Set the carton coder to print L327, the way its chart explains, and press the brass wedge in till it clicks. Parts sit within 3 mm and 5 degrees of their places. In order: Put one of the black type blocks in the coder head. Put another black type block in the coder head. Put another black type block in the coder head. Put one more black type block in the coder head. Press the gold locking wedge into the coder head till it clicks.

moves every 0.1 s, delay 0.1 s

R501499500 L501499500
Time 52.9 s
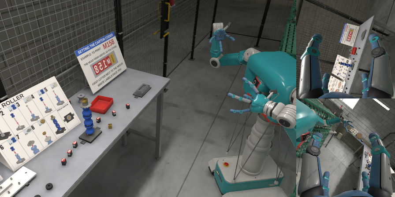C534 R624647633492506401401514509126t500427623i572500623m500572623r428500623e643713698 L603646472435507575570542557126t500573623i573500623m500427623r427500623e684699430

Li502500499r498500499
Li508500496r492500496
Li514500492r486500492
Li520500488r480500488
Li515500491r485500491
Li511500492r489500492
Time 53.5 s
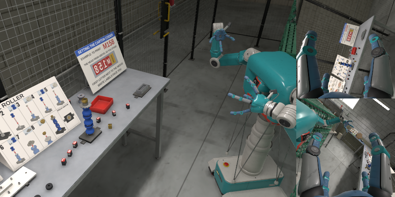C534 R624647633492506401401514509126t500427623i572500623m500572623r428500623e643713698 L603646472435507575570542557126t500573623i589500614m500427623r411500614e684699430

hold
hold
hold
R501497500 L501497500
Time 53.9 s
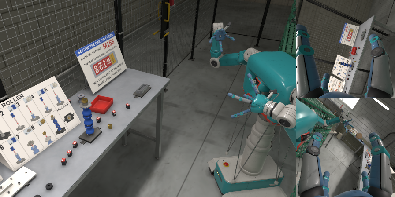C534 R624647633492506401401514509126t500427623i572500623m500572623r428500623e643713698 L603646472435507575570542557126t500573623i596500609m500427623r404500609e684699430

R501493500e506492505 L501492500e498496501
R501487500e510485507 L501486500e498491502
R502482501e510480507 L502481501e499485502
R502478501e508477506 L501478501e499482502
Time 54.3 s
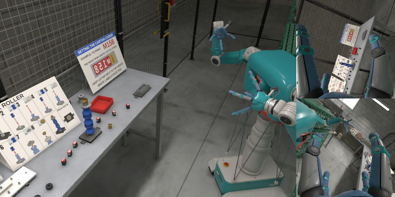C534 R625642633492506401401514509126t500427623i572500623m500572623r428500623e646707701 L604641472435507575570542557126t500573623i596500609m500427623r404500609e683695431

R501474500e506473506 L500474500e497478502
R500473500e505472505 L501473500e498477501
R500475500e504474504 L501475500e499478501
R501479500e505479502 L501478500e500481501
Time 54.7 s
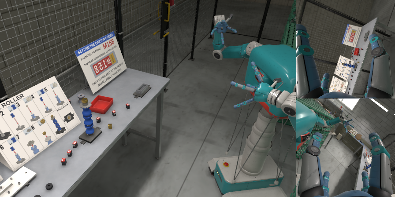C534 R625631633492506401401514509126t500427623i572500623m500572623r428500623e648695703 L604630472435507575570542557126t500573623i596500609m500427623r404500609e682684432

R501480500e505480502 L500480500e500481501
R501478500e504479502 L500479500e500481501
R500477500e503477502 L501477500e500480501
R500479500e503479501 L501479500e500480501
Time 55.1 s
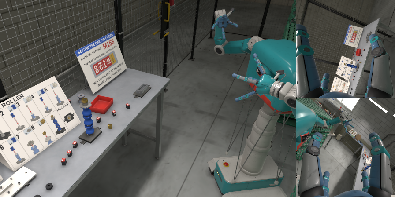C534 R625622633492506401401514509126t500427623i572500623m500572623r428500623e649686704 L604621472435507575570542557126t500573623i596500609m500427623r404500609e681676432

R501479500e503480501 L501479500e500481501
R501478500e503479502 L500479500e500480501
R501480500e504480501 L500479500e500481501
R501479500e503479501 L501478500e500480501
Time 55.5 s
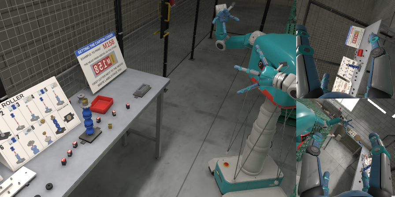C534 R625613633492506401401514509126t500427623i572500623m500572623r428500623e650676705 L604612472435507575570542557126t500573623i596500609m500427623r404500609e681667432

R500477500e503477502 L501477500e500479501
R500478500e503477502 L501478500e500479501
R501479501e503479502 L500479500e500480501
R501479501e503480501 L500480500e500481501
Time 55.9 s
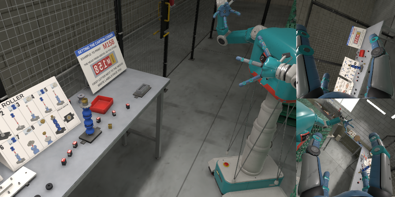C534 R625604633492506401401514509126t500427623i572500623m500572623r428500623e652667706 L603603472435507575570542557126t500573623i596500609m500427623r404500609e681658433

R500479500e503480501 L501480500e500481501
R500483500e505482501 L501482500e501483501
R501488500e505487501 L501487500e501488501
R501493500e503493501 L501493501e501494501
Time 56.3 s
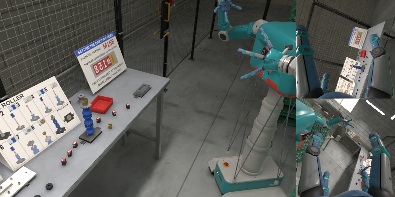C534 R624597633492506401401514509126t500427623i572500623m500572623r428500623e653659706 L603596472435507575570542557126t500573623i596500609m500427623r404500609e682651433

Re502498501
hold
hold
hold
B502500500
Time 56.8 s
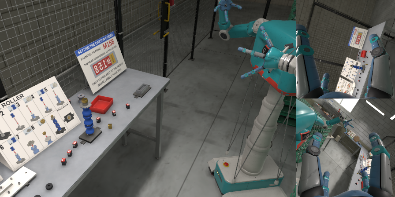C534 R624597633492506401401514509126t500427623i572500623m500572623r428500623e654658706 L603596472435507575570542557126t500573623i596500609m500427623r404500609e682650433

B508500501
B516500502
B524500504
B531500506
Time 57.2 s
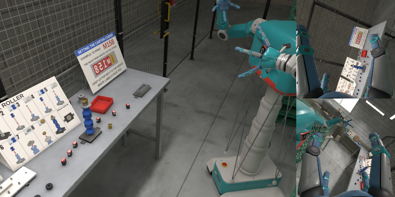C534 R618597632492506401401514509126t500427623i572500623m500572623r428500623e647658705 L597596471434507575570542557126t500573623i596500609m500427623r404500609e675650432

B539500507
B546501508
B552501508
B557501506
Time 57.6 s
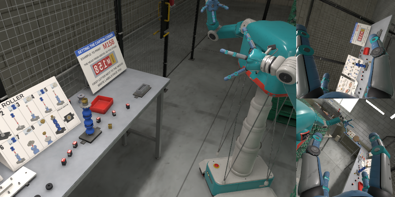C534 R598597628494506400401514507126t500427623i572500623m500572623r428500623e625658701 L581596466433507574569542559126t500573623i596500609m500427623r404500609e659650429

B562501506
B566502507
B569502507
B570502504
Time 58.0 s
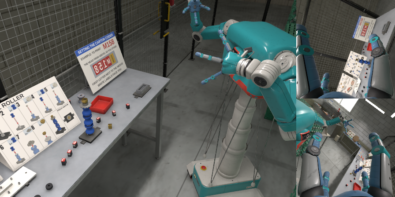C534 R568597621497506400401514504126t500427623i572500623m500572623r428500623e593658695 L556596459430507572567542561126t500573623i596500609m500427623r404500609e636650424

B571502503
B571502504
L502498500 B570502504
B568502503
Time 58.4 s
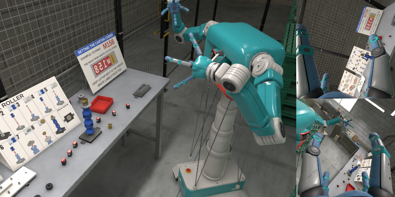C534 R536597612500506400401514501126t500427623i572500623m500572623r428500623e559658687 L528596450428507570565542563126t500573623i596500609m500427623r404500609e610650418

B564502501
B560502499
B556502497
B551502495
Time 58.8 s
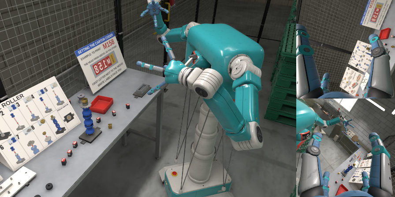C534 R508597604503506400401514498126t500427623i572500623m500572623r428500623e529658680 L506596441426507567563542565126t500573623i596500609m500427623r404500609e589650412

B544502493
B537502491
B530502489
B523502488
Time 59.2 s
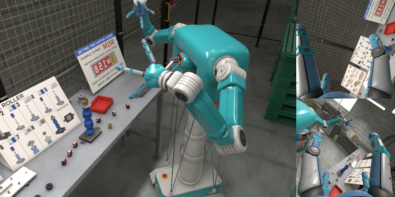C534 R492597598505506400401514496126t500427623i572500623m500572623r428500623e511658674 L492596435425507566562542566126t500573623i596500609m500427623r404500609e576650407

B515502487
hold
B502502486
B501501483
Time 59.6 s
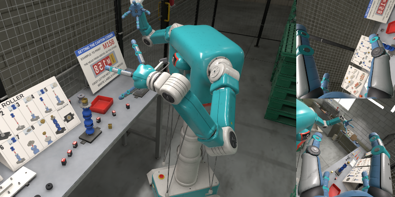C534 R490597599503506400401514498126t500427623i572500623m500572623r428500623e511658675 L486596437427507568564542564126t500573623i596500609m500427623r404500609e568650406

B500501474
L498500501 B500500465
R500499501 L499499501 B501499456
B500499447
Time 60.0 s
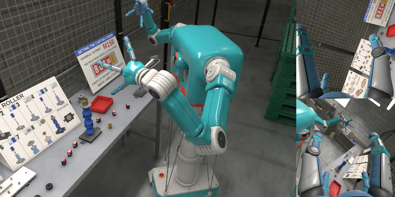C534 R495597606493506400401514508126t500427623i572500623m500572623r428500623e523658680 L476596445434507575570542558126t500573623i596500609m500427623r404500609e554650407

R501499501 L500499500 B500497439
L500499501 B501496433
B501494427
L499499501 B501493421
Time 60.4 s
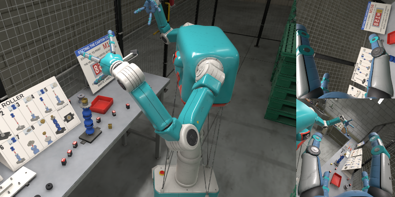C534 R508597620474506404405514527126t500427623i572500623m500572623r428500623e550658686 L458596465449507586579542544126t500573623i596500609m500427623r404500609e528650412

B501491420
R501499500 B501489421
B501487422
B500485425
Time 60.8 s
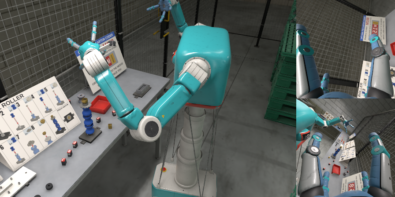C534 R526597633451506413414514549126t500427623i572500623m500572623r428500623e583658686 L440596495472507596588542523126t500573623i596500609m500427623r404500609e495650427

B499482433
B498480439
B497477443
B497475448
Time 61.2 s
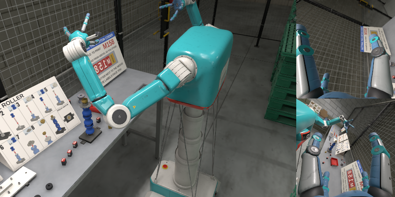C534 R542597639435506424425514565126t500427623i572500623m500572623r428500623e608658681 L430596521491507599590542505126t500573623i596500609m500427623r404500609e471650443

B497474451
B497472459
L501499499 B497471466
R500498500 B498470473
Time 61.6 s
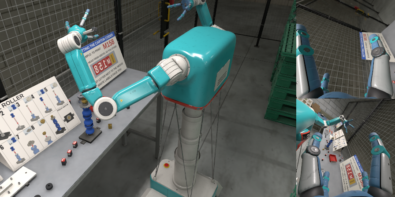C534 R552597641427506431433514573126t500427623i572500623m500572623r428500623e622658676 L428596536502507600591542496126t500573623i596500609m500427623r404500609e460650454

B500469482
L501498499
R500499499
hold
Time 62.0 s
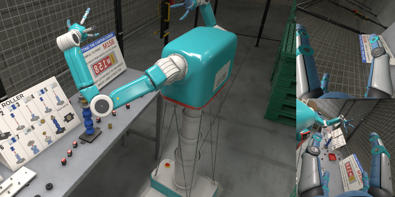C534 R554597641426506434435514574126t500427623i572500623m500572623r428500623e626658674 L428596539504507600590542493126t500573623i596500609m500427623r404500609e458650457

hold
hold
hold
L501499499
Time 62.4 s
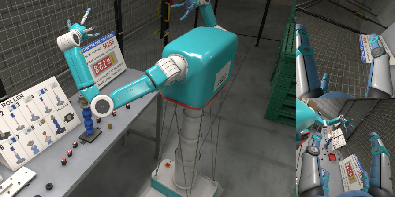C534 R555597641425506434435514575126t500427623i572500623m500572623r428500623e626658673 L428596539504507600590542493126t500573623i596500609m500427623r404500609e458650456

hold
hold
L501486500496499499500t500497500m500503500 B500500500
L501473504491497497500t500489500m500511500
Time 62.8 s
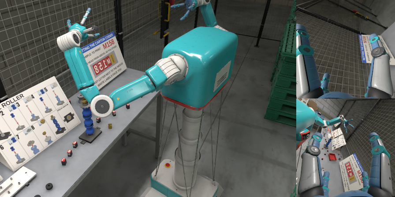C534 R556597641425506434436514575126t500427623i572500623m500572623r428500623e628658672 L428594540505509599591541492126t500572623i596500609m500428623r404500609e457648457

L507466513485494495500t500488500m500512500
R498499500500499500500 L506468518480490493500t500489500m500511500
R495500501 L506483523478487491500t500493500m500511500
L511500526477484490500t500494500m500511500
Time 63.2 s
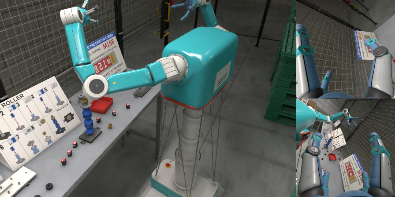C534 R554597641426506433434514574126t500427623i572500623m500572623r428500623e626658673 L430584547494536593596529495103t500558624i596500609m500442623r404500609e453622458

R504498498 L515513528478482490500t500495500m500511500
R504498499 L514521528479480491500t500495500m500511500
R501499501500501500500 L512528526480479491500t500494500m500511500
L513530521482477492500t500492500m500511500
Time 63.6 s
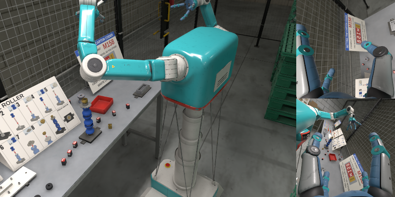C534 R555597641426506434435514574126t500427623i572500623m500572623r428500623e626658673 L435593558477565573597516517084t500552624i596500609m500455624r404500609e451609468

R502499499 L515532517484476494500t500492500m500512500
L517535515486474495500t500492500m500512500
L518540513491473494500t500493500m500513500
L519545511498473492500t500489500m500508500
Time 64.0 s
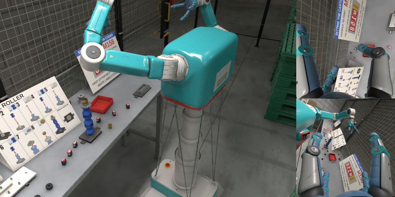C534 R555597641425506434435514575126t500427623i572500623m500572623r428500623e626658673 L441610564461580546586514549061t500542624i596500609m500468624r404500609e449605480

L521552508505474489500t500488500m500506500
L523556505511475487500t500487500m500504500
L524558502513476485500t500497499m500505499
L524560500513476485500t500492497i498500501m500514495r502500501
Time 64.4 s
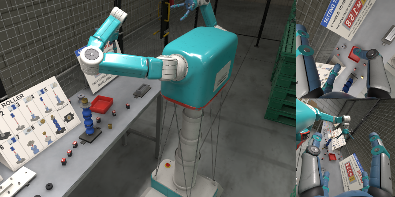C534 R555597641425506434435514575126t500427623i572500623m500572623r428500623e626658673 L450634567460582541562492578041t500529624i596500609m500475624r404500609e447615483

L524560498511475484500t500497499i500500499m500502499r500500499
L524559496508475483500t500492498i499500501m500507497r501500501
L523558495503474483500t500490497i497500503m500510495r503500503
L522558494498472482500t500500501i501500499m500495502r499500499
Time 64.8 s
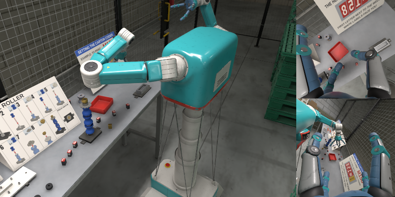C534 R555597641425506434435514575126t500427623i572500623m500572623r428500623e626658673 L460661566465587536524471593025t500522621i595500610m500484620r405500610e446632484

L520558494495471482500t500503502
L519558493493471484500
L517557493491471486500e507530516
L515556494490470488500e508526517
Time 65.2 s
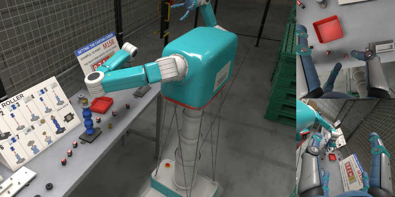C534 R555597641425506434435514575126t500427623i572500623m500572623r428500623e626658673 L468687563477596514476480595035t500525623i596500609m500477623r404500609e449647491

L512552496490472491500e508523516
L508545497490476494500m500499500e506515515
L504535498492482496500e506511513
L502526499495488498500
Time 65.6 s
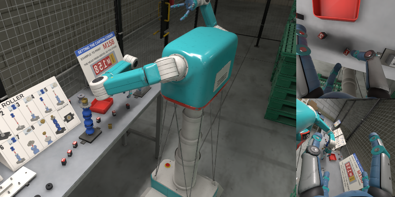C534 R555597641425506434435514575126t500427623i572500623m500572623r428500623e626658673 L472707561486599494442497582036t500525623i596500608m500476623r404500608e452655498

L502516499497494499500
L501506499
hold
hold
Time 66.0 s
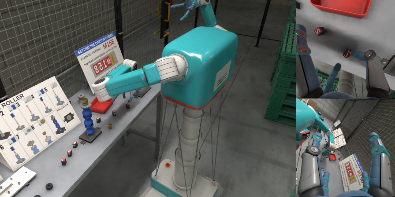C534 R555597641425506434435514575126t500427623i572500623m500572623r428500623e626658673 L472712561488599490438500578036t500525623i596500608m500475623r404500608e453657499

hold
hold
hold
L501497500
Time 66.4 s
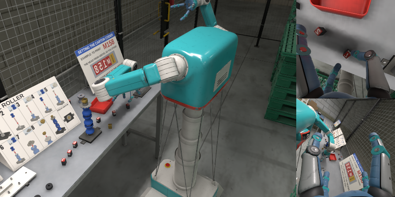C534 R555597641425506434435514575126t500427623i572500623m500572623r428500623e626658673 L472712561488599490438500578036t500525623i596500608m500475623r404500608e453657499

hold
hold
hold
L502503499t500499500m500502500
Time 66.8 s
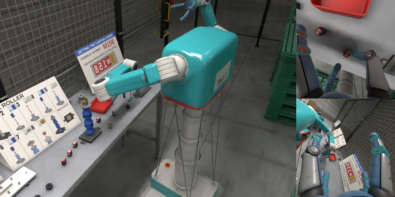C534 R555597641425506434435514575126t500427623i572500623m500572623r428500623e626658673 L472712561488599490438500579036t500525623i596500608m500475623r404500608e453657499

L503508498500501501500t500496499i500500501m500507498r500500501
L504511498t500498500m500502500
L503513499501501501500t500496499m500506498
L502515499t500500501m500498501
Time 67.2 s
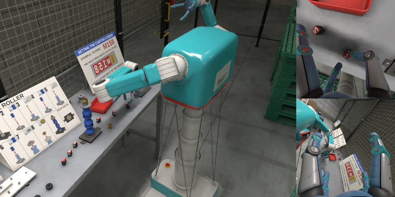C534 R555597641425506434435514575126t500427623i572500623m500572623r428500623e626658673 L473717561486599491439499579029t500522623i596500609m500479622r404500609e454659499

L501516499
L500513500
L500509500t500501500i500500499r500500499
L501505499
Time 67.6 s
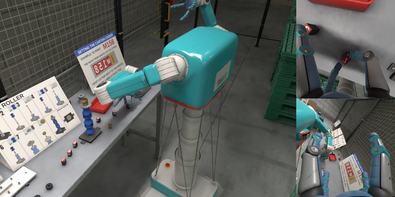C534 R555597641425506434435514575126t500427623i572500623m500572623r428500623e626658673 L473723561486599491439499579031t500522623i595500609m500478623r405500609e455662498

Li501500499r499500499
hold
hold
L500498500t500492500m500509500
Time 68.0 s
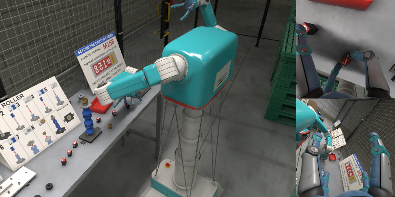C534 R555597641425506434435514575126t500427623i572500623m500572623r428500623e626658673 L473723560486599491439499579032t500523623i597500608m500477623r403500608e456662498

L500497500t500497499i499500501m500505498r501500501
Lt500489495i496500503m500517492r504500503
Lt500495500i500500501m500505500r500500501
Lt500500501m500501502
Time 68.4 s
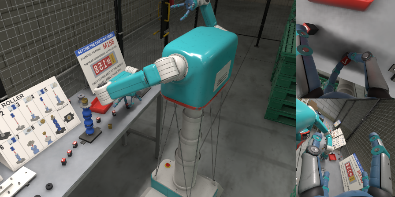C534 R555597641425506434435514575126t500427623i572500623m500572623r428500623e626658673 L473723561486599491439499579017t500516622i594500610m500486621r406500610e455662498

L501496500t500495498i501500500m500507497r499500500
L501485500t500486491i497500503m500522485r503500503
L501474501500503500500t500480486i495500504m500529476r505500504
L502470504502510500500i495500504m500527478r505500504
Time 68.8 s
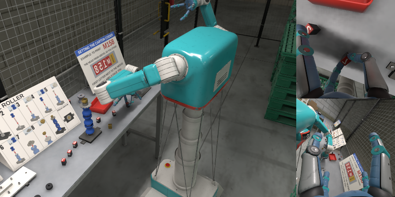C534 R555597641425506434435514575126t500427623i572500623m500572623r428500623e626658673 L474717561486599491441499580014t500515621i593500611m500488621r407500611e454660499

L504470507504518500500t500478486i495500504m500529479r505500504
L505474509505526501500i495500504m500528480r505500504
L506478511505532501500i494500504r506500504
L507481513506534502500i494500504m500529479r506500504
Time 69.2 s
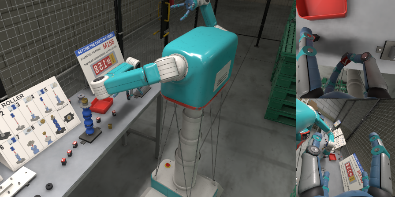C534 R555597641425506434435514575126t500427623i572500623m500572623r428500623e626658673 L475706565484599504473492596014t500514621i587500616m500487621r413500616e451652499

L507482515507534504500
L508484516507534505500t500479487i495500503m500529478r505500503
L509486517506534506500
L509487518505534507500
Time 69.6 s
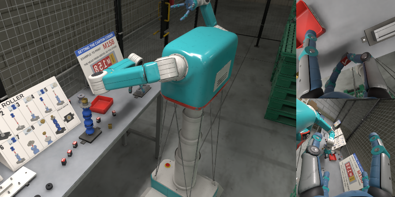C534 R555597641425506434435514575126t500427623i572500623m500572623r428500623e626658673 L479700573483596522525483595014t500514621i582500619m500487621r418500619e449647500

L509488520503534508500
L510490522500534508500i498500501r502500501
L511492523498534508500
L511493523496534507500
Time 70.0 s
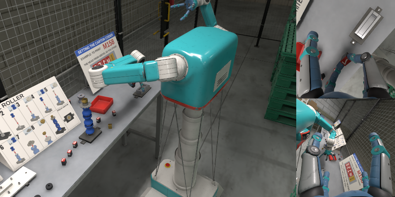C534 R555597641425506434435514575126t500427623i572500623m500572623r428500623e626658673 L483696582486594531570488570014t500514621i580500620m500487621r420500620e449641507

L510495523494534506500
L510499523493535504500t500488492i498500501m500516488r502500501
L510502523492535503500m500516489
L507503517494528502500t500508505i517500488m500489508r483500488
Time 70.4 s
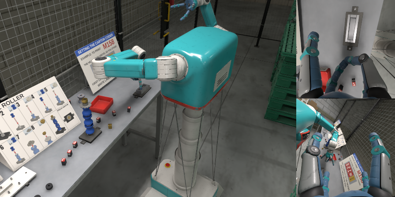C534 R555597641425506434435514575126t500427623i572500623m500572623r428500623e626658673 L487696593494596526596499526000t500506618i578500621m500499615r422500621e452636519

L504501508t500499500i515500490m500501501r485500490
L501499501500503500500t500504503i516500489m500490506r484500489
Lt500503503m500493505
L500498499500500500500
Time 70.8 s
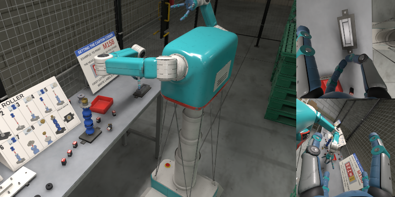C534 R555597641425506434435514575126t500427623i572500623m500572623r428500623e626658673 L488696595496597524599500514005t500510622i595500609m500492621r405500609e452635521

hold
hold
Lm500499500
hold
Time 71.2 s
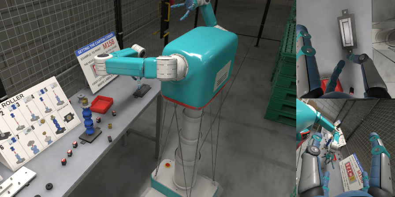C534 R555597641425506434435514575126t500427623i572500623m500572623r428500623e626658673 L488696595496597524599500514010t500512623i595500610m500489623r405500610e452635521

Lt500503500i503500497m500495500r497500497
Lt500510499i495500504m500494500r505500504
Lt500511499i490500508m500494499r510500508
Lt500513500i488500509m500494499r511500509
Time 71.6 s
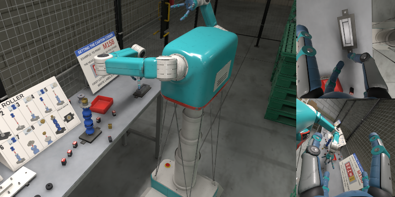C534 R555597641425506434435514575126t500427623i572500623m500572623r428500623e626658673 L488696595496597524599500514022t500520623i590500614m500484623r410500614e452635521

L501499500i486500509m500493500r514500509
Li488500507m500492501r514500508
Li490500505m500491501r515500507
Li493500503r515500506
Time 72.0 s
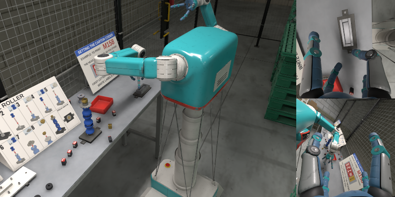C534 R555597641425506434435514575126t500427623i572500623m500572623r428500623e626658673 L488696595496597524599500514039t500528623i576500623m500476623r425500623e452635521

Li494500503r515500505
Li493500502r516500504
Lr516500503
Li498500500r516500503
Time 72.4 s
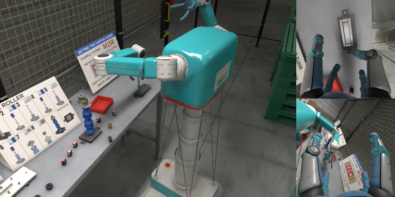C534 R555597641425506434435514575126t500427623i572500623m500572623r428500623e626658673 L488696595496597524599500514043t500528623i568500626m500472623r443500629e452635521

Li496500501r516500501
Li494500501r516500501
L500491499r516500500
L498481497i495500501r516500499
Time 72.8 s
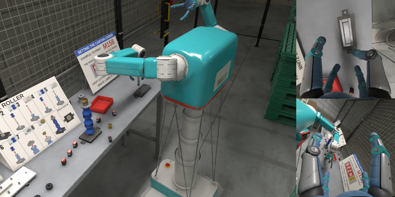C534 R555597641425506434435514575126t500427623i572500623m500572623r428500623e626658673 L488695595496597524599500514043t500528623i562500627m500472623r461500630e452634521

L489483486502500501500i495500500r516500498
L477494473503499502500i495500500r516500497
L469503463505497504500i495500500r515500496
L466507459507496507500i495500500r515500495
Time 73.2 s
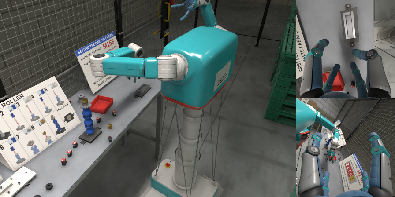C534 R555597641425506434435514575126t500427623i572500623m500572623r428500623e626658673 L479692585493596529599503517043t500528623i557500627m500472623r480500628e448632508

L467509459508496509500i495500500r515500494
L468509460508496511500i495500500r514500494
L470509463506495512500i495500499r514500493
L472509466505495512500i496500499r513500492
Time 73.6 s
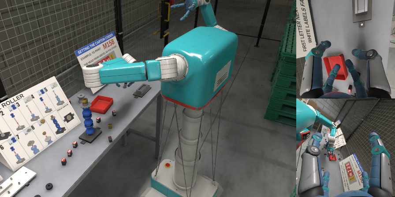C534 R555597641425506434435514575126t500427623i572500623m500572623r428500623e626658673 L464696568476589538596516524043t500528623i551500627m500472623r496500621e447633484

L475509470503496511500i496500499r513500491
L478508473501496510500i495500499r512500491
L486504482500497507500i495500499r511500490
L495501492i495500499r508500492
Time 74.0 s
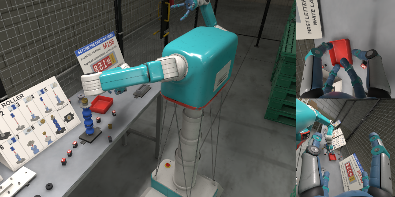C534 R555597641425506434435514575126t500427623i572500623m500572623r428500623e626658673 L455699557461584538591528530043t500528623i545500625m500472623r511500611e449634473

Li496500498r505500494
L500499500i496500498r503500495
Lr502500495
Lr502500495 B495500500
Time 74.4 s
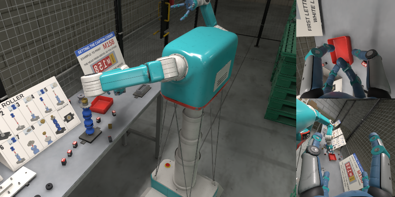C534 R555597641425506434435514575126t500427623i572500623m500572623r428500623e626658673 L455699556461584538591529530043t500528623i540500623m500472623r516500603e449634472

Lr501500495 B482500500
Lr501500495 B468500500
Lr501500495 B456500499
Lr501500495 B448500499
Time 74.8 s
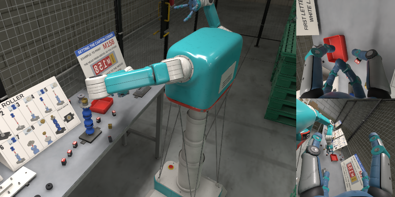C534 R565597633426506434435514574126t500427623i572500623m500572623r428500623e637658666 L465699549461584538591529530043t500528623i540500623m500472623r517500597e459634465

Lr501500495 B445500499
Lr501500495 B447500499
Lr500500495 B453500499
Lr500500495 B464500499
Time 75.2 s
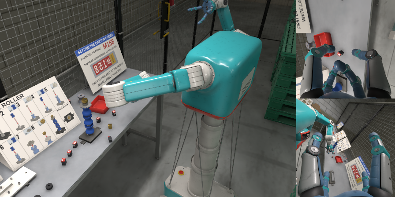C534 R584597620425506434435513575126t500427623i572500623m500572623r428500623e655658653 L483699535461584538591529530043t500528623i540500623m500472623r518500591e477634452

Lr500500495 B479500499
Lr500500495
Lr500500495
Lr500500495
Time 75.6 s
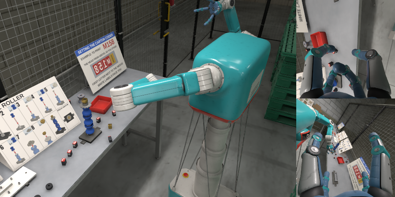C534 R587597618425506434435514575126t500427623i572500623m500572623r428500623e659658650 L487700533461584538591529530043t500528623i540500623m500472623r518500585e481634449

Lr499500495
Lr499500496
Lr499500497
hold
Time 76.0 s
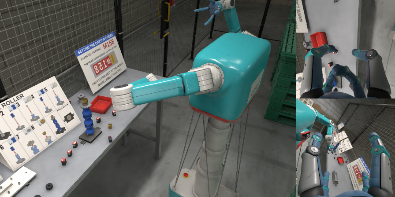C534 R588597617425506434435514575126t500427623i572500623m500572623r428500623e659658650 L488699533461584538591529530043t500528623i540500623m500472623r517500580e481634449

hold
hold
L493502489500498503500
L484506479499497505500
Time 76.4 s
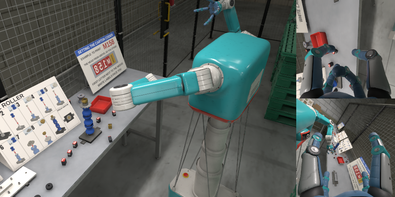C534 R588597618425506434435514575126t500427623i572500623m500572623r428500623e659658650 L486700531459583538590531531043t500528623i540500623m500472623r517500579e482634448

L477510471496496504500
L472510467493495502500
L469510466487494496500
L468510468481493490500
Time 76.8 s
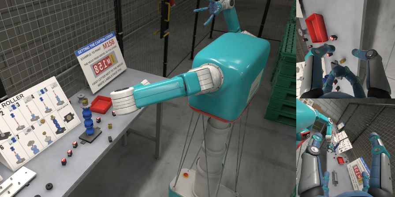C534 R588597617425506434435514575126t500427623i572500623m500572623r428500623e659658650 L474705518456586525588535533043t500528623i540500623m500472623r517500579e484631439

L471509472478493485500
L474508475476493481500
L476508478475493478500
L478508479475493477500
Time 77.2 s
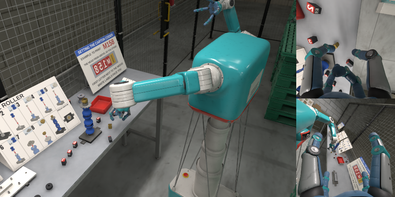C534 R588597617425506434435514575126t500427623i572500623m500572623r428500623e659658650 L463709505481597489592522533043t500528623i540500623m500472623r517500579e482627446

L480508480476493477500
L481508482477493478500
L485510484482495482500
L488509487488497488500
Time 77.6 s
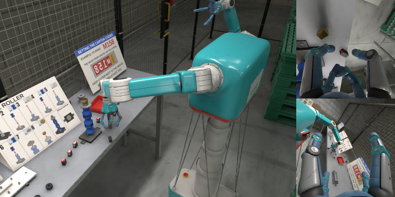C534 R587597618425506434435514575126t500427623i572500623m500572623r428500623e659658650 L456714497514590458593503537043t500528623i540500623m500472623r517500579e479634462

L493505491494498495500
L498501496
hold
hold
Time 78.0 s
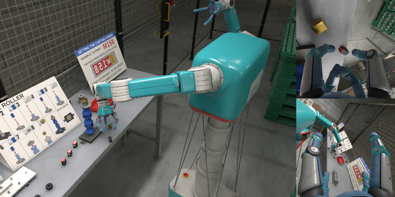C534 R588597618425506434435514575126t500427623i572500623m500572623r428500623e659658650 L454715495519587454592500539043t500528623i540500623m500472623r517500579e479636466

L500499500500500500500i491500500
Li494500502
Li490500500
Li486500496
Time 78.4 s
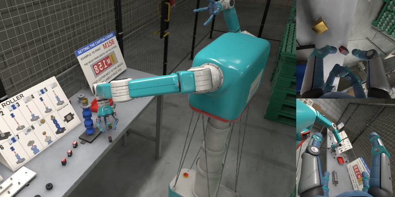C534 R588597618425506434435514575126t500427623i572500623m500572623r428500623e659658650 L454715495520587454592500539043t500528623i534500624m500472623r517500579e479636466

Li486500496
Li486500495
Li487500494
Li487500494
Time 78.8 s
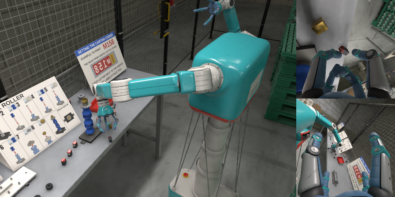C534 R587597618425506434435514575126t500427623i572500623m500572623r428500623e659658650 L454715495519587454592500539043t500528623i518500619m500472623r517500579e479636466

Li488500493
Li488500492
Li489500492
Li490500491
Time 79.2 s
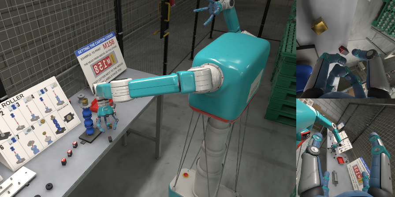C534 R587597618425506434435514575126t500427623i572500623m500572623r428500623e659658650 L454715495519587454592500539043t500528623i503500610m500472623r517500579e479636466

L500500499i490500491
L500507498500501500500i491500490
L500515497500503500500i492500490
L501518495i492500490
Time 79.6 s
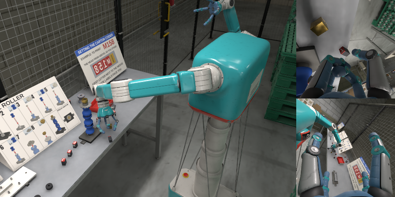C534 R588597618425506434435514575126t500427623i572500623m500572623r428500623e659658650 L454719494519587453593500537043t500528623i494500601m500472623r517500578e480639466

L502517493501502500500i493500490
L503514492i493500489
L503511493i493500489
L502507495
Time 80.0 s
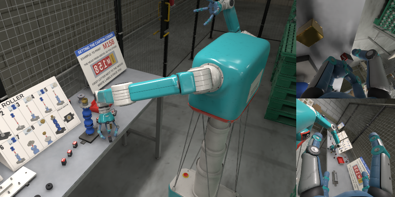C534 R588597617425506434435514575126t500427623i572500623m500572623r428500623e659658650 L455726491518587454594499535043t500528623i490500597m500472623r518500577e480642465

L501502499t500499500i494500489
Lt500497499i494500489
L500498500t500496498
Lt500512500m500508500
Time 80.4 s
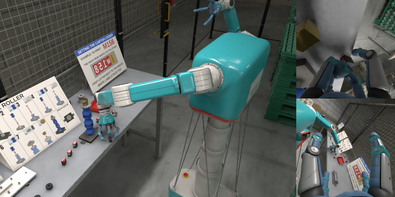C534 R587597618425506434435514575126t500427623i572500623m500572623r428500623e659658650 L455727491518587454594500535041t500526622i490500596m500472623r518500577e481642465

Lt500499498m500506501
Lt500484498m500506501
Lt500484499m500506501
Lt500486499m500506501
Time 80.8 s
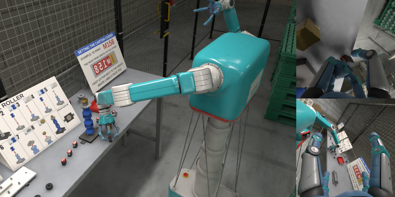C534 R587597618425506434435514575126t500427623i572500623m500572623r428500623e659658650 L455727491518587454594500535026t500517621i490500596m500478625r518500577e481642465

Lm500506501
Lt500497500m500506500
Lm500506500
L501499500m500506500
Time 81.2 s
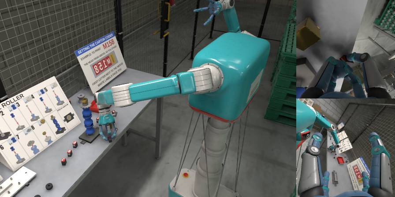C534 R587597618425506434435514575126t500427623i572500623m500572623r428500623e659658650 L454726491518587454594500535015t500513621i490500596m500484626r518500577e481642465

Lt500499500m500506500
Lt500497497m500508499
Lt500496496m500508498
hold
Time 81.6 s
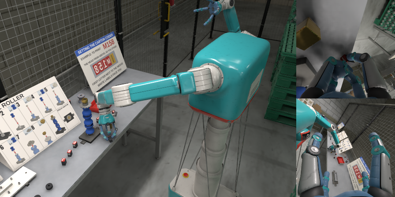C534 R588597618425506434435514575126t500427623i572500623m500572623r428500623e659658650 L454726491518587454594500535012t500512620i490500596m500487627r518500577e481642465

Lt500499498
Lt500501498
Lt500503499
hold
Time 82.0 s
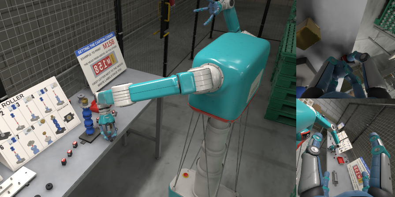C534 R587597618425506434435514575126t500427623i572500623m500572623r428500623e659658650 L454726491518587454594500535012t500514618i490500596m500489626r518500577e481642465

Lt500500498
Lt500496497
Lt500492495
Lt500488494
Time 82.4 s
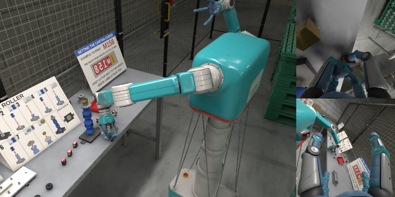C534 R588597618425506434435514575126t500427623i572500623m500572623r428500623e659658650 L455726491518587454594500535011t500514617i490500596m500490626r518500577e481642465

Lt500485492
L500492499t500484491
L500478499t500485491
L504472510503501502500
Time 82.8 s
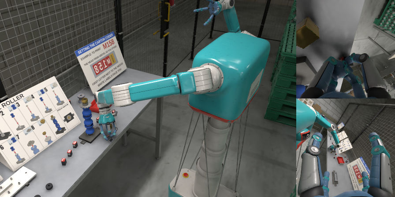C534 R587597618425506434435514575126t500427623i572500623m500572623r428500623e659658650 L455722491518587454594500535009t500504612i490500596m500482629r518500577e480640464

L513477529508503506500t500496496
L517486539515506510500t500503499
R501499500 L517492537522509514500e500484481
L516495532526510517500
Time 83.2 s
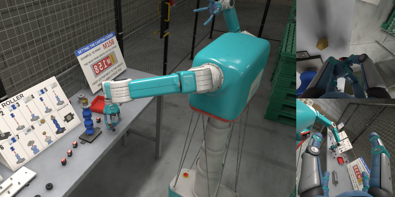C534 R587597618425506434435514575126t500427623i572500623m500572623r428500623e659658650 L460716506501596472596507528009t500506611i490500596m500483628r518500577e479633459

L516497530528510518500t500503504
L518498535527511516500t500503504
L519498542523511514500t500502504
L521499548519511509500t500499502
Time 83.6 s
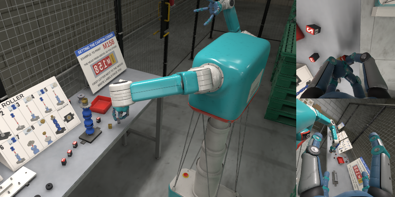C534 R588597617425506434435514575126t500427623i572500623m500572623r428500623e659658650 L467715522475596511596523518011t500510616i490500596m500486628r518500577e481633451

L522500553517511502500t500497500
L520501548519512498500t500494497
L516502537525512497500
L512502528530512497500
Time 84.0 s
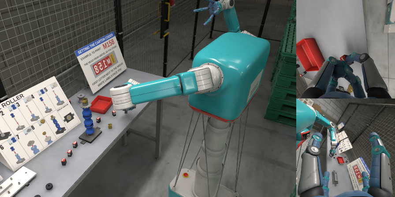C534 R588597618425506434435514575126t500427623i572500623m500572623r428500623e659658650 L475716544480588544598519507010t500508616i490500596m500485628r518500577e481641454

L510502524532512498500
L510504524532511499500
L511505525530509500500
L509508521523506501500e522548494
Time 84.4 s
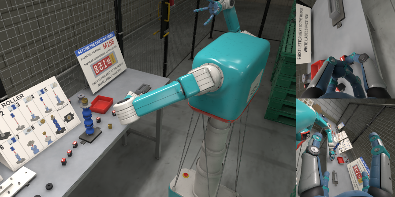C534 R588597618425506434435514575126t500427623i572500623m500572623r428500623e659658650 L480717556491559580599516499010t500508616i490500596m500484628r518500577e487655448

L506513513512503501500e518538500
L503513507505501501500
hold
hold
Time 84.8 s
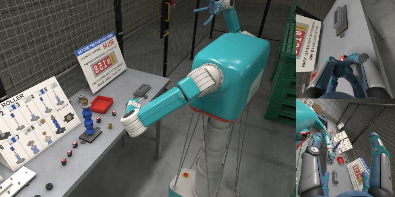C534 R588597618425506434435514575126t500427623i572500623m500572623r428500623e659658650 L481722560493549587598518498010t500508615i490500596m500484628r518500577e492666448

hold
hold
L501499500
hold
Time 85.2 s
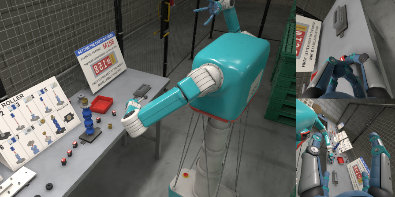C534 R588597618425506434435514575126t500427623i572500623m500572623r428500623e659658650 L481722560493549587598518498010t500507615i490500596m500484628r518500577e492666448

L501501500
L500503499
L500505499
L500505500
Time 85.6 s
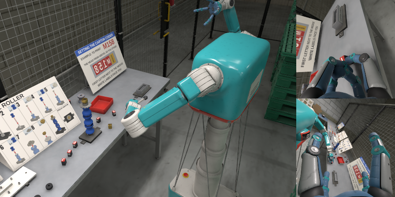C534 R588597618425506434435514575126t500427623i572500623m500572623r428500623e659658650 L481723560493549587598518498010t500507615i490500596m500484628r518500577e493667449

L501504500
L501498499
hold
hold
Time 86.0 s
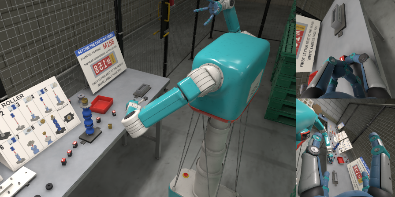C534 R588597618425506434435514575126t500427623i572500623m500572623r428500623e659658650 L481724560493549587598518498010t500508615i490500596m500484628r518500577e493667449

hold
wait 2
Lt500508499m500493501
Lt500510501m500494500
Lt500510501
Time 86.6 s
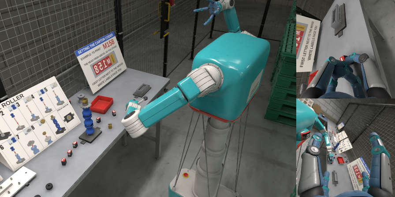C534 R588597618425506434435514575126t500427623i572500623m500572623r428500623e659658650 L481724560493549587598518498014t500511615i490500596m500483628r518500577e493667449

Lt500510500m500494499
Lt500504499m500494499
Lt500500498m500494499
Lm500494499
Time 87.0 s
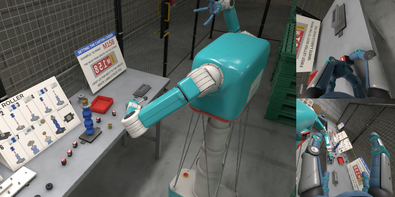C534 R588597618425506434435514575126t500427623i572500623m500572623r428500623e659658650 L481724560493549587598518498031t500521615i490500596m500476627r518500577e493667449

Lm500494499
Lt500500502m500496499
Lt500505506m500499498
Lt500505507m500501498
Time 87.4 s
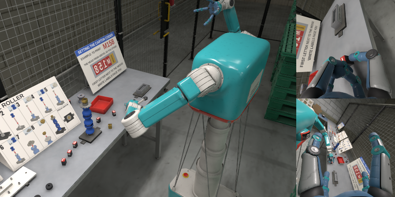C534 R588597618425506434435514575126t500427623i572500623m500572623r428500623e659658650 L481724560493549587598518498035t500519616i490500596m500470626r518500577e493667449

Lt500501502m500503498
L501498499t500498498m500502498
L501494497
L501488495
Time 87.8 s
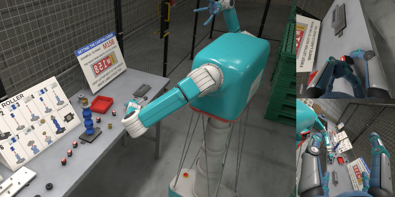C534 R588597618425506434435514575126t500427623i572500623m500572623r428500623e659658650 L481723560493549587598518498034t500521618i490500596m500473624r518500577e493667448

L500481493
L501477492499500500500e497488488
L500476495491500498500e488476498
L500478498482500496500t500501501e478461513
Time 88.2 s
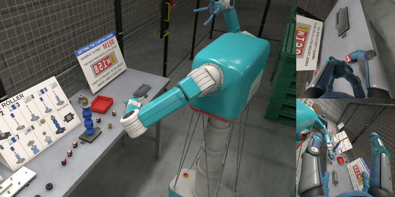C534 R588597618425506434435514575126t500427623i572500623m500572623r428500623e659658650 L482716557493551586599517498033t500520617i490500596m500473623r518500577e490660445

L499479501477499495500
L499481501475498494500t500501502
L500481501474498494500t500501502
L501481501474498495500t500501502
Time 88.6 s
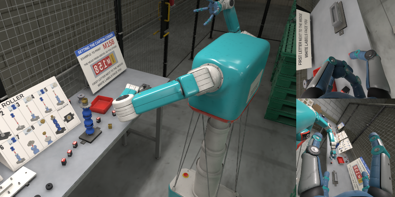C534 R587597618425506434435514575126t500427623i572500623m500572623r428500623e659658650 L481708557497577564600508496034t500521619i490500596m500473623r518500577e481642456

L501481501476498496500t500501501
L500482501479498496500
L500487500488498498500
hold
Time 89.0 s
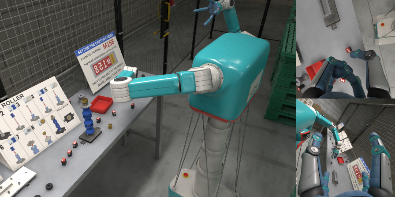C534 R588597618425506434435514575126t500427623i572500623m500572623r428500623e659658650 L481701557501593536600500498035t500522620i490500596m500473623r518500577e479634468

L501499499499500500500
hold
hold
L500497504499491501500t500520504i507500511m500502500r490500525
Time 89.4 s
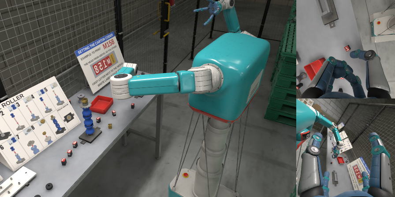C534 R588597618425506434435514575126t500427623i572500623m500572623r428500623e659658650 L481701557501594534600500498035t500522620i490500596m500473623r518500577e479633468

L500497507498481502500t500526503i558500531r441500551
L501501509499473503500t500523501i606500511r385500529
L501506510499468503500t500513499r391500513
L500510509501466501500t500506499r426500483
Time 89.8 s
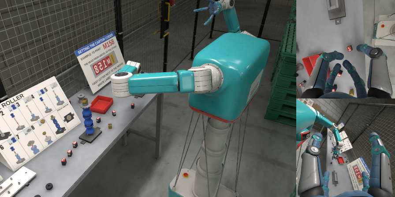C534 R588597618425506434435514575126t500427623i572500623m500572623r428500623e659658650 L481701560488595530596503529058t500546623i557500628m500475623r451500629e479635475

L500511509503465498500t500503500
L500511508500466492500t500498500
L500510506497467487500t500494500
L500509505493468485500t500491500
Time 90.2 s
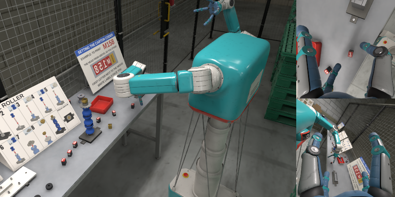C534 R588597618425506434435514575126t500427623i572500623m500572623r428500623e659658650 L481706563482596522569497572060t500549623i594500610m500475623r404500609e482641483

L499507504490470485500t500490500
L499506503489474487500t500488500
L500507502490479490500t500488500
L501504501494488495500t500488500
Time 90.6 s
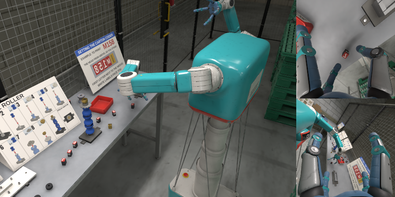C534 R588597618425506434435514575126t500427623i572500623m500572623r428500623e659658650 L480711565498600503533498595048t500536623i595500610m500475623r404500608e485644493

Lt500498500m500504499
Lt500492497i499500500m500515494r502500502
Lt500497500i502500498m500501500r501500500
L500500499t500492498i501500499m500506497r501500501
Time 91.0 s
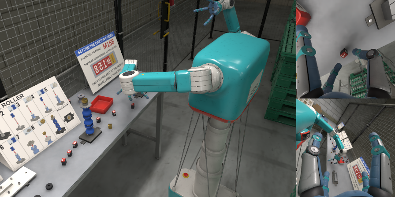C534 R588597618425506434435514575126t500427623i572500623m500572623r428500623e659658650 L481711565500600500526500597031t500527622i593500611m500482620r404500609e486644494

L500503496501500500500t500498502i503500497m500494503r499500499
L501507493t500498501i503500497r498500498
L501511492501500500500t500497499i502500498m500505499r499500499
L501513493501500501500t500499500i503500497m500498501r498500498
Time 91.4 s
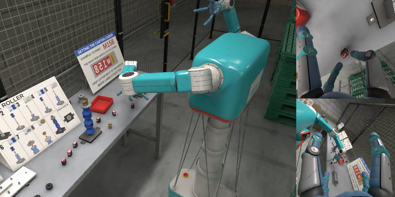C534 R588597618425506434435514575126t500427623i572500623m500572623r428500623e659658650 L481714563500600501526499597031t500523623i593500611m500479622r405500610e485646492

L501515496
L500516499
L501513500m500497501
L501509499
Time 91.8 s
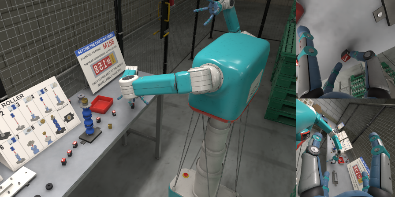C534 R588597618425506434435514575126t500427623i572500623m500572623r428500623e659658650 L481721562499600501526499597031t500523623i593500612m500479623r406500610e486649492

L501504499
hold
hold
L500498500t500497500m500504500r498500498
L500497500t500489500m500511500
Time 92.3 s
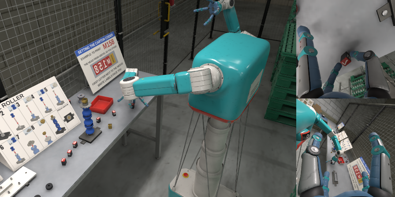C534 R588597618425506434435514575126t500427623i572500623m500572623r428500623e659658650 L481723562499600501526499597031t500522623i593500612m500478623r406500610e487650492

Lt500494498i503500497m500510496r499500499
Lt500498500i504500497m500503500r498500498
Lt500499500m500503499
L501496500t500488495i502500498m500514494r499500499
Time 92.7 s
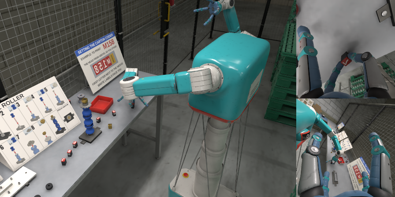C534 R588597618425506434435514575126t500427623i572500623m500572623r428500623e659658650 L481723562499600502526499597019t500517623i593500611m500484623r407500611e486650492

L501486500t500480489i499500501m500527482r501500501
L501474500501501501500t500476484i496500504m500532475r504500503
L501461500505505504500t500479486i495500504m500531477r505500504
L502452501509509507500i495500504m500530478r505500504
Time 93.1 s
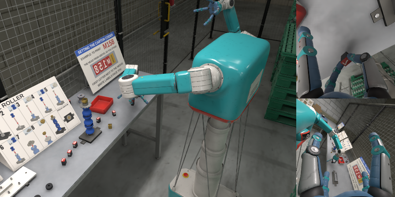C534 R587597618425506434435514575126t500427623i572500623m500572623r428500623e659658650 L481713562497600505529496596014t500514622i590500614m500487622r410500614e484645489

L504451503513514512500t500480487i495500504r505500504
L505453506516517517500
L506457507516519519500
L507459509516519520500
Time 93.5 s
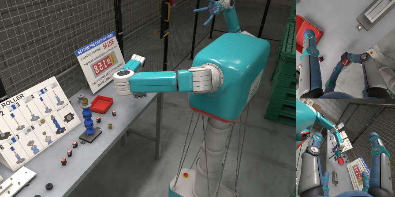C534 R588597618425506434435514575126t500427623i572500623m500572623r428500623e659658650 L482692565478593529553487584014t500514622i586500617m500487622r415500617e480635479

L509461511516518521500
L510462512515517522500
L512465514514516522500
L514466516513515520500
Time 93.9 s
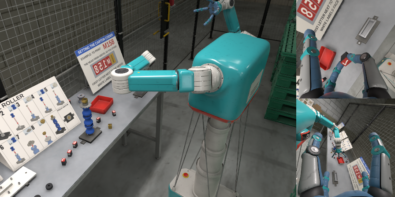C534 R588597618425506434435514575126t500427623i572500623m500572623r428500623e659658650 L486676571461573556576492564014t500514622i585500617m500487622r415500617e479630475

L518467517510514517500
L521468519506513514500
L524474518503512510500
L525482515501511507500e502487516
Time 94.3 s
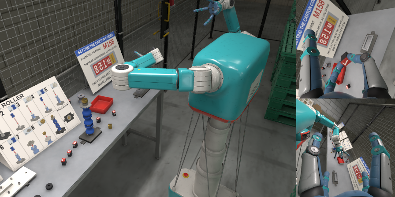C534 R588597618425506434435514575126t500427623i572500623m500572623r428500623e659658650 L495663579460558571588504547014t500514622i585500617m500487622r415500617e479627480

L516490509e502491512
L506496503500502501500e501497505
Le500500500
hold
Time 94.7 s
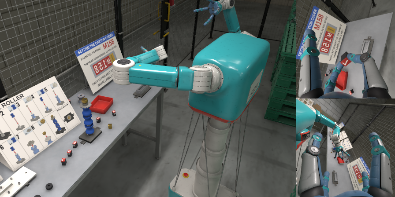C534 R588597618425506434435514575126t500427623i572500623m500572623r428500623e659659650 L499661582462557573591507542014t500514622i585500617m500487622r415500617e480624483

hold
hold
B504500500
B515500501
B529500501
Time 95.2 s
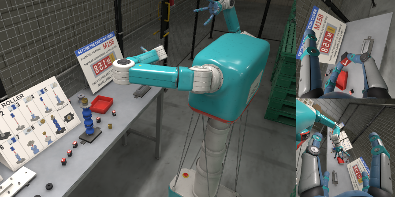C534 R587597618425506434435513575126t500427623i572500623m500572623r428500623e657658652 L498660582462557573591507542014t500514622i585500617m500487622r415500617e477624485

B541500502
B551500503
B556500504
B555501505
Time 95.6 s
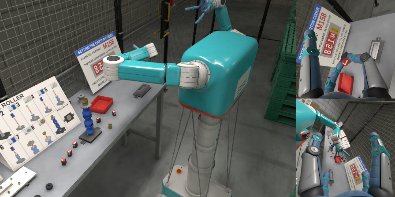C534 R571597630425506434435514575126t500427623i572500623m500572623r428500623e640658664 L482661594462557573591507542014t500514622i585500617m500487622r415500617e461624497

B550501506
B540501503
B527501500
hold
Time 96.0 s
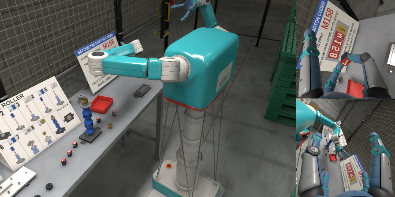C534 R553597641426506433434514574126t500427623i572500623m500572623r428500623e624658675 L465661604461557572590506543014t500514622i585500617m500487622r415500617e447624505

hold
L505497499500501501500 B500500500
L515499504498504501500
L527502509495508502500
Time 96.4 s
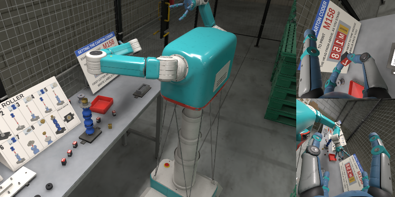C534 R553597641426506433434514574126t500427623i572500623m500572623r428500623e623658675 L465661604462557573590507542014t500514622i585500617m500487622r415500617e447624507

L535509507491512503500
L536516502487514503500
L530523498482514502500
L524527498477514501500
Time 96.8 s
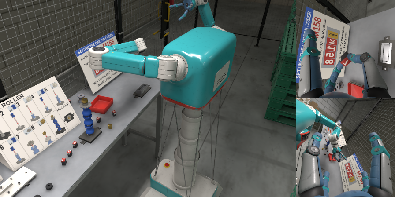C534 R553597641426506433434514574126t500427623i572500623m500572623r428500623e623658675 L480667607472567569596516523014t500514622i585500617m500487622r415500617e450622516

L520530497475516500500
L518532496474517500500
L514534496473518499500
L511536498473518499500
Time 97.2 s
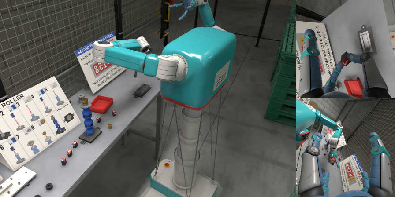C534 R552597641426506433434514574126t500427623i572500623m500572623r428500623e623658675 L488681605485589544598520493014t500514622i585500617m500487622r415500617e454619527

L509537499474519498500
L507537499476519497500
L505536499481515496500
L503535499486511497500
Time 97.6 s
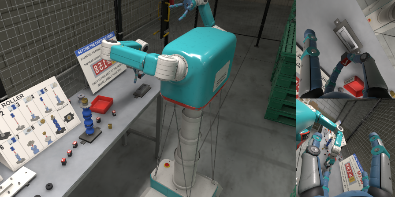C534 R552597642426506433434514574126t500427623i572500623m500572623r428500623e623658675 L492698604497599510592507461014t500514622i585500617m500487622r415500617e462626539

L501530499492506498500
L501522500
L501511500500501500500
hold
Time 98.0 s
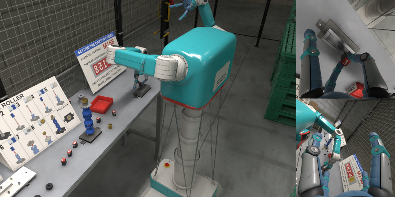C534 R552597642426506433434514574126t500427623i572500623m500572623r428500623e623658675 L492710604500600500589500454014t500514622i585500617m500487622r415500617e465633542

hold
hold
L499500499
L499502499
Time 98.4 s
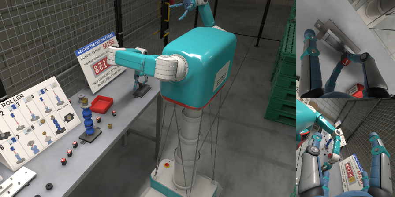C534 R552597642426506433434514574126t500427623i572500623m500572623r428500623e623658675 L492711604500600500589500454014t500514622i585500617m500487622r415500617e465633542

L498503499499500500500
L498504499
L498504498499500499500
L499504498499500499500
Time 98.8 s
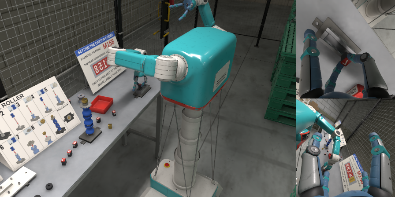C534 R552597642426506433434514574126t500427623i572500623m500572623r428500623e623658675 L491713604501600499589499454014t500514622i585500617m500487622r415500617e465635542

L500504499
L501504500
L501504500
L500504499
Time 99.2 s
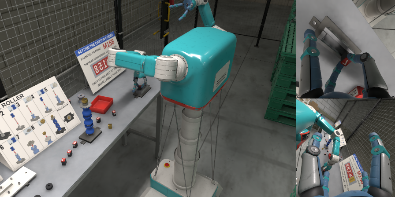C534 R552597642426506433434514574126t500427623i572500623m500572623r428500623e623658675 L491715603501600498589498454014t500514622i585500617m500487622r415500617e465636542

L500504499
L500504498
L500503498
L500502499
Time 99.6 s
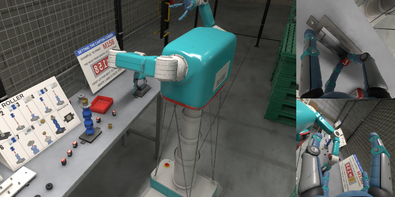C534 R552597642426506433434514574126t500427623i572500623m500572623r428500623e623658675 L491717603501600498589498454014t500514622i585500617m500487622r415500617e465637542

L500500499
hold
hold
Lt500485491m500523485
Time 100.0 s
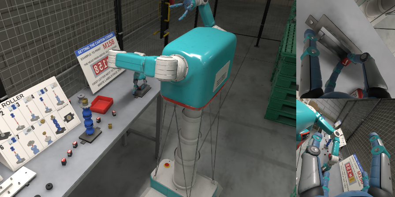C534 R553597642426506433434514574126t500427623i572500623m500572623r428500623e623658675 L491718603501600498589498454014t500514622i585500617m500487622r415500617e465638542

L500498499t500495498m500509496
Lt500501500m500499500
Lt500502500m500498500
Lt500503500m500497500
L501496500t500504500m500496500
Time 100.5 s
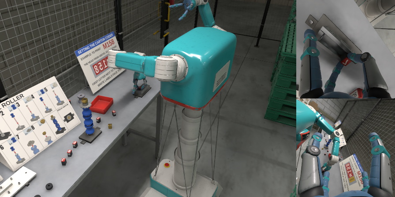C534 R552597642426506433434514574126t500427623i572500623m500572623r428500623e623658675 L491717603501600498589498454018t500516622i585500617m500484622r415500617e465637542

L500485499t500508500i505500496m500492500r495500496
L498473494501500501500i506500496r494500496
L488475476506503503500i506500495m500494501r494500495
L478485456511507505500t500502501i507500494r493500494
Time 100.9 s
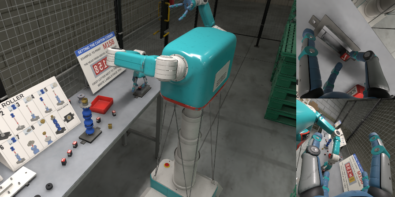C534 R553597642426506433434514574126t500427623i572500623m500572623r428500623e623658675 L490710601500600500588500453032t500524622i589500615m500478622r411500615e460631536

L471493444515511509500i506500495r494500495
L471496441516513512500i505500496r495500496
L473497441512513513500
L473499441506513512500i501500499
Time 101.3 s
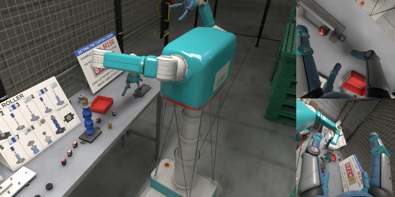C534 R552597641426506432434514574126t500427623i572500623m500572623r428500623e623659675 L477708577487596523578524442036t500525623i596500609m500476623r405500609e447625508

L472501444495512509500
L472502447485512505500
L475502454479512501500
L479503462477511497500
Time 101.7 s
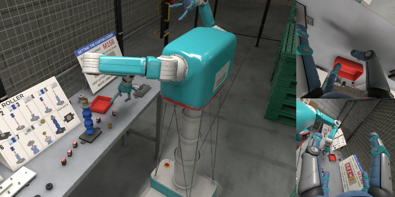C534 R552597641426506433434514574126t500427623i572500623m500572623r428500623e623658675 L465709553480597515562525426036t500525623i596500609m500476623r404500609e446617491

L484505472480509495500
L489507480486507496500
L495504489493504498500
hold
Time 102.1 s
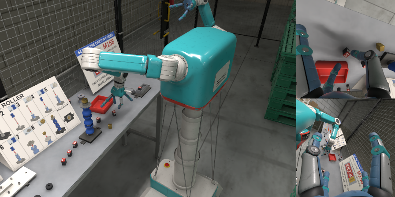C534 R552597642426506433434514574126t500427623i572500623m500572623r428500623e623658675 L459711542486599493553501415036t500525623i596500609m500476623r404500609e446615491

L500499500499500500500
hold
hold
L496503501t500499500m500501500
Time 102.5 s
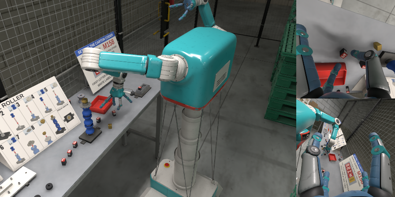C534 R552597642426506433434514574126t500427623i572500623m500572623r428500623e623658675 L459712542487599492553500415036t500525623i596500609m500476623r404500609e446615492

L491507503t500495498i499500501m500507498r501500501
L490511503t500499500i501500500m500501500r500500499
L492513502500500499500t500496499i499500501m500505498r501500500e499506504
L496515501t500501501i500500499m500498501r499500499
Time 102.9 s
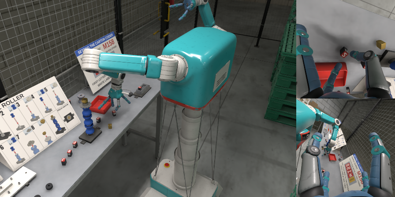C534 R552597642426506433434514574126t500427623i572500623m500572623r428500623e623658675 L455716543487599492553500415030t500522623i597500608m500479623r405500609e446618494

L500516500
L501514499i502500498
L501509500i502500498
Li502500498
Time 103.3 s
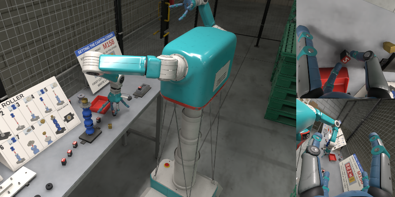C534 R552597641426506433434514574126t500427623i572500623m500572623r428500623e623658675 L455722543488599492553499415032t500523623i593500611m500478623r403500608e446622496

L500500500
Li502500498
Li502500498
Lt500495500i504500496m500505500
L501498499t500490500m500509500
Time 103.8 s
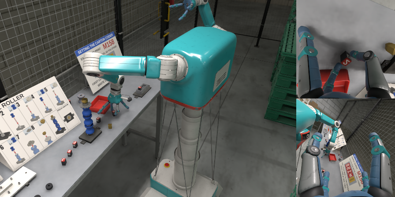C534 R552597641426506433434514574126t500427623i572500623m500572623r428500623e623658675 L455723543487599492553500415031t500522623i592500612m500478623r404500608e446622496

L501497499t500493497i504500497m500511496r502500501
Lt500497500i504500496m500503500r500500501
Lt500497499m500504498
Lt500487495i500500499m500515493r501500502
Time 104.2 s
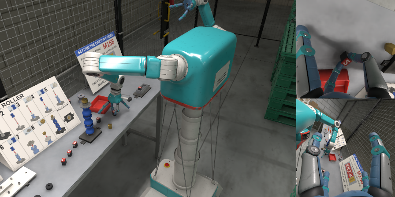C534 R552597641426506433434514574126t500427623i572500623m500572623r428500623e623658675 L455723543487599492553500415018t500516623i595500610m500484623r404500609e446622495

L500497500t500479488i495500504m500528482r504500503
L502488503501500501500t500477485i495500504m500532477r505500504
L506480508503499502500t500479486i495500504m500530478r507500506
L514480521509497505500t500480487i495500504m500529480r505500504
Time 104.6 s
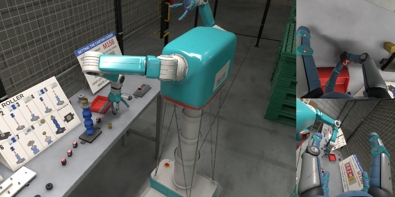C534 R552597641426506433434514574126t500427623i572500623m500572623r428500623e623658675 L456718545486599494553502415014t500513622i591500613m500486622r411500615e446620495

L523484533517495509500i494500504m500528481r503500502
L527487540525494510500t500481488i494500504m500527482
L529490541530493508500t500482488i494500504r502500501
L530491542532492504500t500482489i494500503m500526483r503500502
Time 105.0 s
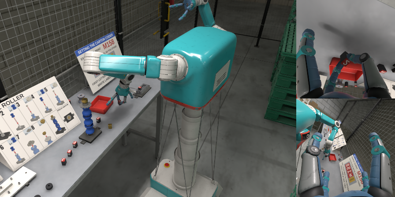C534 R553597642426506433434514574126t500427623i572500623m500572623r428500623e623658675 L466713561473593524558536427014t500513622i584500617m500486622r415500617e446625498

L530491545530492500500i494500503r504500502
L530491548520493494500i494500503e506527524
L530492550507493489500i496500502e508512540
L526493548492491487500i496500502r503500502
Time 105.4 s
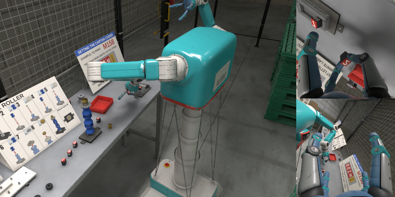C534 R552597641426506433434514574126t500427623i572500623m500572623r428500623e623659675 L478709583474585547569550447014t500513622i578500621m500486622r419500619e448636508

L524494543480490486500r504500502
L522495538474489487500
L520496534472489489500r501500500
L519498532473490492500r501500500
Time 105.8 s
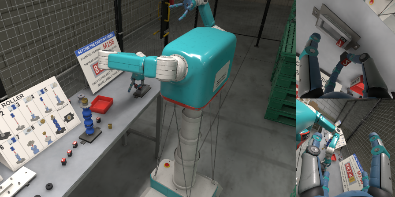C534 R552597642426506433434514574126t500427623i572500623m500572623r428500623e623658675 L488708599487599511584517448014t500513622i575500622m500486622r422500621e459632535

L518500528477491495500r502500501
L513507519486494498500
L506512509494498499500
L501509502
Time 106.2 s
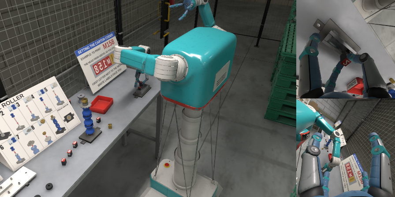C534 R553597642426506433434514574126t500427623i572500623m500572623r428500623e623658675 L494712608493599487588500453014t500513622i575500622m500486622r424500622e473636550

hold
hold
hold
hold
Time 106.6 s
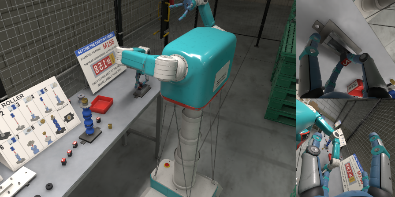C534 R553597642426506433434514574126t500427623i572500623m500572623r428500623e623658675 L494712608493599487588500453014t500513622i575500622m500486622r424500622e474637550

hold
L500499500
L500499499
L500499499
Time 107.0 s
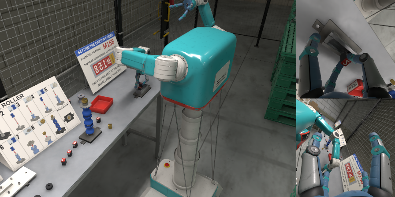C534 R553597642426506433434514574126t500427623i572500623m500572623r428500623e623658675 L493712608493599487588500453014t500513622i575500622m500486622r424500622e474637550

hold
hold
hold
L501500499
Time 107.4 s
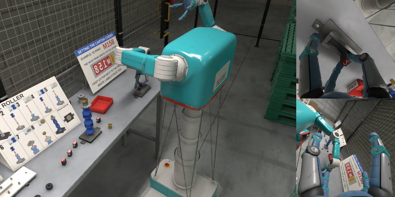C534 R552597642426506433434514574126t500427623i572500623m500572623r428500623e623658675 L493712608493599487588500453014t500513622i575500622m500486622r424500622e474637550

L501502498498499500500
L501504498
L501504499499500500500
L500504499
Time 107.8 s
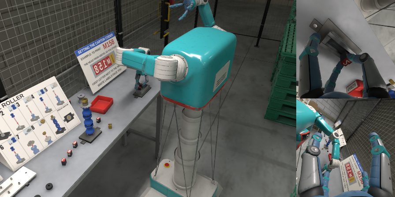C534 R552597642426506433434514574126t500427623i572500623m500572623r428500623e623658675 L493714607493599485589499454014t500513622i575500622m500486622r424500622e474638551

L500505499
L501505499
L500504499
L500503499
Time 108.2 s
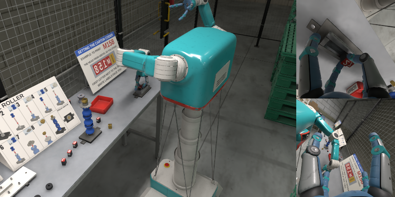C534 R552597642426506433434514574126t500427623i572500623m500572623r428500623e623658675 L493717607493599485589499454014t500513622i575500622m500486622r424500622e475640551

L500503498
L500502498
hold
L500500499
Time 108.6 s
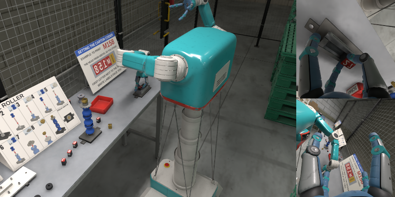C534 R553597641426506433434514574126t500427623i572500623m500572623r428500623e623658675 L493718607493599485589499454014t500513622i575500622m500486622r424500622e475640551

hold
hold
Lt500489494m500516491
L500499499t500498499m500503499
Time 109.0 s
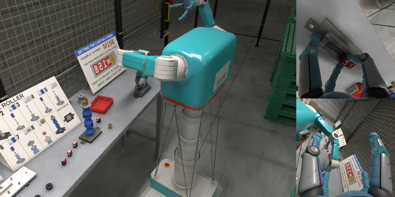C534 R553597641426506433434514574126t500427623i572500623m500572623r428500623e623658675 L493718607493599485589499454014t500513622i575500622m500486622r424500622e475640551

Lt500501500m500499500
Lt500502500m500498500
Lt500503500m500497500
L500497499t500507500i504500498m500494500r496500498
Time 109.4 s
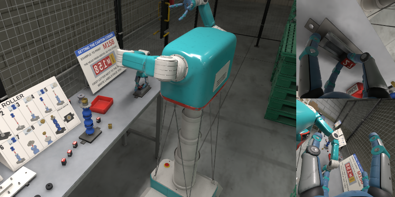C534 R552597642426506433434514574126t500427623i572500623m500572623r428500623e623658675 L493718606493599485589499454019t500516623i575500622m500483623r424500622e475640551

L499484498t500509500i512500494m500492500r488500494
L496473494501499501500i514500492r484500490
L483476478505494502500i511500493r487500491
L469485460511487502500i510500492r493500494
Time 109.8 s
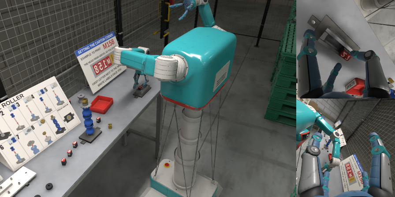C534 R553597642426506433434514574126t500427623i572500623m500572623r428500623e623658675 L490710602492599488590502457035t500524623i588500615m500476623r412500615e468634546

L461492450517479503500i508500494r494500495
L461495448522474504500r495500496e456495423
L462497447523472504500i503500497e466500418
L462498447522471503500i501500499
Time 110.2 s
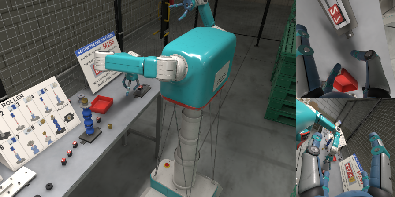C534 R552597642426506432434514574126t500427623i572500623m500572623r428500623e623658675 L472708581486598514599515495036t500525623i595500609m500475623r409500613e449631513

L461499447517471501500r497500497
L460499447511470500500r497500497
L459499448503470496500
L459500450497470491500r497500498
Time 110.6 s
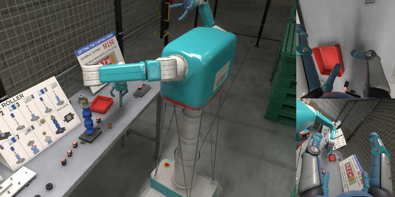C534 R552597641426506432434514574126t500427623i572500623m500572623r428500623e623659675 L455708558478595522591512540036t500525623i596500608m500475623r409500613e446631482

L460502452492470486500
L463502456489471482500
Re501500500 L467502463488471480500r496500496e502492492
L473503469488473481500r497500497
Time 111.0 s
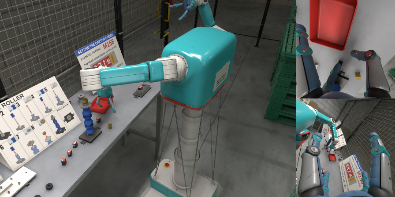C534 R553597641426506433434514574126t500427623i572500623m500572623r428500623e624658675 L439709538497600502566500575036t500525623i596500608m500475623r406500611e448626472

L480504476490479486500
L486505482493485490500
L492503489497492495500
hold
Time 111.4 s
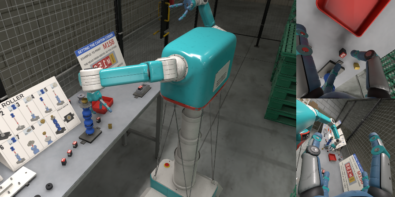C534 R552597641426506433434514574126t500427623i572500623m500572623r428500623e624658675 L433711530514599494546499589036t500525623i596500608m500475623r404500609e448628473

hold
hold
L501503496t500498501m500502501
L502508492t500497499i499500501m500506498r501500501
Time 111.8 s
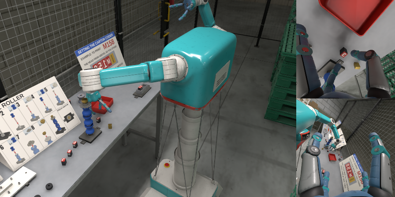C534 R552597642426506433434514574126t500427623i572500623m500572623r428500623e624658675 L433712530514599494546499589036t500524623i596500608m500475623r404500608e448628472

L503512491500501500500t500498500i500500501m500502500r499500500
L503513493t500495498i499500501m500507497r501500501
L502515497t500501501i500500499m500498501r499500500
L501516499t500497499i499500501m500505499r501500501
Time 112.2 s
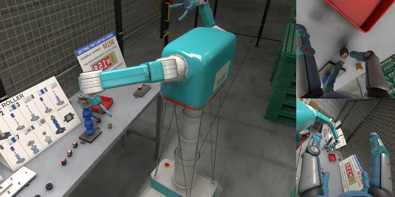C534 R553597641426506433434514574126t500427623i572500623m500572623r428500623e624658675 L433718527514599493547499588027t500521622i595500610m500480621r405500610e449631471

L500513500t500502501i502500498m500497502r499500499
L500509500i502500498
L501504499
Li503500497r499500499
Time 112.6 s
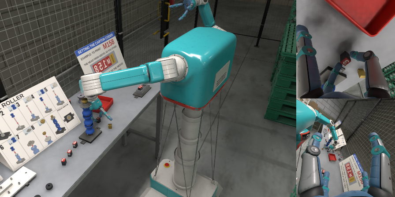C534 R552597641426506433434514574126t500427623i572500623m500572623r428500623e624658675 L433723527514599493547499588031t500522623i594500611m500478623r405500610e449634472

hold
L500499500i503500497
Lt500496500i502500498m500505500
L500498500t500489500m500511500
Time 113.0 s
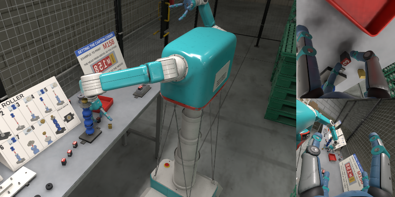C534 R552597641426506433434514574126t500427623i572500623m500572623r428500623e624658675 L433723527514599493547499588030t500522623i594500611m500478623r405500610e449634472

Lt500494498m500510496r499500499
Lt500498500m500503499
L501498499t500497499m500505498
Lt500488495i501500499m500515494r501500500
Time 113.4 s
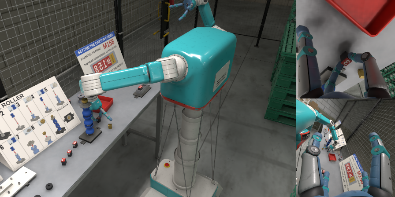C534 R552597641426506433434514574126t500427623i572500623m500572623r428500623e624658675 L433723527514599493547499588018t500516623i593500611m500485622r406500610e449634472

L501496500t500480489i499500501m500526484r502500502
L501485501500500501500t500476484i496500503m500532476r505500504
L503473504501498503500t500479486i495500504m500530478r505500504
L512465514503493508500t500480487i495500504m500529480r505500504
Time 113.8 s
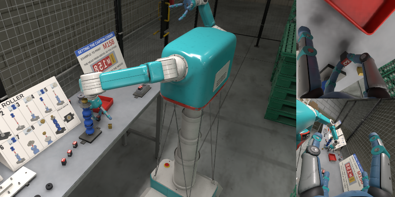C534 R552597642426506433434514574126t500427623i572500623m500572623r428500623e624658675 L434717528512599494546500589014t500513622i590500614m500486622r410500614e449630471

L522462526507487514500t500482488i495500504m500528481r504500503
L528468533512481518500t500482489m500527482r503500502
L530477535516478519500
L530483536521477517500t500483489
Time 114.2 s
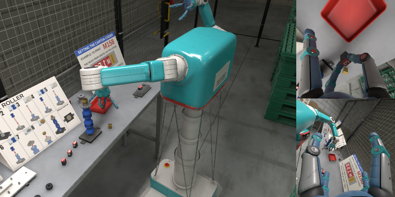C534 R553597641426506433434514574126t500427623i572500623m500572623r428500623e624658675 L444704541486599510523493597014t500513622i585500617m500486623r415500617e449625469

L531485537524477514500m500526483r502500501e497512509
L533487540527478509500t500483490
L534489543528479504500
L536491546524479495500r503500502
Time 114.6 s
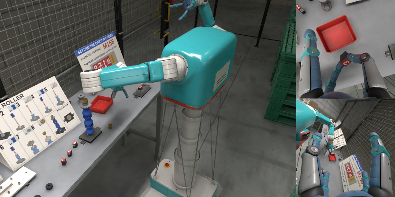C534 R553597641426506433434514574126t500427623i572500623m500572623r428500623e624658675 L457698559465586537495458591014t500513622i585500618m500486623r417500618e448634476

L537491550519479486500e500532544
L538494552511480479500e501524551
L538496552504481474500e506521556
L537500552497480472500r499500499e511519560
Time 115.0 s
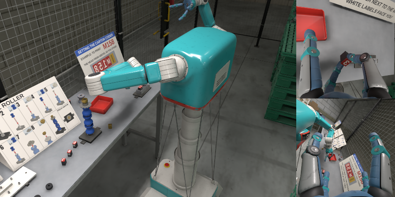C534 R552597642426506433434514574126t500427623i572500623m500572623r428500623e624658675 L474696582477587544455451575014t500513622i585500618m500486623r419500620e449646497

L537503551492479473500e517516564
L537508550488478476500e524514566
L535513547486478479500m500525484r502500501
L529519538487481484500
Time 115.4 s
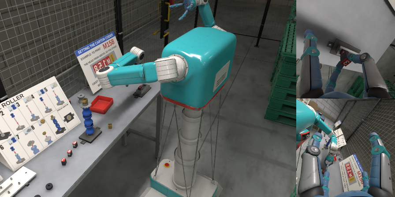C534 R552597642426506433434514574126t500427623i572500623m500572623r428500623e624658675 L490701603500597525420485558014t500513622i585500618m500486623r418500619e459653525

L521525526489485490500
L511526514493491495500
L504522505
L500513500500499500500
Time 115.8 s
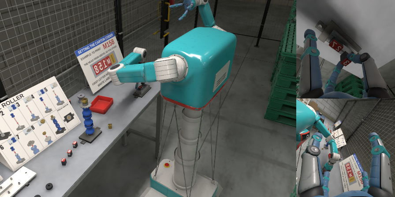C534 R553597642426506433434514574126t500427623i572500623m500572623r428500623e624658675 L495712611508599514412500547014t500513622i585500618m500486623r420500620e468657535

hold
L500499500
hold
hold
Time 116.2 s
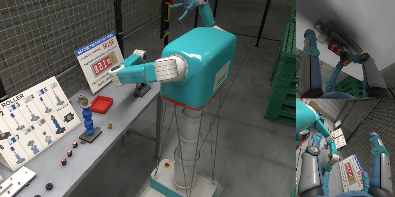C534 R553597642426506433434514574126t500427623i572500623m500572623r428500623e624658675 L495713611507599514411500546014t500513622i585500618m500486623r420500620e468658535

L499500498
L498501497501500499500
L498502496
L499503498501500500500
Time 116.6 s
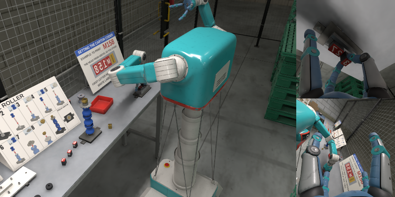C534 R552597641426506433434514574126t500427623i572500623m500572623r428500623e624658675 L494714610508598515411500546014t500513622i585500618m500486623r420500620e467659534

L500504499
L501505499
L500505499
L500504499
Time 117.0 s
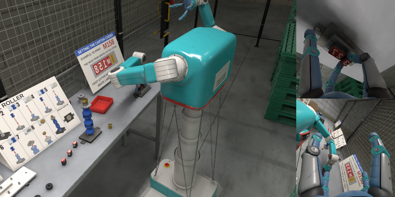C534 R552597641426506433434514574126t500427623i572500623m500572623r428500623e624658675 L494716610508598516411500546014t500513622i585500618m500486623r420500620e467660533

L500503498
L500503498
L499502499
hold
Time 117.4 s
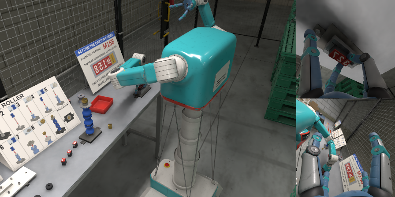C534 R552597641426506433434514574126t500427623i572500623m500572623r428500623e624658675 L494718609508598516411500546014t500513622i585500618m500486623r420500620e467661533

hold
L500499499t500485492m500522487r501500500
L500498499t500494497m500510496
Lt500501500m500499500r499500500
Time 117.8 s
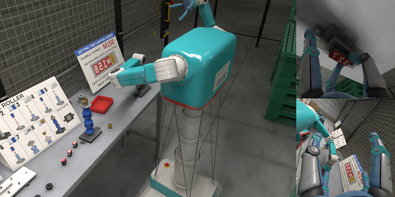C534 R552597641426506433434514574126t500427623i572500623m500572623r428500623e624658675 L494718609508598516411500546015t500514622i585500618m500486623r422500621e467661532

Lt500502500m500498500r499500500
Lt500503500m500497500
L501496500t500503499m500497499
L501484500t500508500i505500497m500492500r493500496
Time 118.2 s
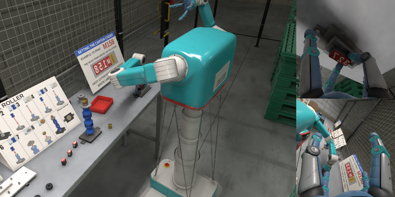C534 R552597641426506433434514574126t500427623i572500623m500572623r428500623e624658675 L494717609508598516411500546021t500517622i585500618m500483623r420500621e467661533

L500469499i506500496r492500495
L497455498503499501500r492500495
L492446496506497502500r491500493
L484442491511494504500i505500496r492500493
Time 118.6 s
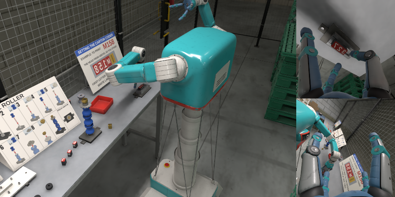C534 R552597642426506433434514574126t500427623i572500623m500572623r428500623e624658675 L492700609506598521410496544035t500524623i590500614m500476623r412500616e462653531

L477442488516491507500i505500496
L469446484519488508500i505500496r494500495
L464451481521486509500
L460457478521484510500i502500498
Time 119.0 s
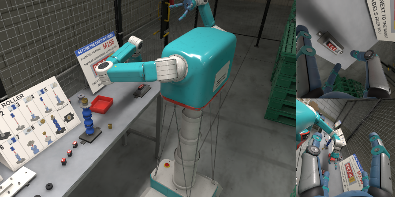C534 R552597642426506433434514574126t500427623i572500623m500572623r428500623e624658675 L479676603489588546406475525035t500524623i595500610m500476623r407500611e452645516

L457461475521483511500r497500497
L455465472520483512500
L454468470518483512500i502500498
L454472468514484511500r497500497
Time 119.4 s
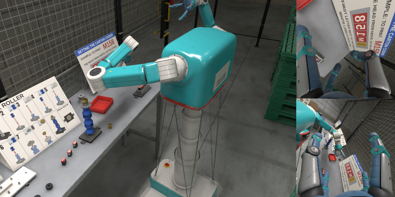C534 R552597641426506432434514574126t500427623i572500623m500572623r428500623e624658675 L459661591461567563410457490035t500524623i594500611m500476623r406500611e448643496

L454475466510484508500i503500497r497500497
L453478463506484504500
L454481460503484501500e502484460
L456484456501484500500i503500497
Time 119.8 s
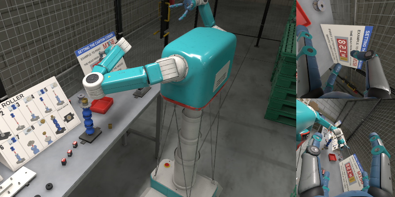C534 R552597641426506433434514574126t500427623i572500623m500572623r428500623e624658675 L438651575442557558419452465035t500524623i594500610m500476623r406500611e448639478

L458486454501484500500
L461490451501485499500
L463493448501485499500e514484458
L466496446500484499500e516481458
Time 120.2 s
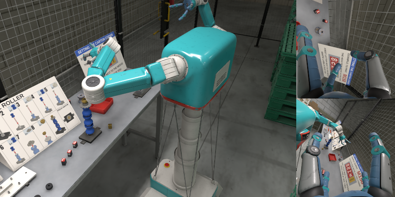C534 R552597642426506433434514574126t500427623i572500623m500572623r428500623e624658675 L420647553430557544429454447035t500524623i594500610m500476623r406500611e453633460

L470498444500484500500
L474502442501484500500
L477504440501484500500
L482507439501484499500
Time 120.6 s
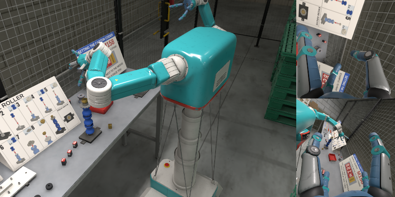C534 R552597641426506432434514574126t500427623i572500623m500572623r428500623e624658675 L408648528422557527443455431035t500524623i594500610m500476623r406500611e463625443

L486510439501485499500e532464469
L489514439501485500500e533459475
L492516439501484500500e531455484
L495519439501484499500
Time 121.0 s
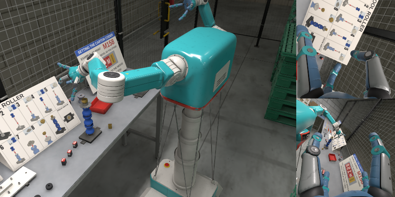C534 R553597641426506432434514574126t500427623i572500623m500572623r428500623e624658675 L403654501418557509460457419035t500524623i594500610m500476623r406500611e477607432

L498522440502485498500
L501526442502485494500
L502528443502485488500
L504532445504485481500
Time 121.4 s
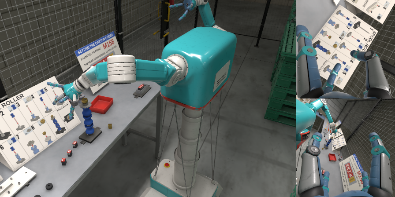C534 R553597641426506433434514574126t500427623i572500623m500572623r428500623e624658675 L403665475424565493476462411035t500524623i594500610m500476623r406500611e485593432

L505536448506485476500
L506540452508485474500
L506544456509485473500
L505549463509485473500
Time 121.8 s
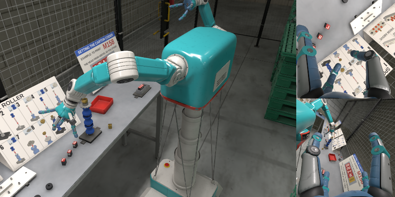C534 R553597642426506433434514574126t500427623i572500623m500572623r428500623e624658675 L406683454455589488486480403035t500524623i594500610m500476623r406500611e483596432

L504551471510487474500
L504548481510489476500
L503542488508492479500
L501533495505495485500
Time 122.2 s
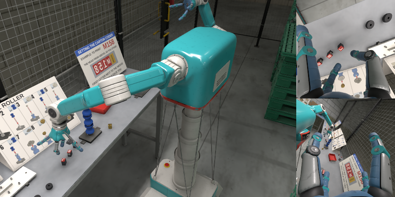C534 R553597641426506433434514574126t500427623i572500623m500572623r428500623e624658675 L408705444491600497499497400035t500524623i594500610m500476623r406500611e475619430

L500524498503497491500
L500512499501498496500
hold
hold
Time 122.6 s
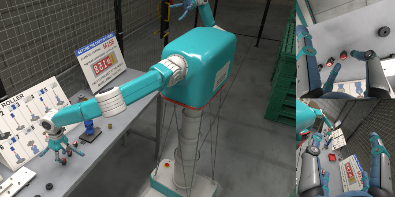C534 R553597641426506433434514574126t500427623i572500623m500572623r428500623e624658675 L408711444500600500502500400035t500524623i594500610m500476623r406500611e473628432

L501498499500500500500
hold
L499501502t500499500i502500498m500503499r498500498
L496505508t500495499i501500499m500509497r499500499
L495509511499501500500t500499500i502500498m500503499r497500498
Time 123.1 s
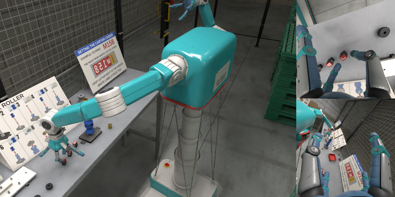C534 R553597641426506433434514574126t500427623i572500623m500572623r428500623e624658675 L408712445500600500502500400034t500524623i594500611m500477623r407500611e472629432

L496511510t500496498i501500499m500507497r498500498
L497513506t500501501i502500498m500497502r497500497
L499515503r498500498
L500514501
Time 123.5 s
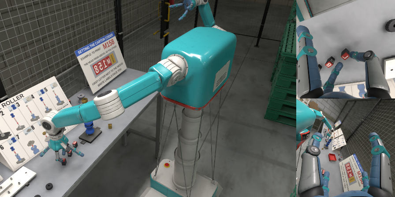C534 R553597641426506433434514574126t500427623i572500623m500572623r428500623e624658675 L406718448500600499501499400027t500521622i593500612m500481622r405500610e470635435

L501511500i502500498
L501507500
Lm500499500
Li502500498
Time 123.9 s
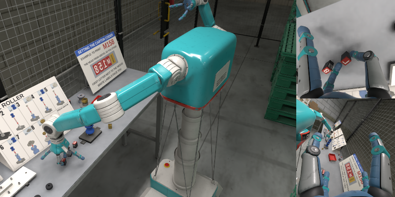C534 R553597641426506433434514574126t500427623i572500623m500572623r428500623e624658675 L406722448500600499501499400031t500522623i592500612m500478623r404500609e469637435

hold
Li502500498
Lt500492500i505500495m500509500
Lt500497499m500505498
L500498499t500489495i504500497m500517492r503500503
Lt500495500i505500496m500506500r499500500
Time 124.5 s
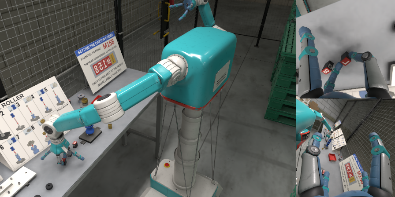C534 R553597641426506433434514574126t500427623i572500623m500572623r428500623e624658675 L406722448500600499501499400021t500518623i592500612m500483623r404500609e469637435

Lt500500501m500499502
Lt500494497i502500498m500509496r501500500
L501491500t500485490i498500502m500523484r503500502
L501478500500501501500t500480486i494500505m500529477r505500504
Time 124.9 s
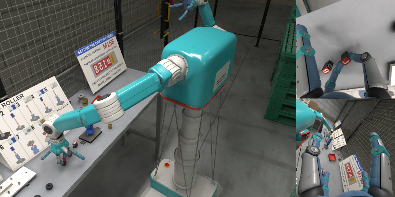C534 R553597641426506433434514574126t500427623i572500623m500572623r428500623e624658675 L406722448500600500501500400016t500515622i595500610m500486622r406500611e470636435

L499463503499501504500r505500504
L497451509498503508500t500479487i494500504m500529478r504500503
L494444517496505514500i494500504
L492444526494507521500i495500504r502500501
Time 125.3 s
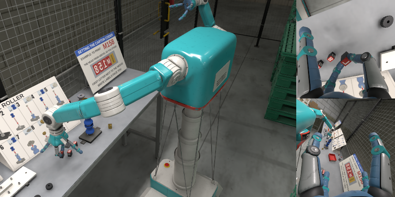C534 R552597641426506433434514574126t500427623i572500623m500572623r428500623e624658675 L405705451491600497497497400014t500514621i588500615m500487621r414500617e473620431

L490447535494510525500i494500504
L489451542495512527500
L487456547495514528500
L487461550495515528500
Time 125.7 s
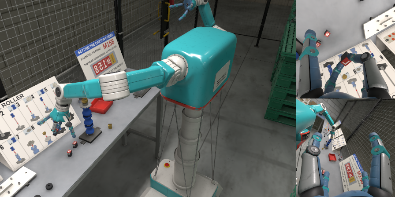C534 R553597641426506433434514574126t500427623i572500623m500572623r428500623e624658675 L399683467454588492486484402014t500514621i583500619m500487621r419500620e478608431

L488465552496515527500t500479486i498500501r497500498
L488467554498514525500
L489470556499514519500
L491472558499515513500i498500501
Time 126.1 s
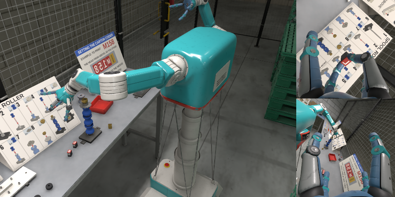C534 R553597641426506433434514574126t500427623i572500623m500572623r428500623e624658675 L393667490424564502473471408014t500514621i581500620m500487621r419500620e473615433

L494474560498515508500
L497476561498514504500
L500478561498514501500e473520531
L504481562498515500500
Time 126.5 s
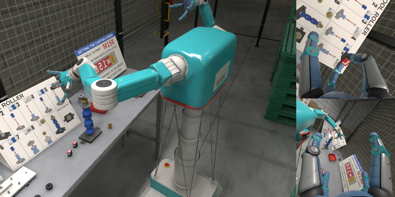C534 R553597641426506433434514574126t500427623i572500623m500572623r428500623e624658675 L391657517420557517457465416014t500514621i579500621m500487621r419500620e462627444

L509483562498515501500
L514486562498514501500
L518488561498514501500
L523491560498515501500e485507537
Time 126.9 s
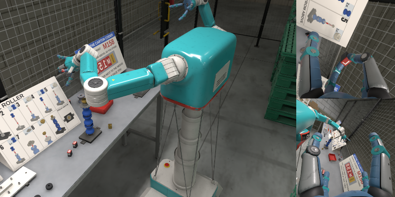C534 R552597641426506433434514574126t500427623i572500623m500572623r428500623e624658675 L395650544425557532441462429014t500514621i579500621m500487621r419500620e452633461

L529494557498515502500e488504536
L535496554499514502500e490504536
L540500551499514501500
L543503547499515501500
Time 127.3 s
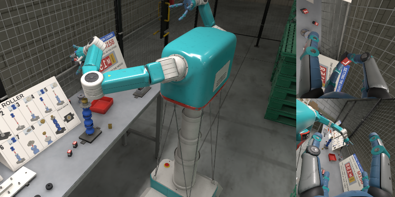C534 R553597641426506433434514574126t500427623i572500623m500572623r428500623e624659675 L408649569432557546428459444014t500514621i579500621m500487621r419500620e448635476

L547505543499515501500
L550508539499515501500
L552511536499514502500e500508528
L554514533499514502500
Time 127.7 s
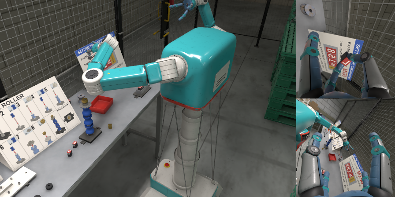C534 R552597641426506433434514574126t500427623i572500623m500572623r428500623e624658675 L429652588443557559418457462014t500514621i579500621m500487621r418500620e447639490

L556516529497515501500
L556519525495515499500
L555521523491514496500
L555524522484514493500e506498539
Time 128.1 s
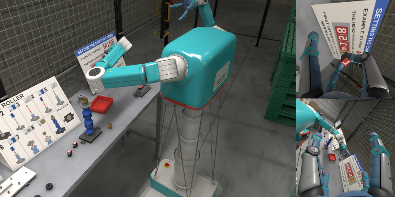C534 R552597641426506433434514574126t500427623i572500623m500572623r428500623e624658675 L453661601457561566412455483014t500514621i579500621m500487621r418500620e449644503

L554527520479515492500
L553530517475515491500
L551535514473514491500
L548539513473514492500
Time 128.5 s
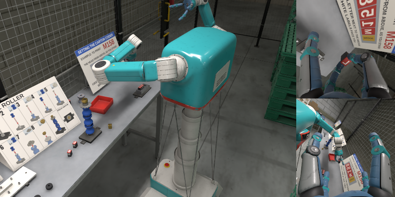C534 R552597641426506433434514574126t500427623i572500623m500572623r428500623e624658675 L476674610479584549407467516014t500514621i579500621m500487621r418500620e455642524

L542545511473513493500
L535549509473511493500
L526549506477508494500
L516545504483505496500
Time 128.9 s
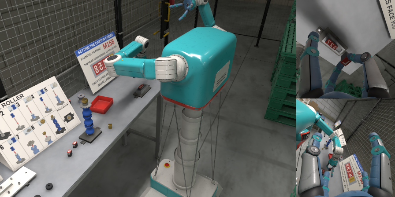C534 R552597642426506433434514574126t500427623i572500623m500572623r428500623e624658675 L494696614495599514410490542014t500514621i579500621m500487621r418500619e468646542

L508538501489503498500
L504530500495502499500
L501519500
L500508500
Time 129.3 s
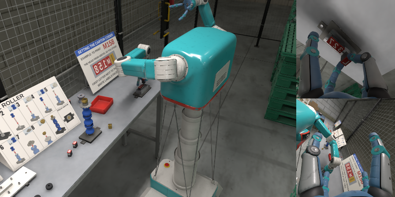C534 R552597642426506433434514574126t500427623i572500623m500572623r428500623e624658675 L497712614499600499412500547014t500514621i579500621m500487621r418500619e475652546

hold
hold
hold
L500499498
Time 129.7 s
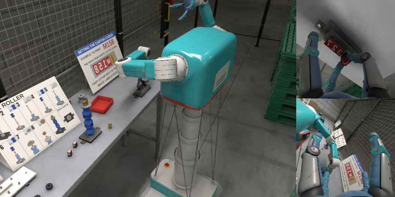C534 R552597642426506433434514574126t500427623i572500623m500572623r428500623e624658675 L497713614499600500412499547014t500514621i579500621m500487621r418500619e475652546

L500501497501500501500
L499503496
L500503497501499500500
L501504499
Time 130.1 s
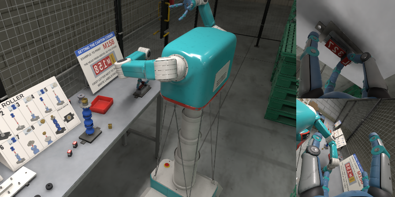C534 R552597641426506433434514574126t500427623i572500623m500572623r428500623e624658675 L496714613498600501411498546014t500514621i579500621m500487621r418500619e474653545

L501504500
L500504500
L500504499
L500504498
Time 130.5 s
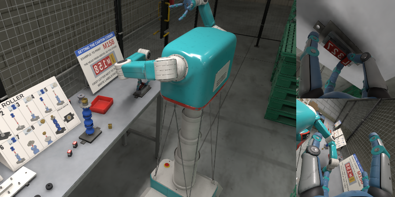C534 R552597642426506433434514574126t500427623i572500623m500572623r428500623e624658675 L496717613498600501411498546014t500514621i579500621m500487621r418500619e474654545

L500503498
L500502499
hold
hold
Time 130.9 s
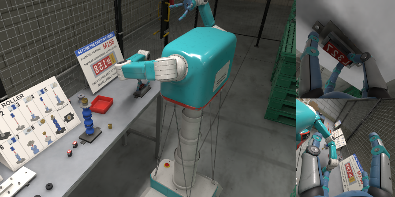C534 R553597641426506433434514574126t500427623i572500623m500572623r428500623e624658675 L496718613498600501411498546014t500514621i579500621m500487621r418500619e475655544

L500499499t500481488i499500500m500527482
Lt500491495m500513493r499500499
L500498499t500501500i501500500m500500501r499500500
Lt500502500i501500500m500499500
Lt500503500m500497500r499500499
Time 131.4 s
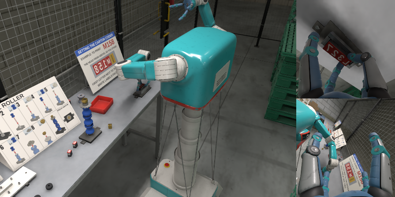C534 R553597642426506433434514574126t500427623i572500623m500572623r428500623e624658675 L496718613498600501411498546017t500516622i579500620m500486622r418500620e474655544

L500497499t500503500m500497499
L499485498t500506500i506500496m500493500r495500496
L496473495501501501500t500506501i509500494m500492501r490500493
L482476481503506501500i510500494r489500492
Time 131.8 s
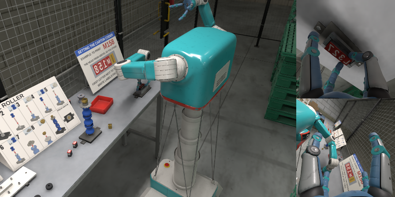C534 R552597642426506433434514574126t500427623i572500623m500572623r428500623e624658675 L496714612498600502411498546026t500521622i581500619m500481621r416500618e472652543

L468486466505511502500i510500493m500496501r491500493
L465493460508519505500t500501501i509500493r494500495
L469496462511526509500
L474498464512529513500i504500496m500499501
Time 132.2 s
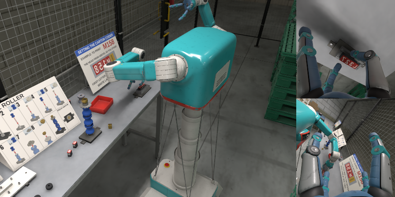C534 R552597641426506433434514574126t500427623i572500623m500572623r428500623e624658675 L483708599493599513424487563034t500524623i593500611m500476622r406500610e457649523

L477498464512530515500t500501500
L478498463509530518500r499500499
L479498463507529521500i501500499
L481498462504528523500
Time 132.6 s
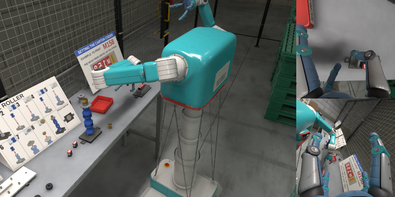C534 R552597641426506432434514574126t500427623i572500623m500572623r428500623e624658675 L472708583479592534465461585036t500525623i595500609m500475623r404500609e449645501

L481499460501527524500
L481499457496527524500
L481499454490527523500
L483499453483527519500
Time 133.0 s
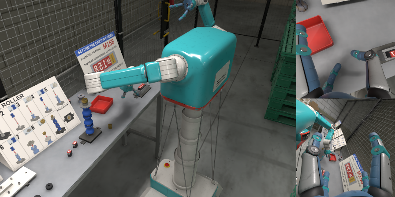C534 R552597641426506432434514574126t500427623i572500623m500572623r428500623e624658675 L464707566464583544517460590036t500525623i596500608m500475623r404500608e447638483

L485500453478526515500e500467477
L487500455476526509500e501462481
L489499458475527504500
L492499460475528499500
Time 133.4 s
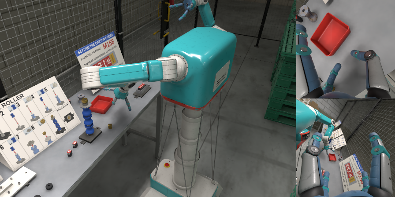C534 R552597641426506433434514574126t500427623i572500623m500572623r428500623e624658675 L457708545464588531558495582036t500525623i596500608m500475623r404500608e448622473

L494500461476528495500
L494500463479529492500
L495501466481530490500
L496502468485530489500
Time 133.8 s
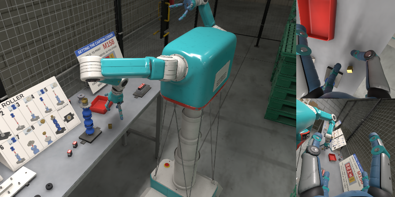C534 R553597641426506433434514574126t500427623i572500623m500572623r428500623e624658675 L455709529481597512587511549036t500525623i596500608m500475623r404500608e451610467

L498502471488528488500
L499503474492521490500
L500505479496514494500e505504486
L500503487498507497500
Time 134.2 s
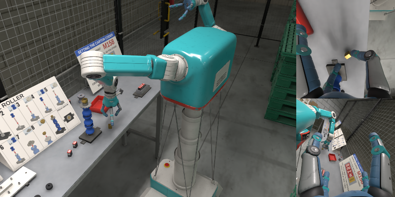C534 R553597642426506433434514574126t500427623i572500623m500572623r428500623e624658675 L455710517498600501599502514036t500525623i596500608m500475623r404500608e453608462

hold
hold
hold
L498505499500501500500m500501500
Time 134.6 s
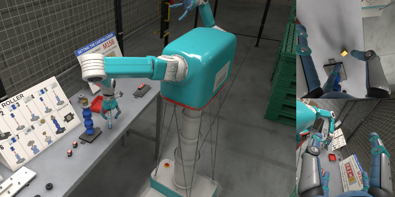C534 R553597642426506433434514574126t500427623i572500623m500572623r428500623e624658675 L455711514500600500599500510036t500525623i596500608m500475623r404500608e454609461

L495510497t500496499i499500501m500506498r501500501
L495514497501501500500t500498500i501500500m500502500r500500501
L496516498501501501500t500496499i500500501m500505498r501500501
L499517499t500500501i501500500m500499501r500500499
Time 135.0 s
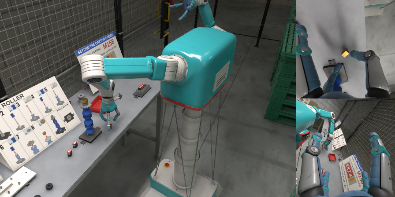C534 R552597641426506433434514574126t500427623i572500623m500572623r428500623e624658675 L453716514500600501600500509031t500523623i596500608m500478623r403500608e453612463

L500516500
L500513500r497500497
L500509500r498500498
L501504499r498500498
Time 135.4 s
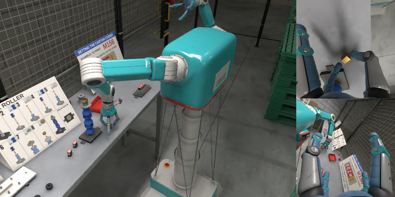C534 R552597642426506433434514574126t500427623i572500623m500572623r428500623e624658675 L452723514499600501600501508031t500523624i596500609m500478623r406500611e451616465

Lr498500498
Lr498500498
Lr498500498
Lt500494500m500505500r496500497
L500498500
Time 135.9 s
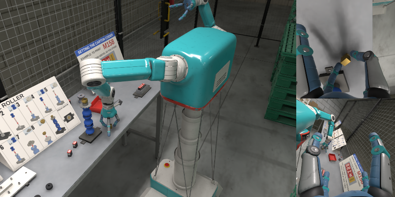C534 R552597641426506433434514574126t500427623i572500623m500572623r428500623e624658675 L452724513499600501600501508031t500523624i596500608m500478623r408500612e451616465

Lt500494500m500506500
L500498500t500494499m500506499
Lt500495500m500506500
Lt500496498i499500501m500505498r499500499
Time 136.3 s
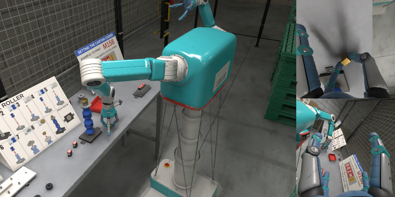C534 R553597641426506433434514574126t500427623i572500623m500572623r428500623e624658675 L452724514499600501600501508018t500515624i596500608m500484623r405500610e451616465

L501496500t500490494i496500503m500514492r501500501
L501486502t500484490i495500504m500522486r504500503
L501476508500498500500t500486492i495500504m500520488r506500505
L502473525501492502500t500485492i495500504m500521487r506500505
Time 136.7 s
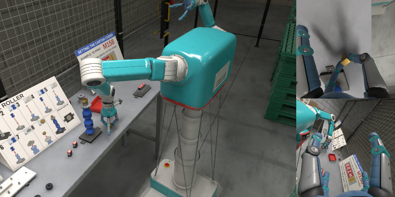C534 R552597641426506433434514574126t500427623i572500623m500572623r428500623e624658675 L452720514499600501600501509014t500514623i593500611m500486623r408500612e452613464

L503476542503485504500t500484490i495500504m500523485r505500504e493493525
L504481549506476506500i494500504r504500503e491496531
L506485548508470506500i494500504r503500502
L509489546511468505500i494500504m500524484
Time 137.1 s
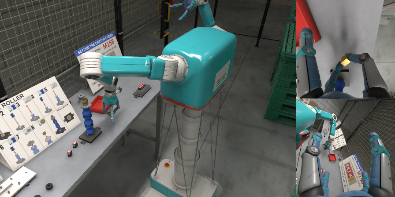C534 R552597642426506433434514574126t500427623i572500623m500572623r428500623e624658675 L453711532492599506593506536014t500513622i587500616m500486622r413500616e448612476

L511491545512467504500t500483490i494500503
L512491545514467502500i494500503m500525484r502500501
L513492545515467501500
L516493545515467498500i495500502r503500502e497519528
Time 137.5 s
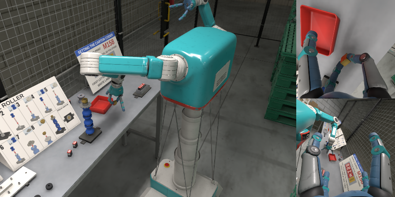C534 R552597642426506433434514574126t500427623i572500623m500572623r428500623e624658675 L457707552482597518565499576014t500513622i580500620m500486622r416500618e446619487

L518493546515467494500e499518532
L520493547513467491500e501520533
L521494547510467489500e503520536
L523495545507467487500r499500499e506518539
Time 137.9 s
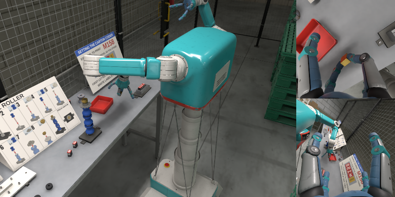C534 R552597642426506433434514574126t500427623i572500623m500572623r428500623e624658675 L465705573480594527520477595014t500513622i576500621m500486622r418500619e446627502

L525496544504468485500e509515541
L527497542500468485500
L528497540497468486500r502500501
L529498539495468488500
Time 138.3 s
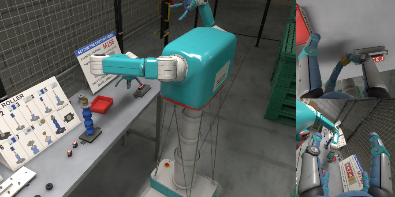C534 R552597641426506433434514574126t500427623i572500623m500572623r428500623e624658675 L476704592489597522468476592014t500513622i576500621m500486622r417500619e452634521

L530500538493467489500r504500502
L531501536493467491500
L531503533492469493500
L530507530493474496500r503500501
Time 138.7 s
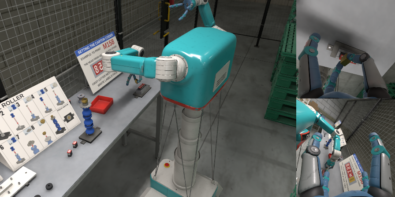C534 R552597642426506433434514574126t500427623i572500623m500572623r428500623e624658675 L489705608497600508426492567014t500513622i576500621m500486622r421500620e465639541

L527511526495480498500
L517516516497489499500
L508518507499496500500r502500501
L502511501
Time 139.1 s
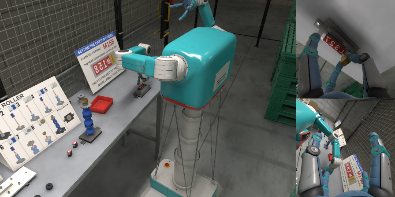C534 R553597642426506433434514574126t500427623i572500623m500572623r428500623e624658675 L498711617500600500411500546014t500513622i576500621m500486622r424500621e476644551

L501502500501500500500
L500499500
hold
hold
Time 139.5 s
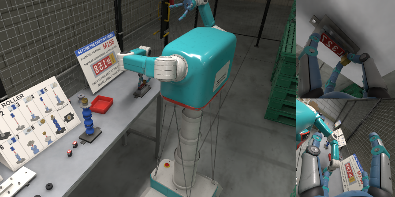C534 R553597642426506433434514574126t500427623i572500623m500572623r428500623e624658675 L499713618500600501411500546014t500513622i576500621m500486622r425500622e476644550

L500500498499500500500
L499502497498500499500
L499503497
L500504499
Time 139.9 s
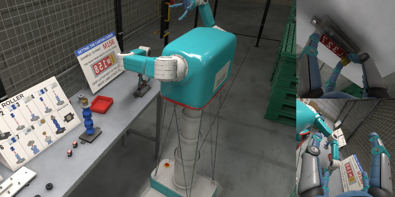C534 R553597642426506433434514574126t500427623i572500623m500572623r428500623e624658675 L498714617501600499411501546014t500513622i576500621m500486622r425500622e476645550

L500504499
L501504499
L500504500
L500505500
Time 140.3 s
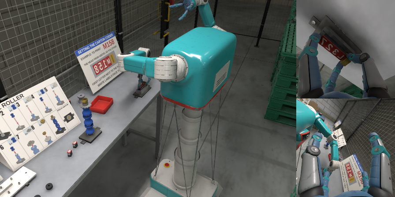C534 R552597641426506433434514574126t500427623i572500623m500572623r428500623e624658675 L498716617501600499411501546014t500513622i576500621m500486622r425500622e477646550

L501504500
L501504500
L500504499
L500505499
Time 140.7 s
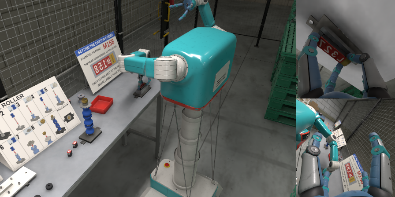C534 R553597641426506433434514574126t500427623i572500623m500572623r428500623e624658675 L498718617501600499411501546014t500513622i577500620m500486622r425500622e477647551

L500507499
L500508499
L500508499m500525483
Lt500483490m500526483
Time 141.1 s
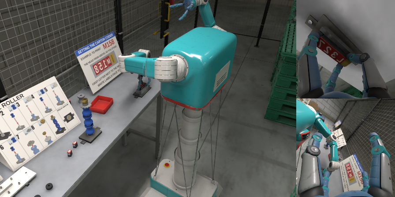C534 R553597641426506433434514574126t500427623i572500623m500572623r428500623e624658675 L498719617501600499411501546014t500513622i578500620m500486622r425500622e478647551

Lt500482489m500527482
Lt500481488m500528481
Lt500480487m500529480
hold
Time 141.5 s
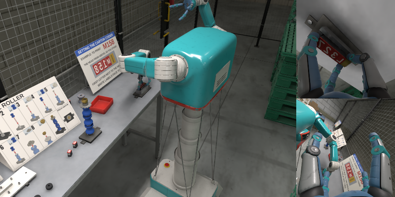C534 R553597641426506433434514574126t500427623i572500623m500572623r428500623e624658675 L498719617501600499411501546013t500512622i578500620m500486622r425500622e478648551

Lm500530479
L500505499
L500502499
L500499499
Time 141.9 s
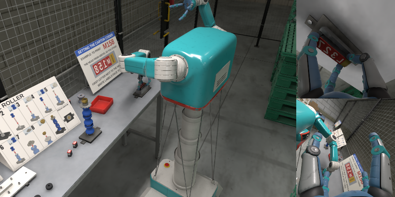C534 R553597641426506433434514574126t500427623i572500623m500572623r428500623e624658675 L498719617501600499411501546013t500512622i578500620m500486622r425500622e478647551

L500497499
L500497499
hold
L500497499
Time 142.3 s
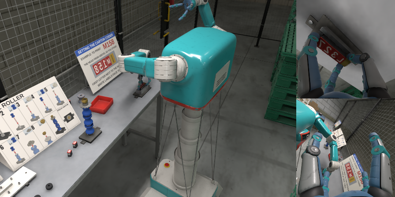C534 R552597642426506433434514574126t500427623i572500623m500572623r428500623e624658675 L498719617501600499411501546014t500513622i578500620m500486622r425500622e477647550

hold
hold
Lm500529479
L500498499t500490494i499500501m500516491
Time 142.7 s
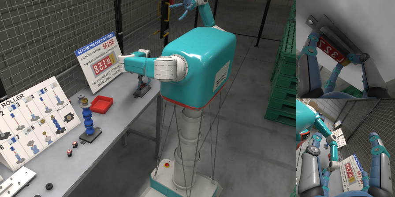C534 R552597642426506433434514574126t500427623i572500623m500572623r428500623e624658675 L498718617501600499411501546014t500513622i577500620m500486622r425500622e477647550

L500499499t500499500i501500500m500501500
Lt500502500i499500500m500499500
Lt500503500i499500500m500498500
Lt500503499m500497499
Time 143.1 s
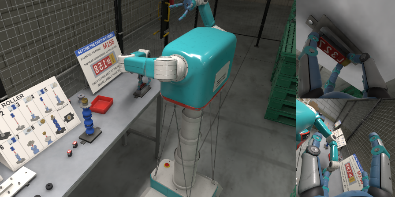C534 R553597641426506433434514574126t500427623i572500623m500572623r428500623e624658675 L498718617501600499411501546018t500515623i578500620m500484623r425500622e477647550

Lt500508500i506500497m500492500r494500497
L501492500t500510501i512500494m500489500r488500494
L501478500i512500493m500492501r486500492
L504466502504500500500i510500493r486500491
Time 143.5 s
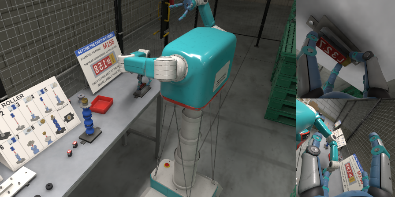C534 R552597642426506433434514574126t500427623i572500623m500572623r428500623e624658675 L498716617501600499411501546034t500523623i586500617m500476623r417500619e476645550

L509461507510500502500t500502500i508500494r490500492
L512463509518500504500i507500495
L513470509526500505500r496500496
L513474509531500505500
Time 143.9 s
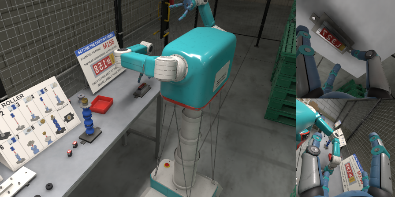C534 R553597642426506433434514574126t500427623i572500623m500572623r428500623e624658675 L501701620497598519411488545039t500526623i595500609m500473623r406500610e469637546

L514475509531500504500i501500499
L516470512526500502500r499500499
L520463517518501500500
L520462519515501499500
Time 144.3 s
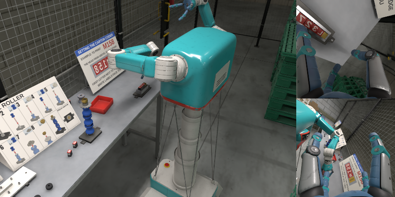C534 R552597641426506433434514574126t500427623i572500623m500572623r428500623e624658675 L507688626492582557413467535040t500526623i595500610m500473623r404500609e466636542

L519467517519501499500
L516475513521501499500
L513482510519501500500
L509489507513501500500
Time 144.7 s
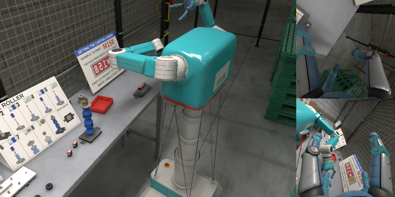C534 R552597641426506433434514574126t500427623i572500623m500572623r428500623e624658675 L515675634494564577413459527040t500526623i595500610m500473623r404500609e467640543

L505495503
hold
hold
hold
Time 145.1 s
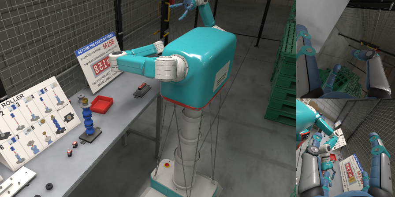C534 R552597641426506433434514574126t500427623i572500623m500572623r428500623e624658675 L517673635494557582413457524040t500526623i595500610m500473623r404500609e467641543

hold
hold
hold
hold
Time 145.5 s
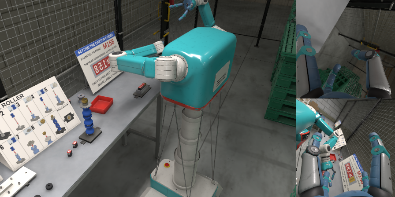C534 R552597641426506433434514574126t500427623i572500623m500572623r428500623e624658675 L517674635494557582413457524040t500526623i595500610m500473623r404500609e467641543

hold
hold
hold
hold
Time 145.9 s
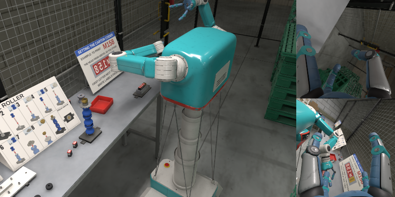C534 R552597641426506433434514574126t500427623i572500623m500572623r428500623e624658675 L517674635494557582413457524040t500526623i595500610m500473623r404500609e467641543

done
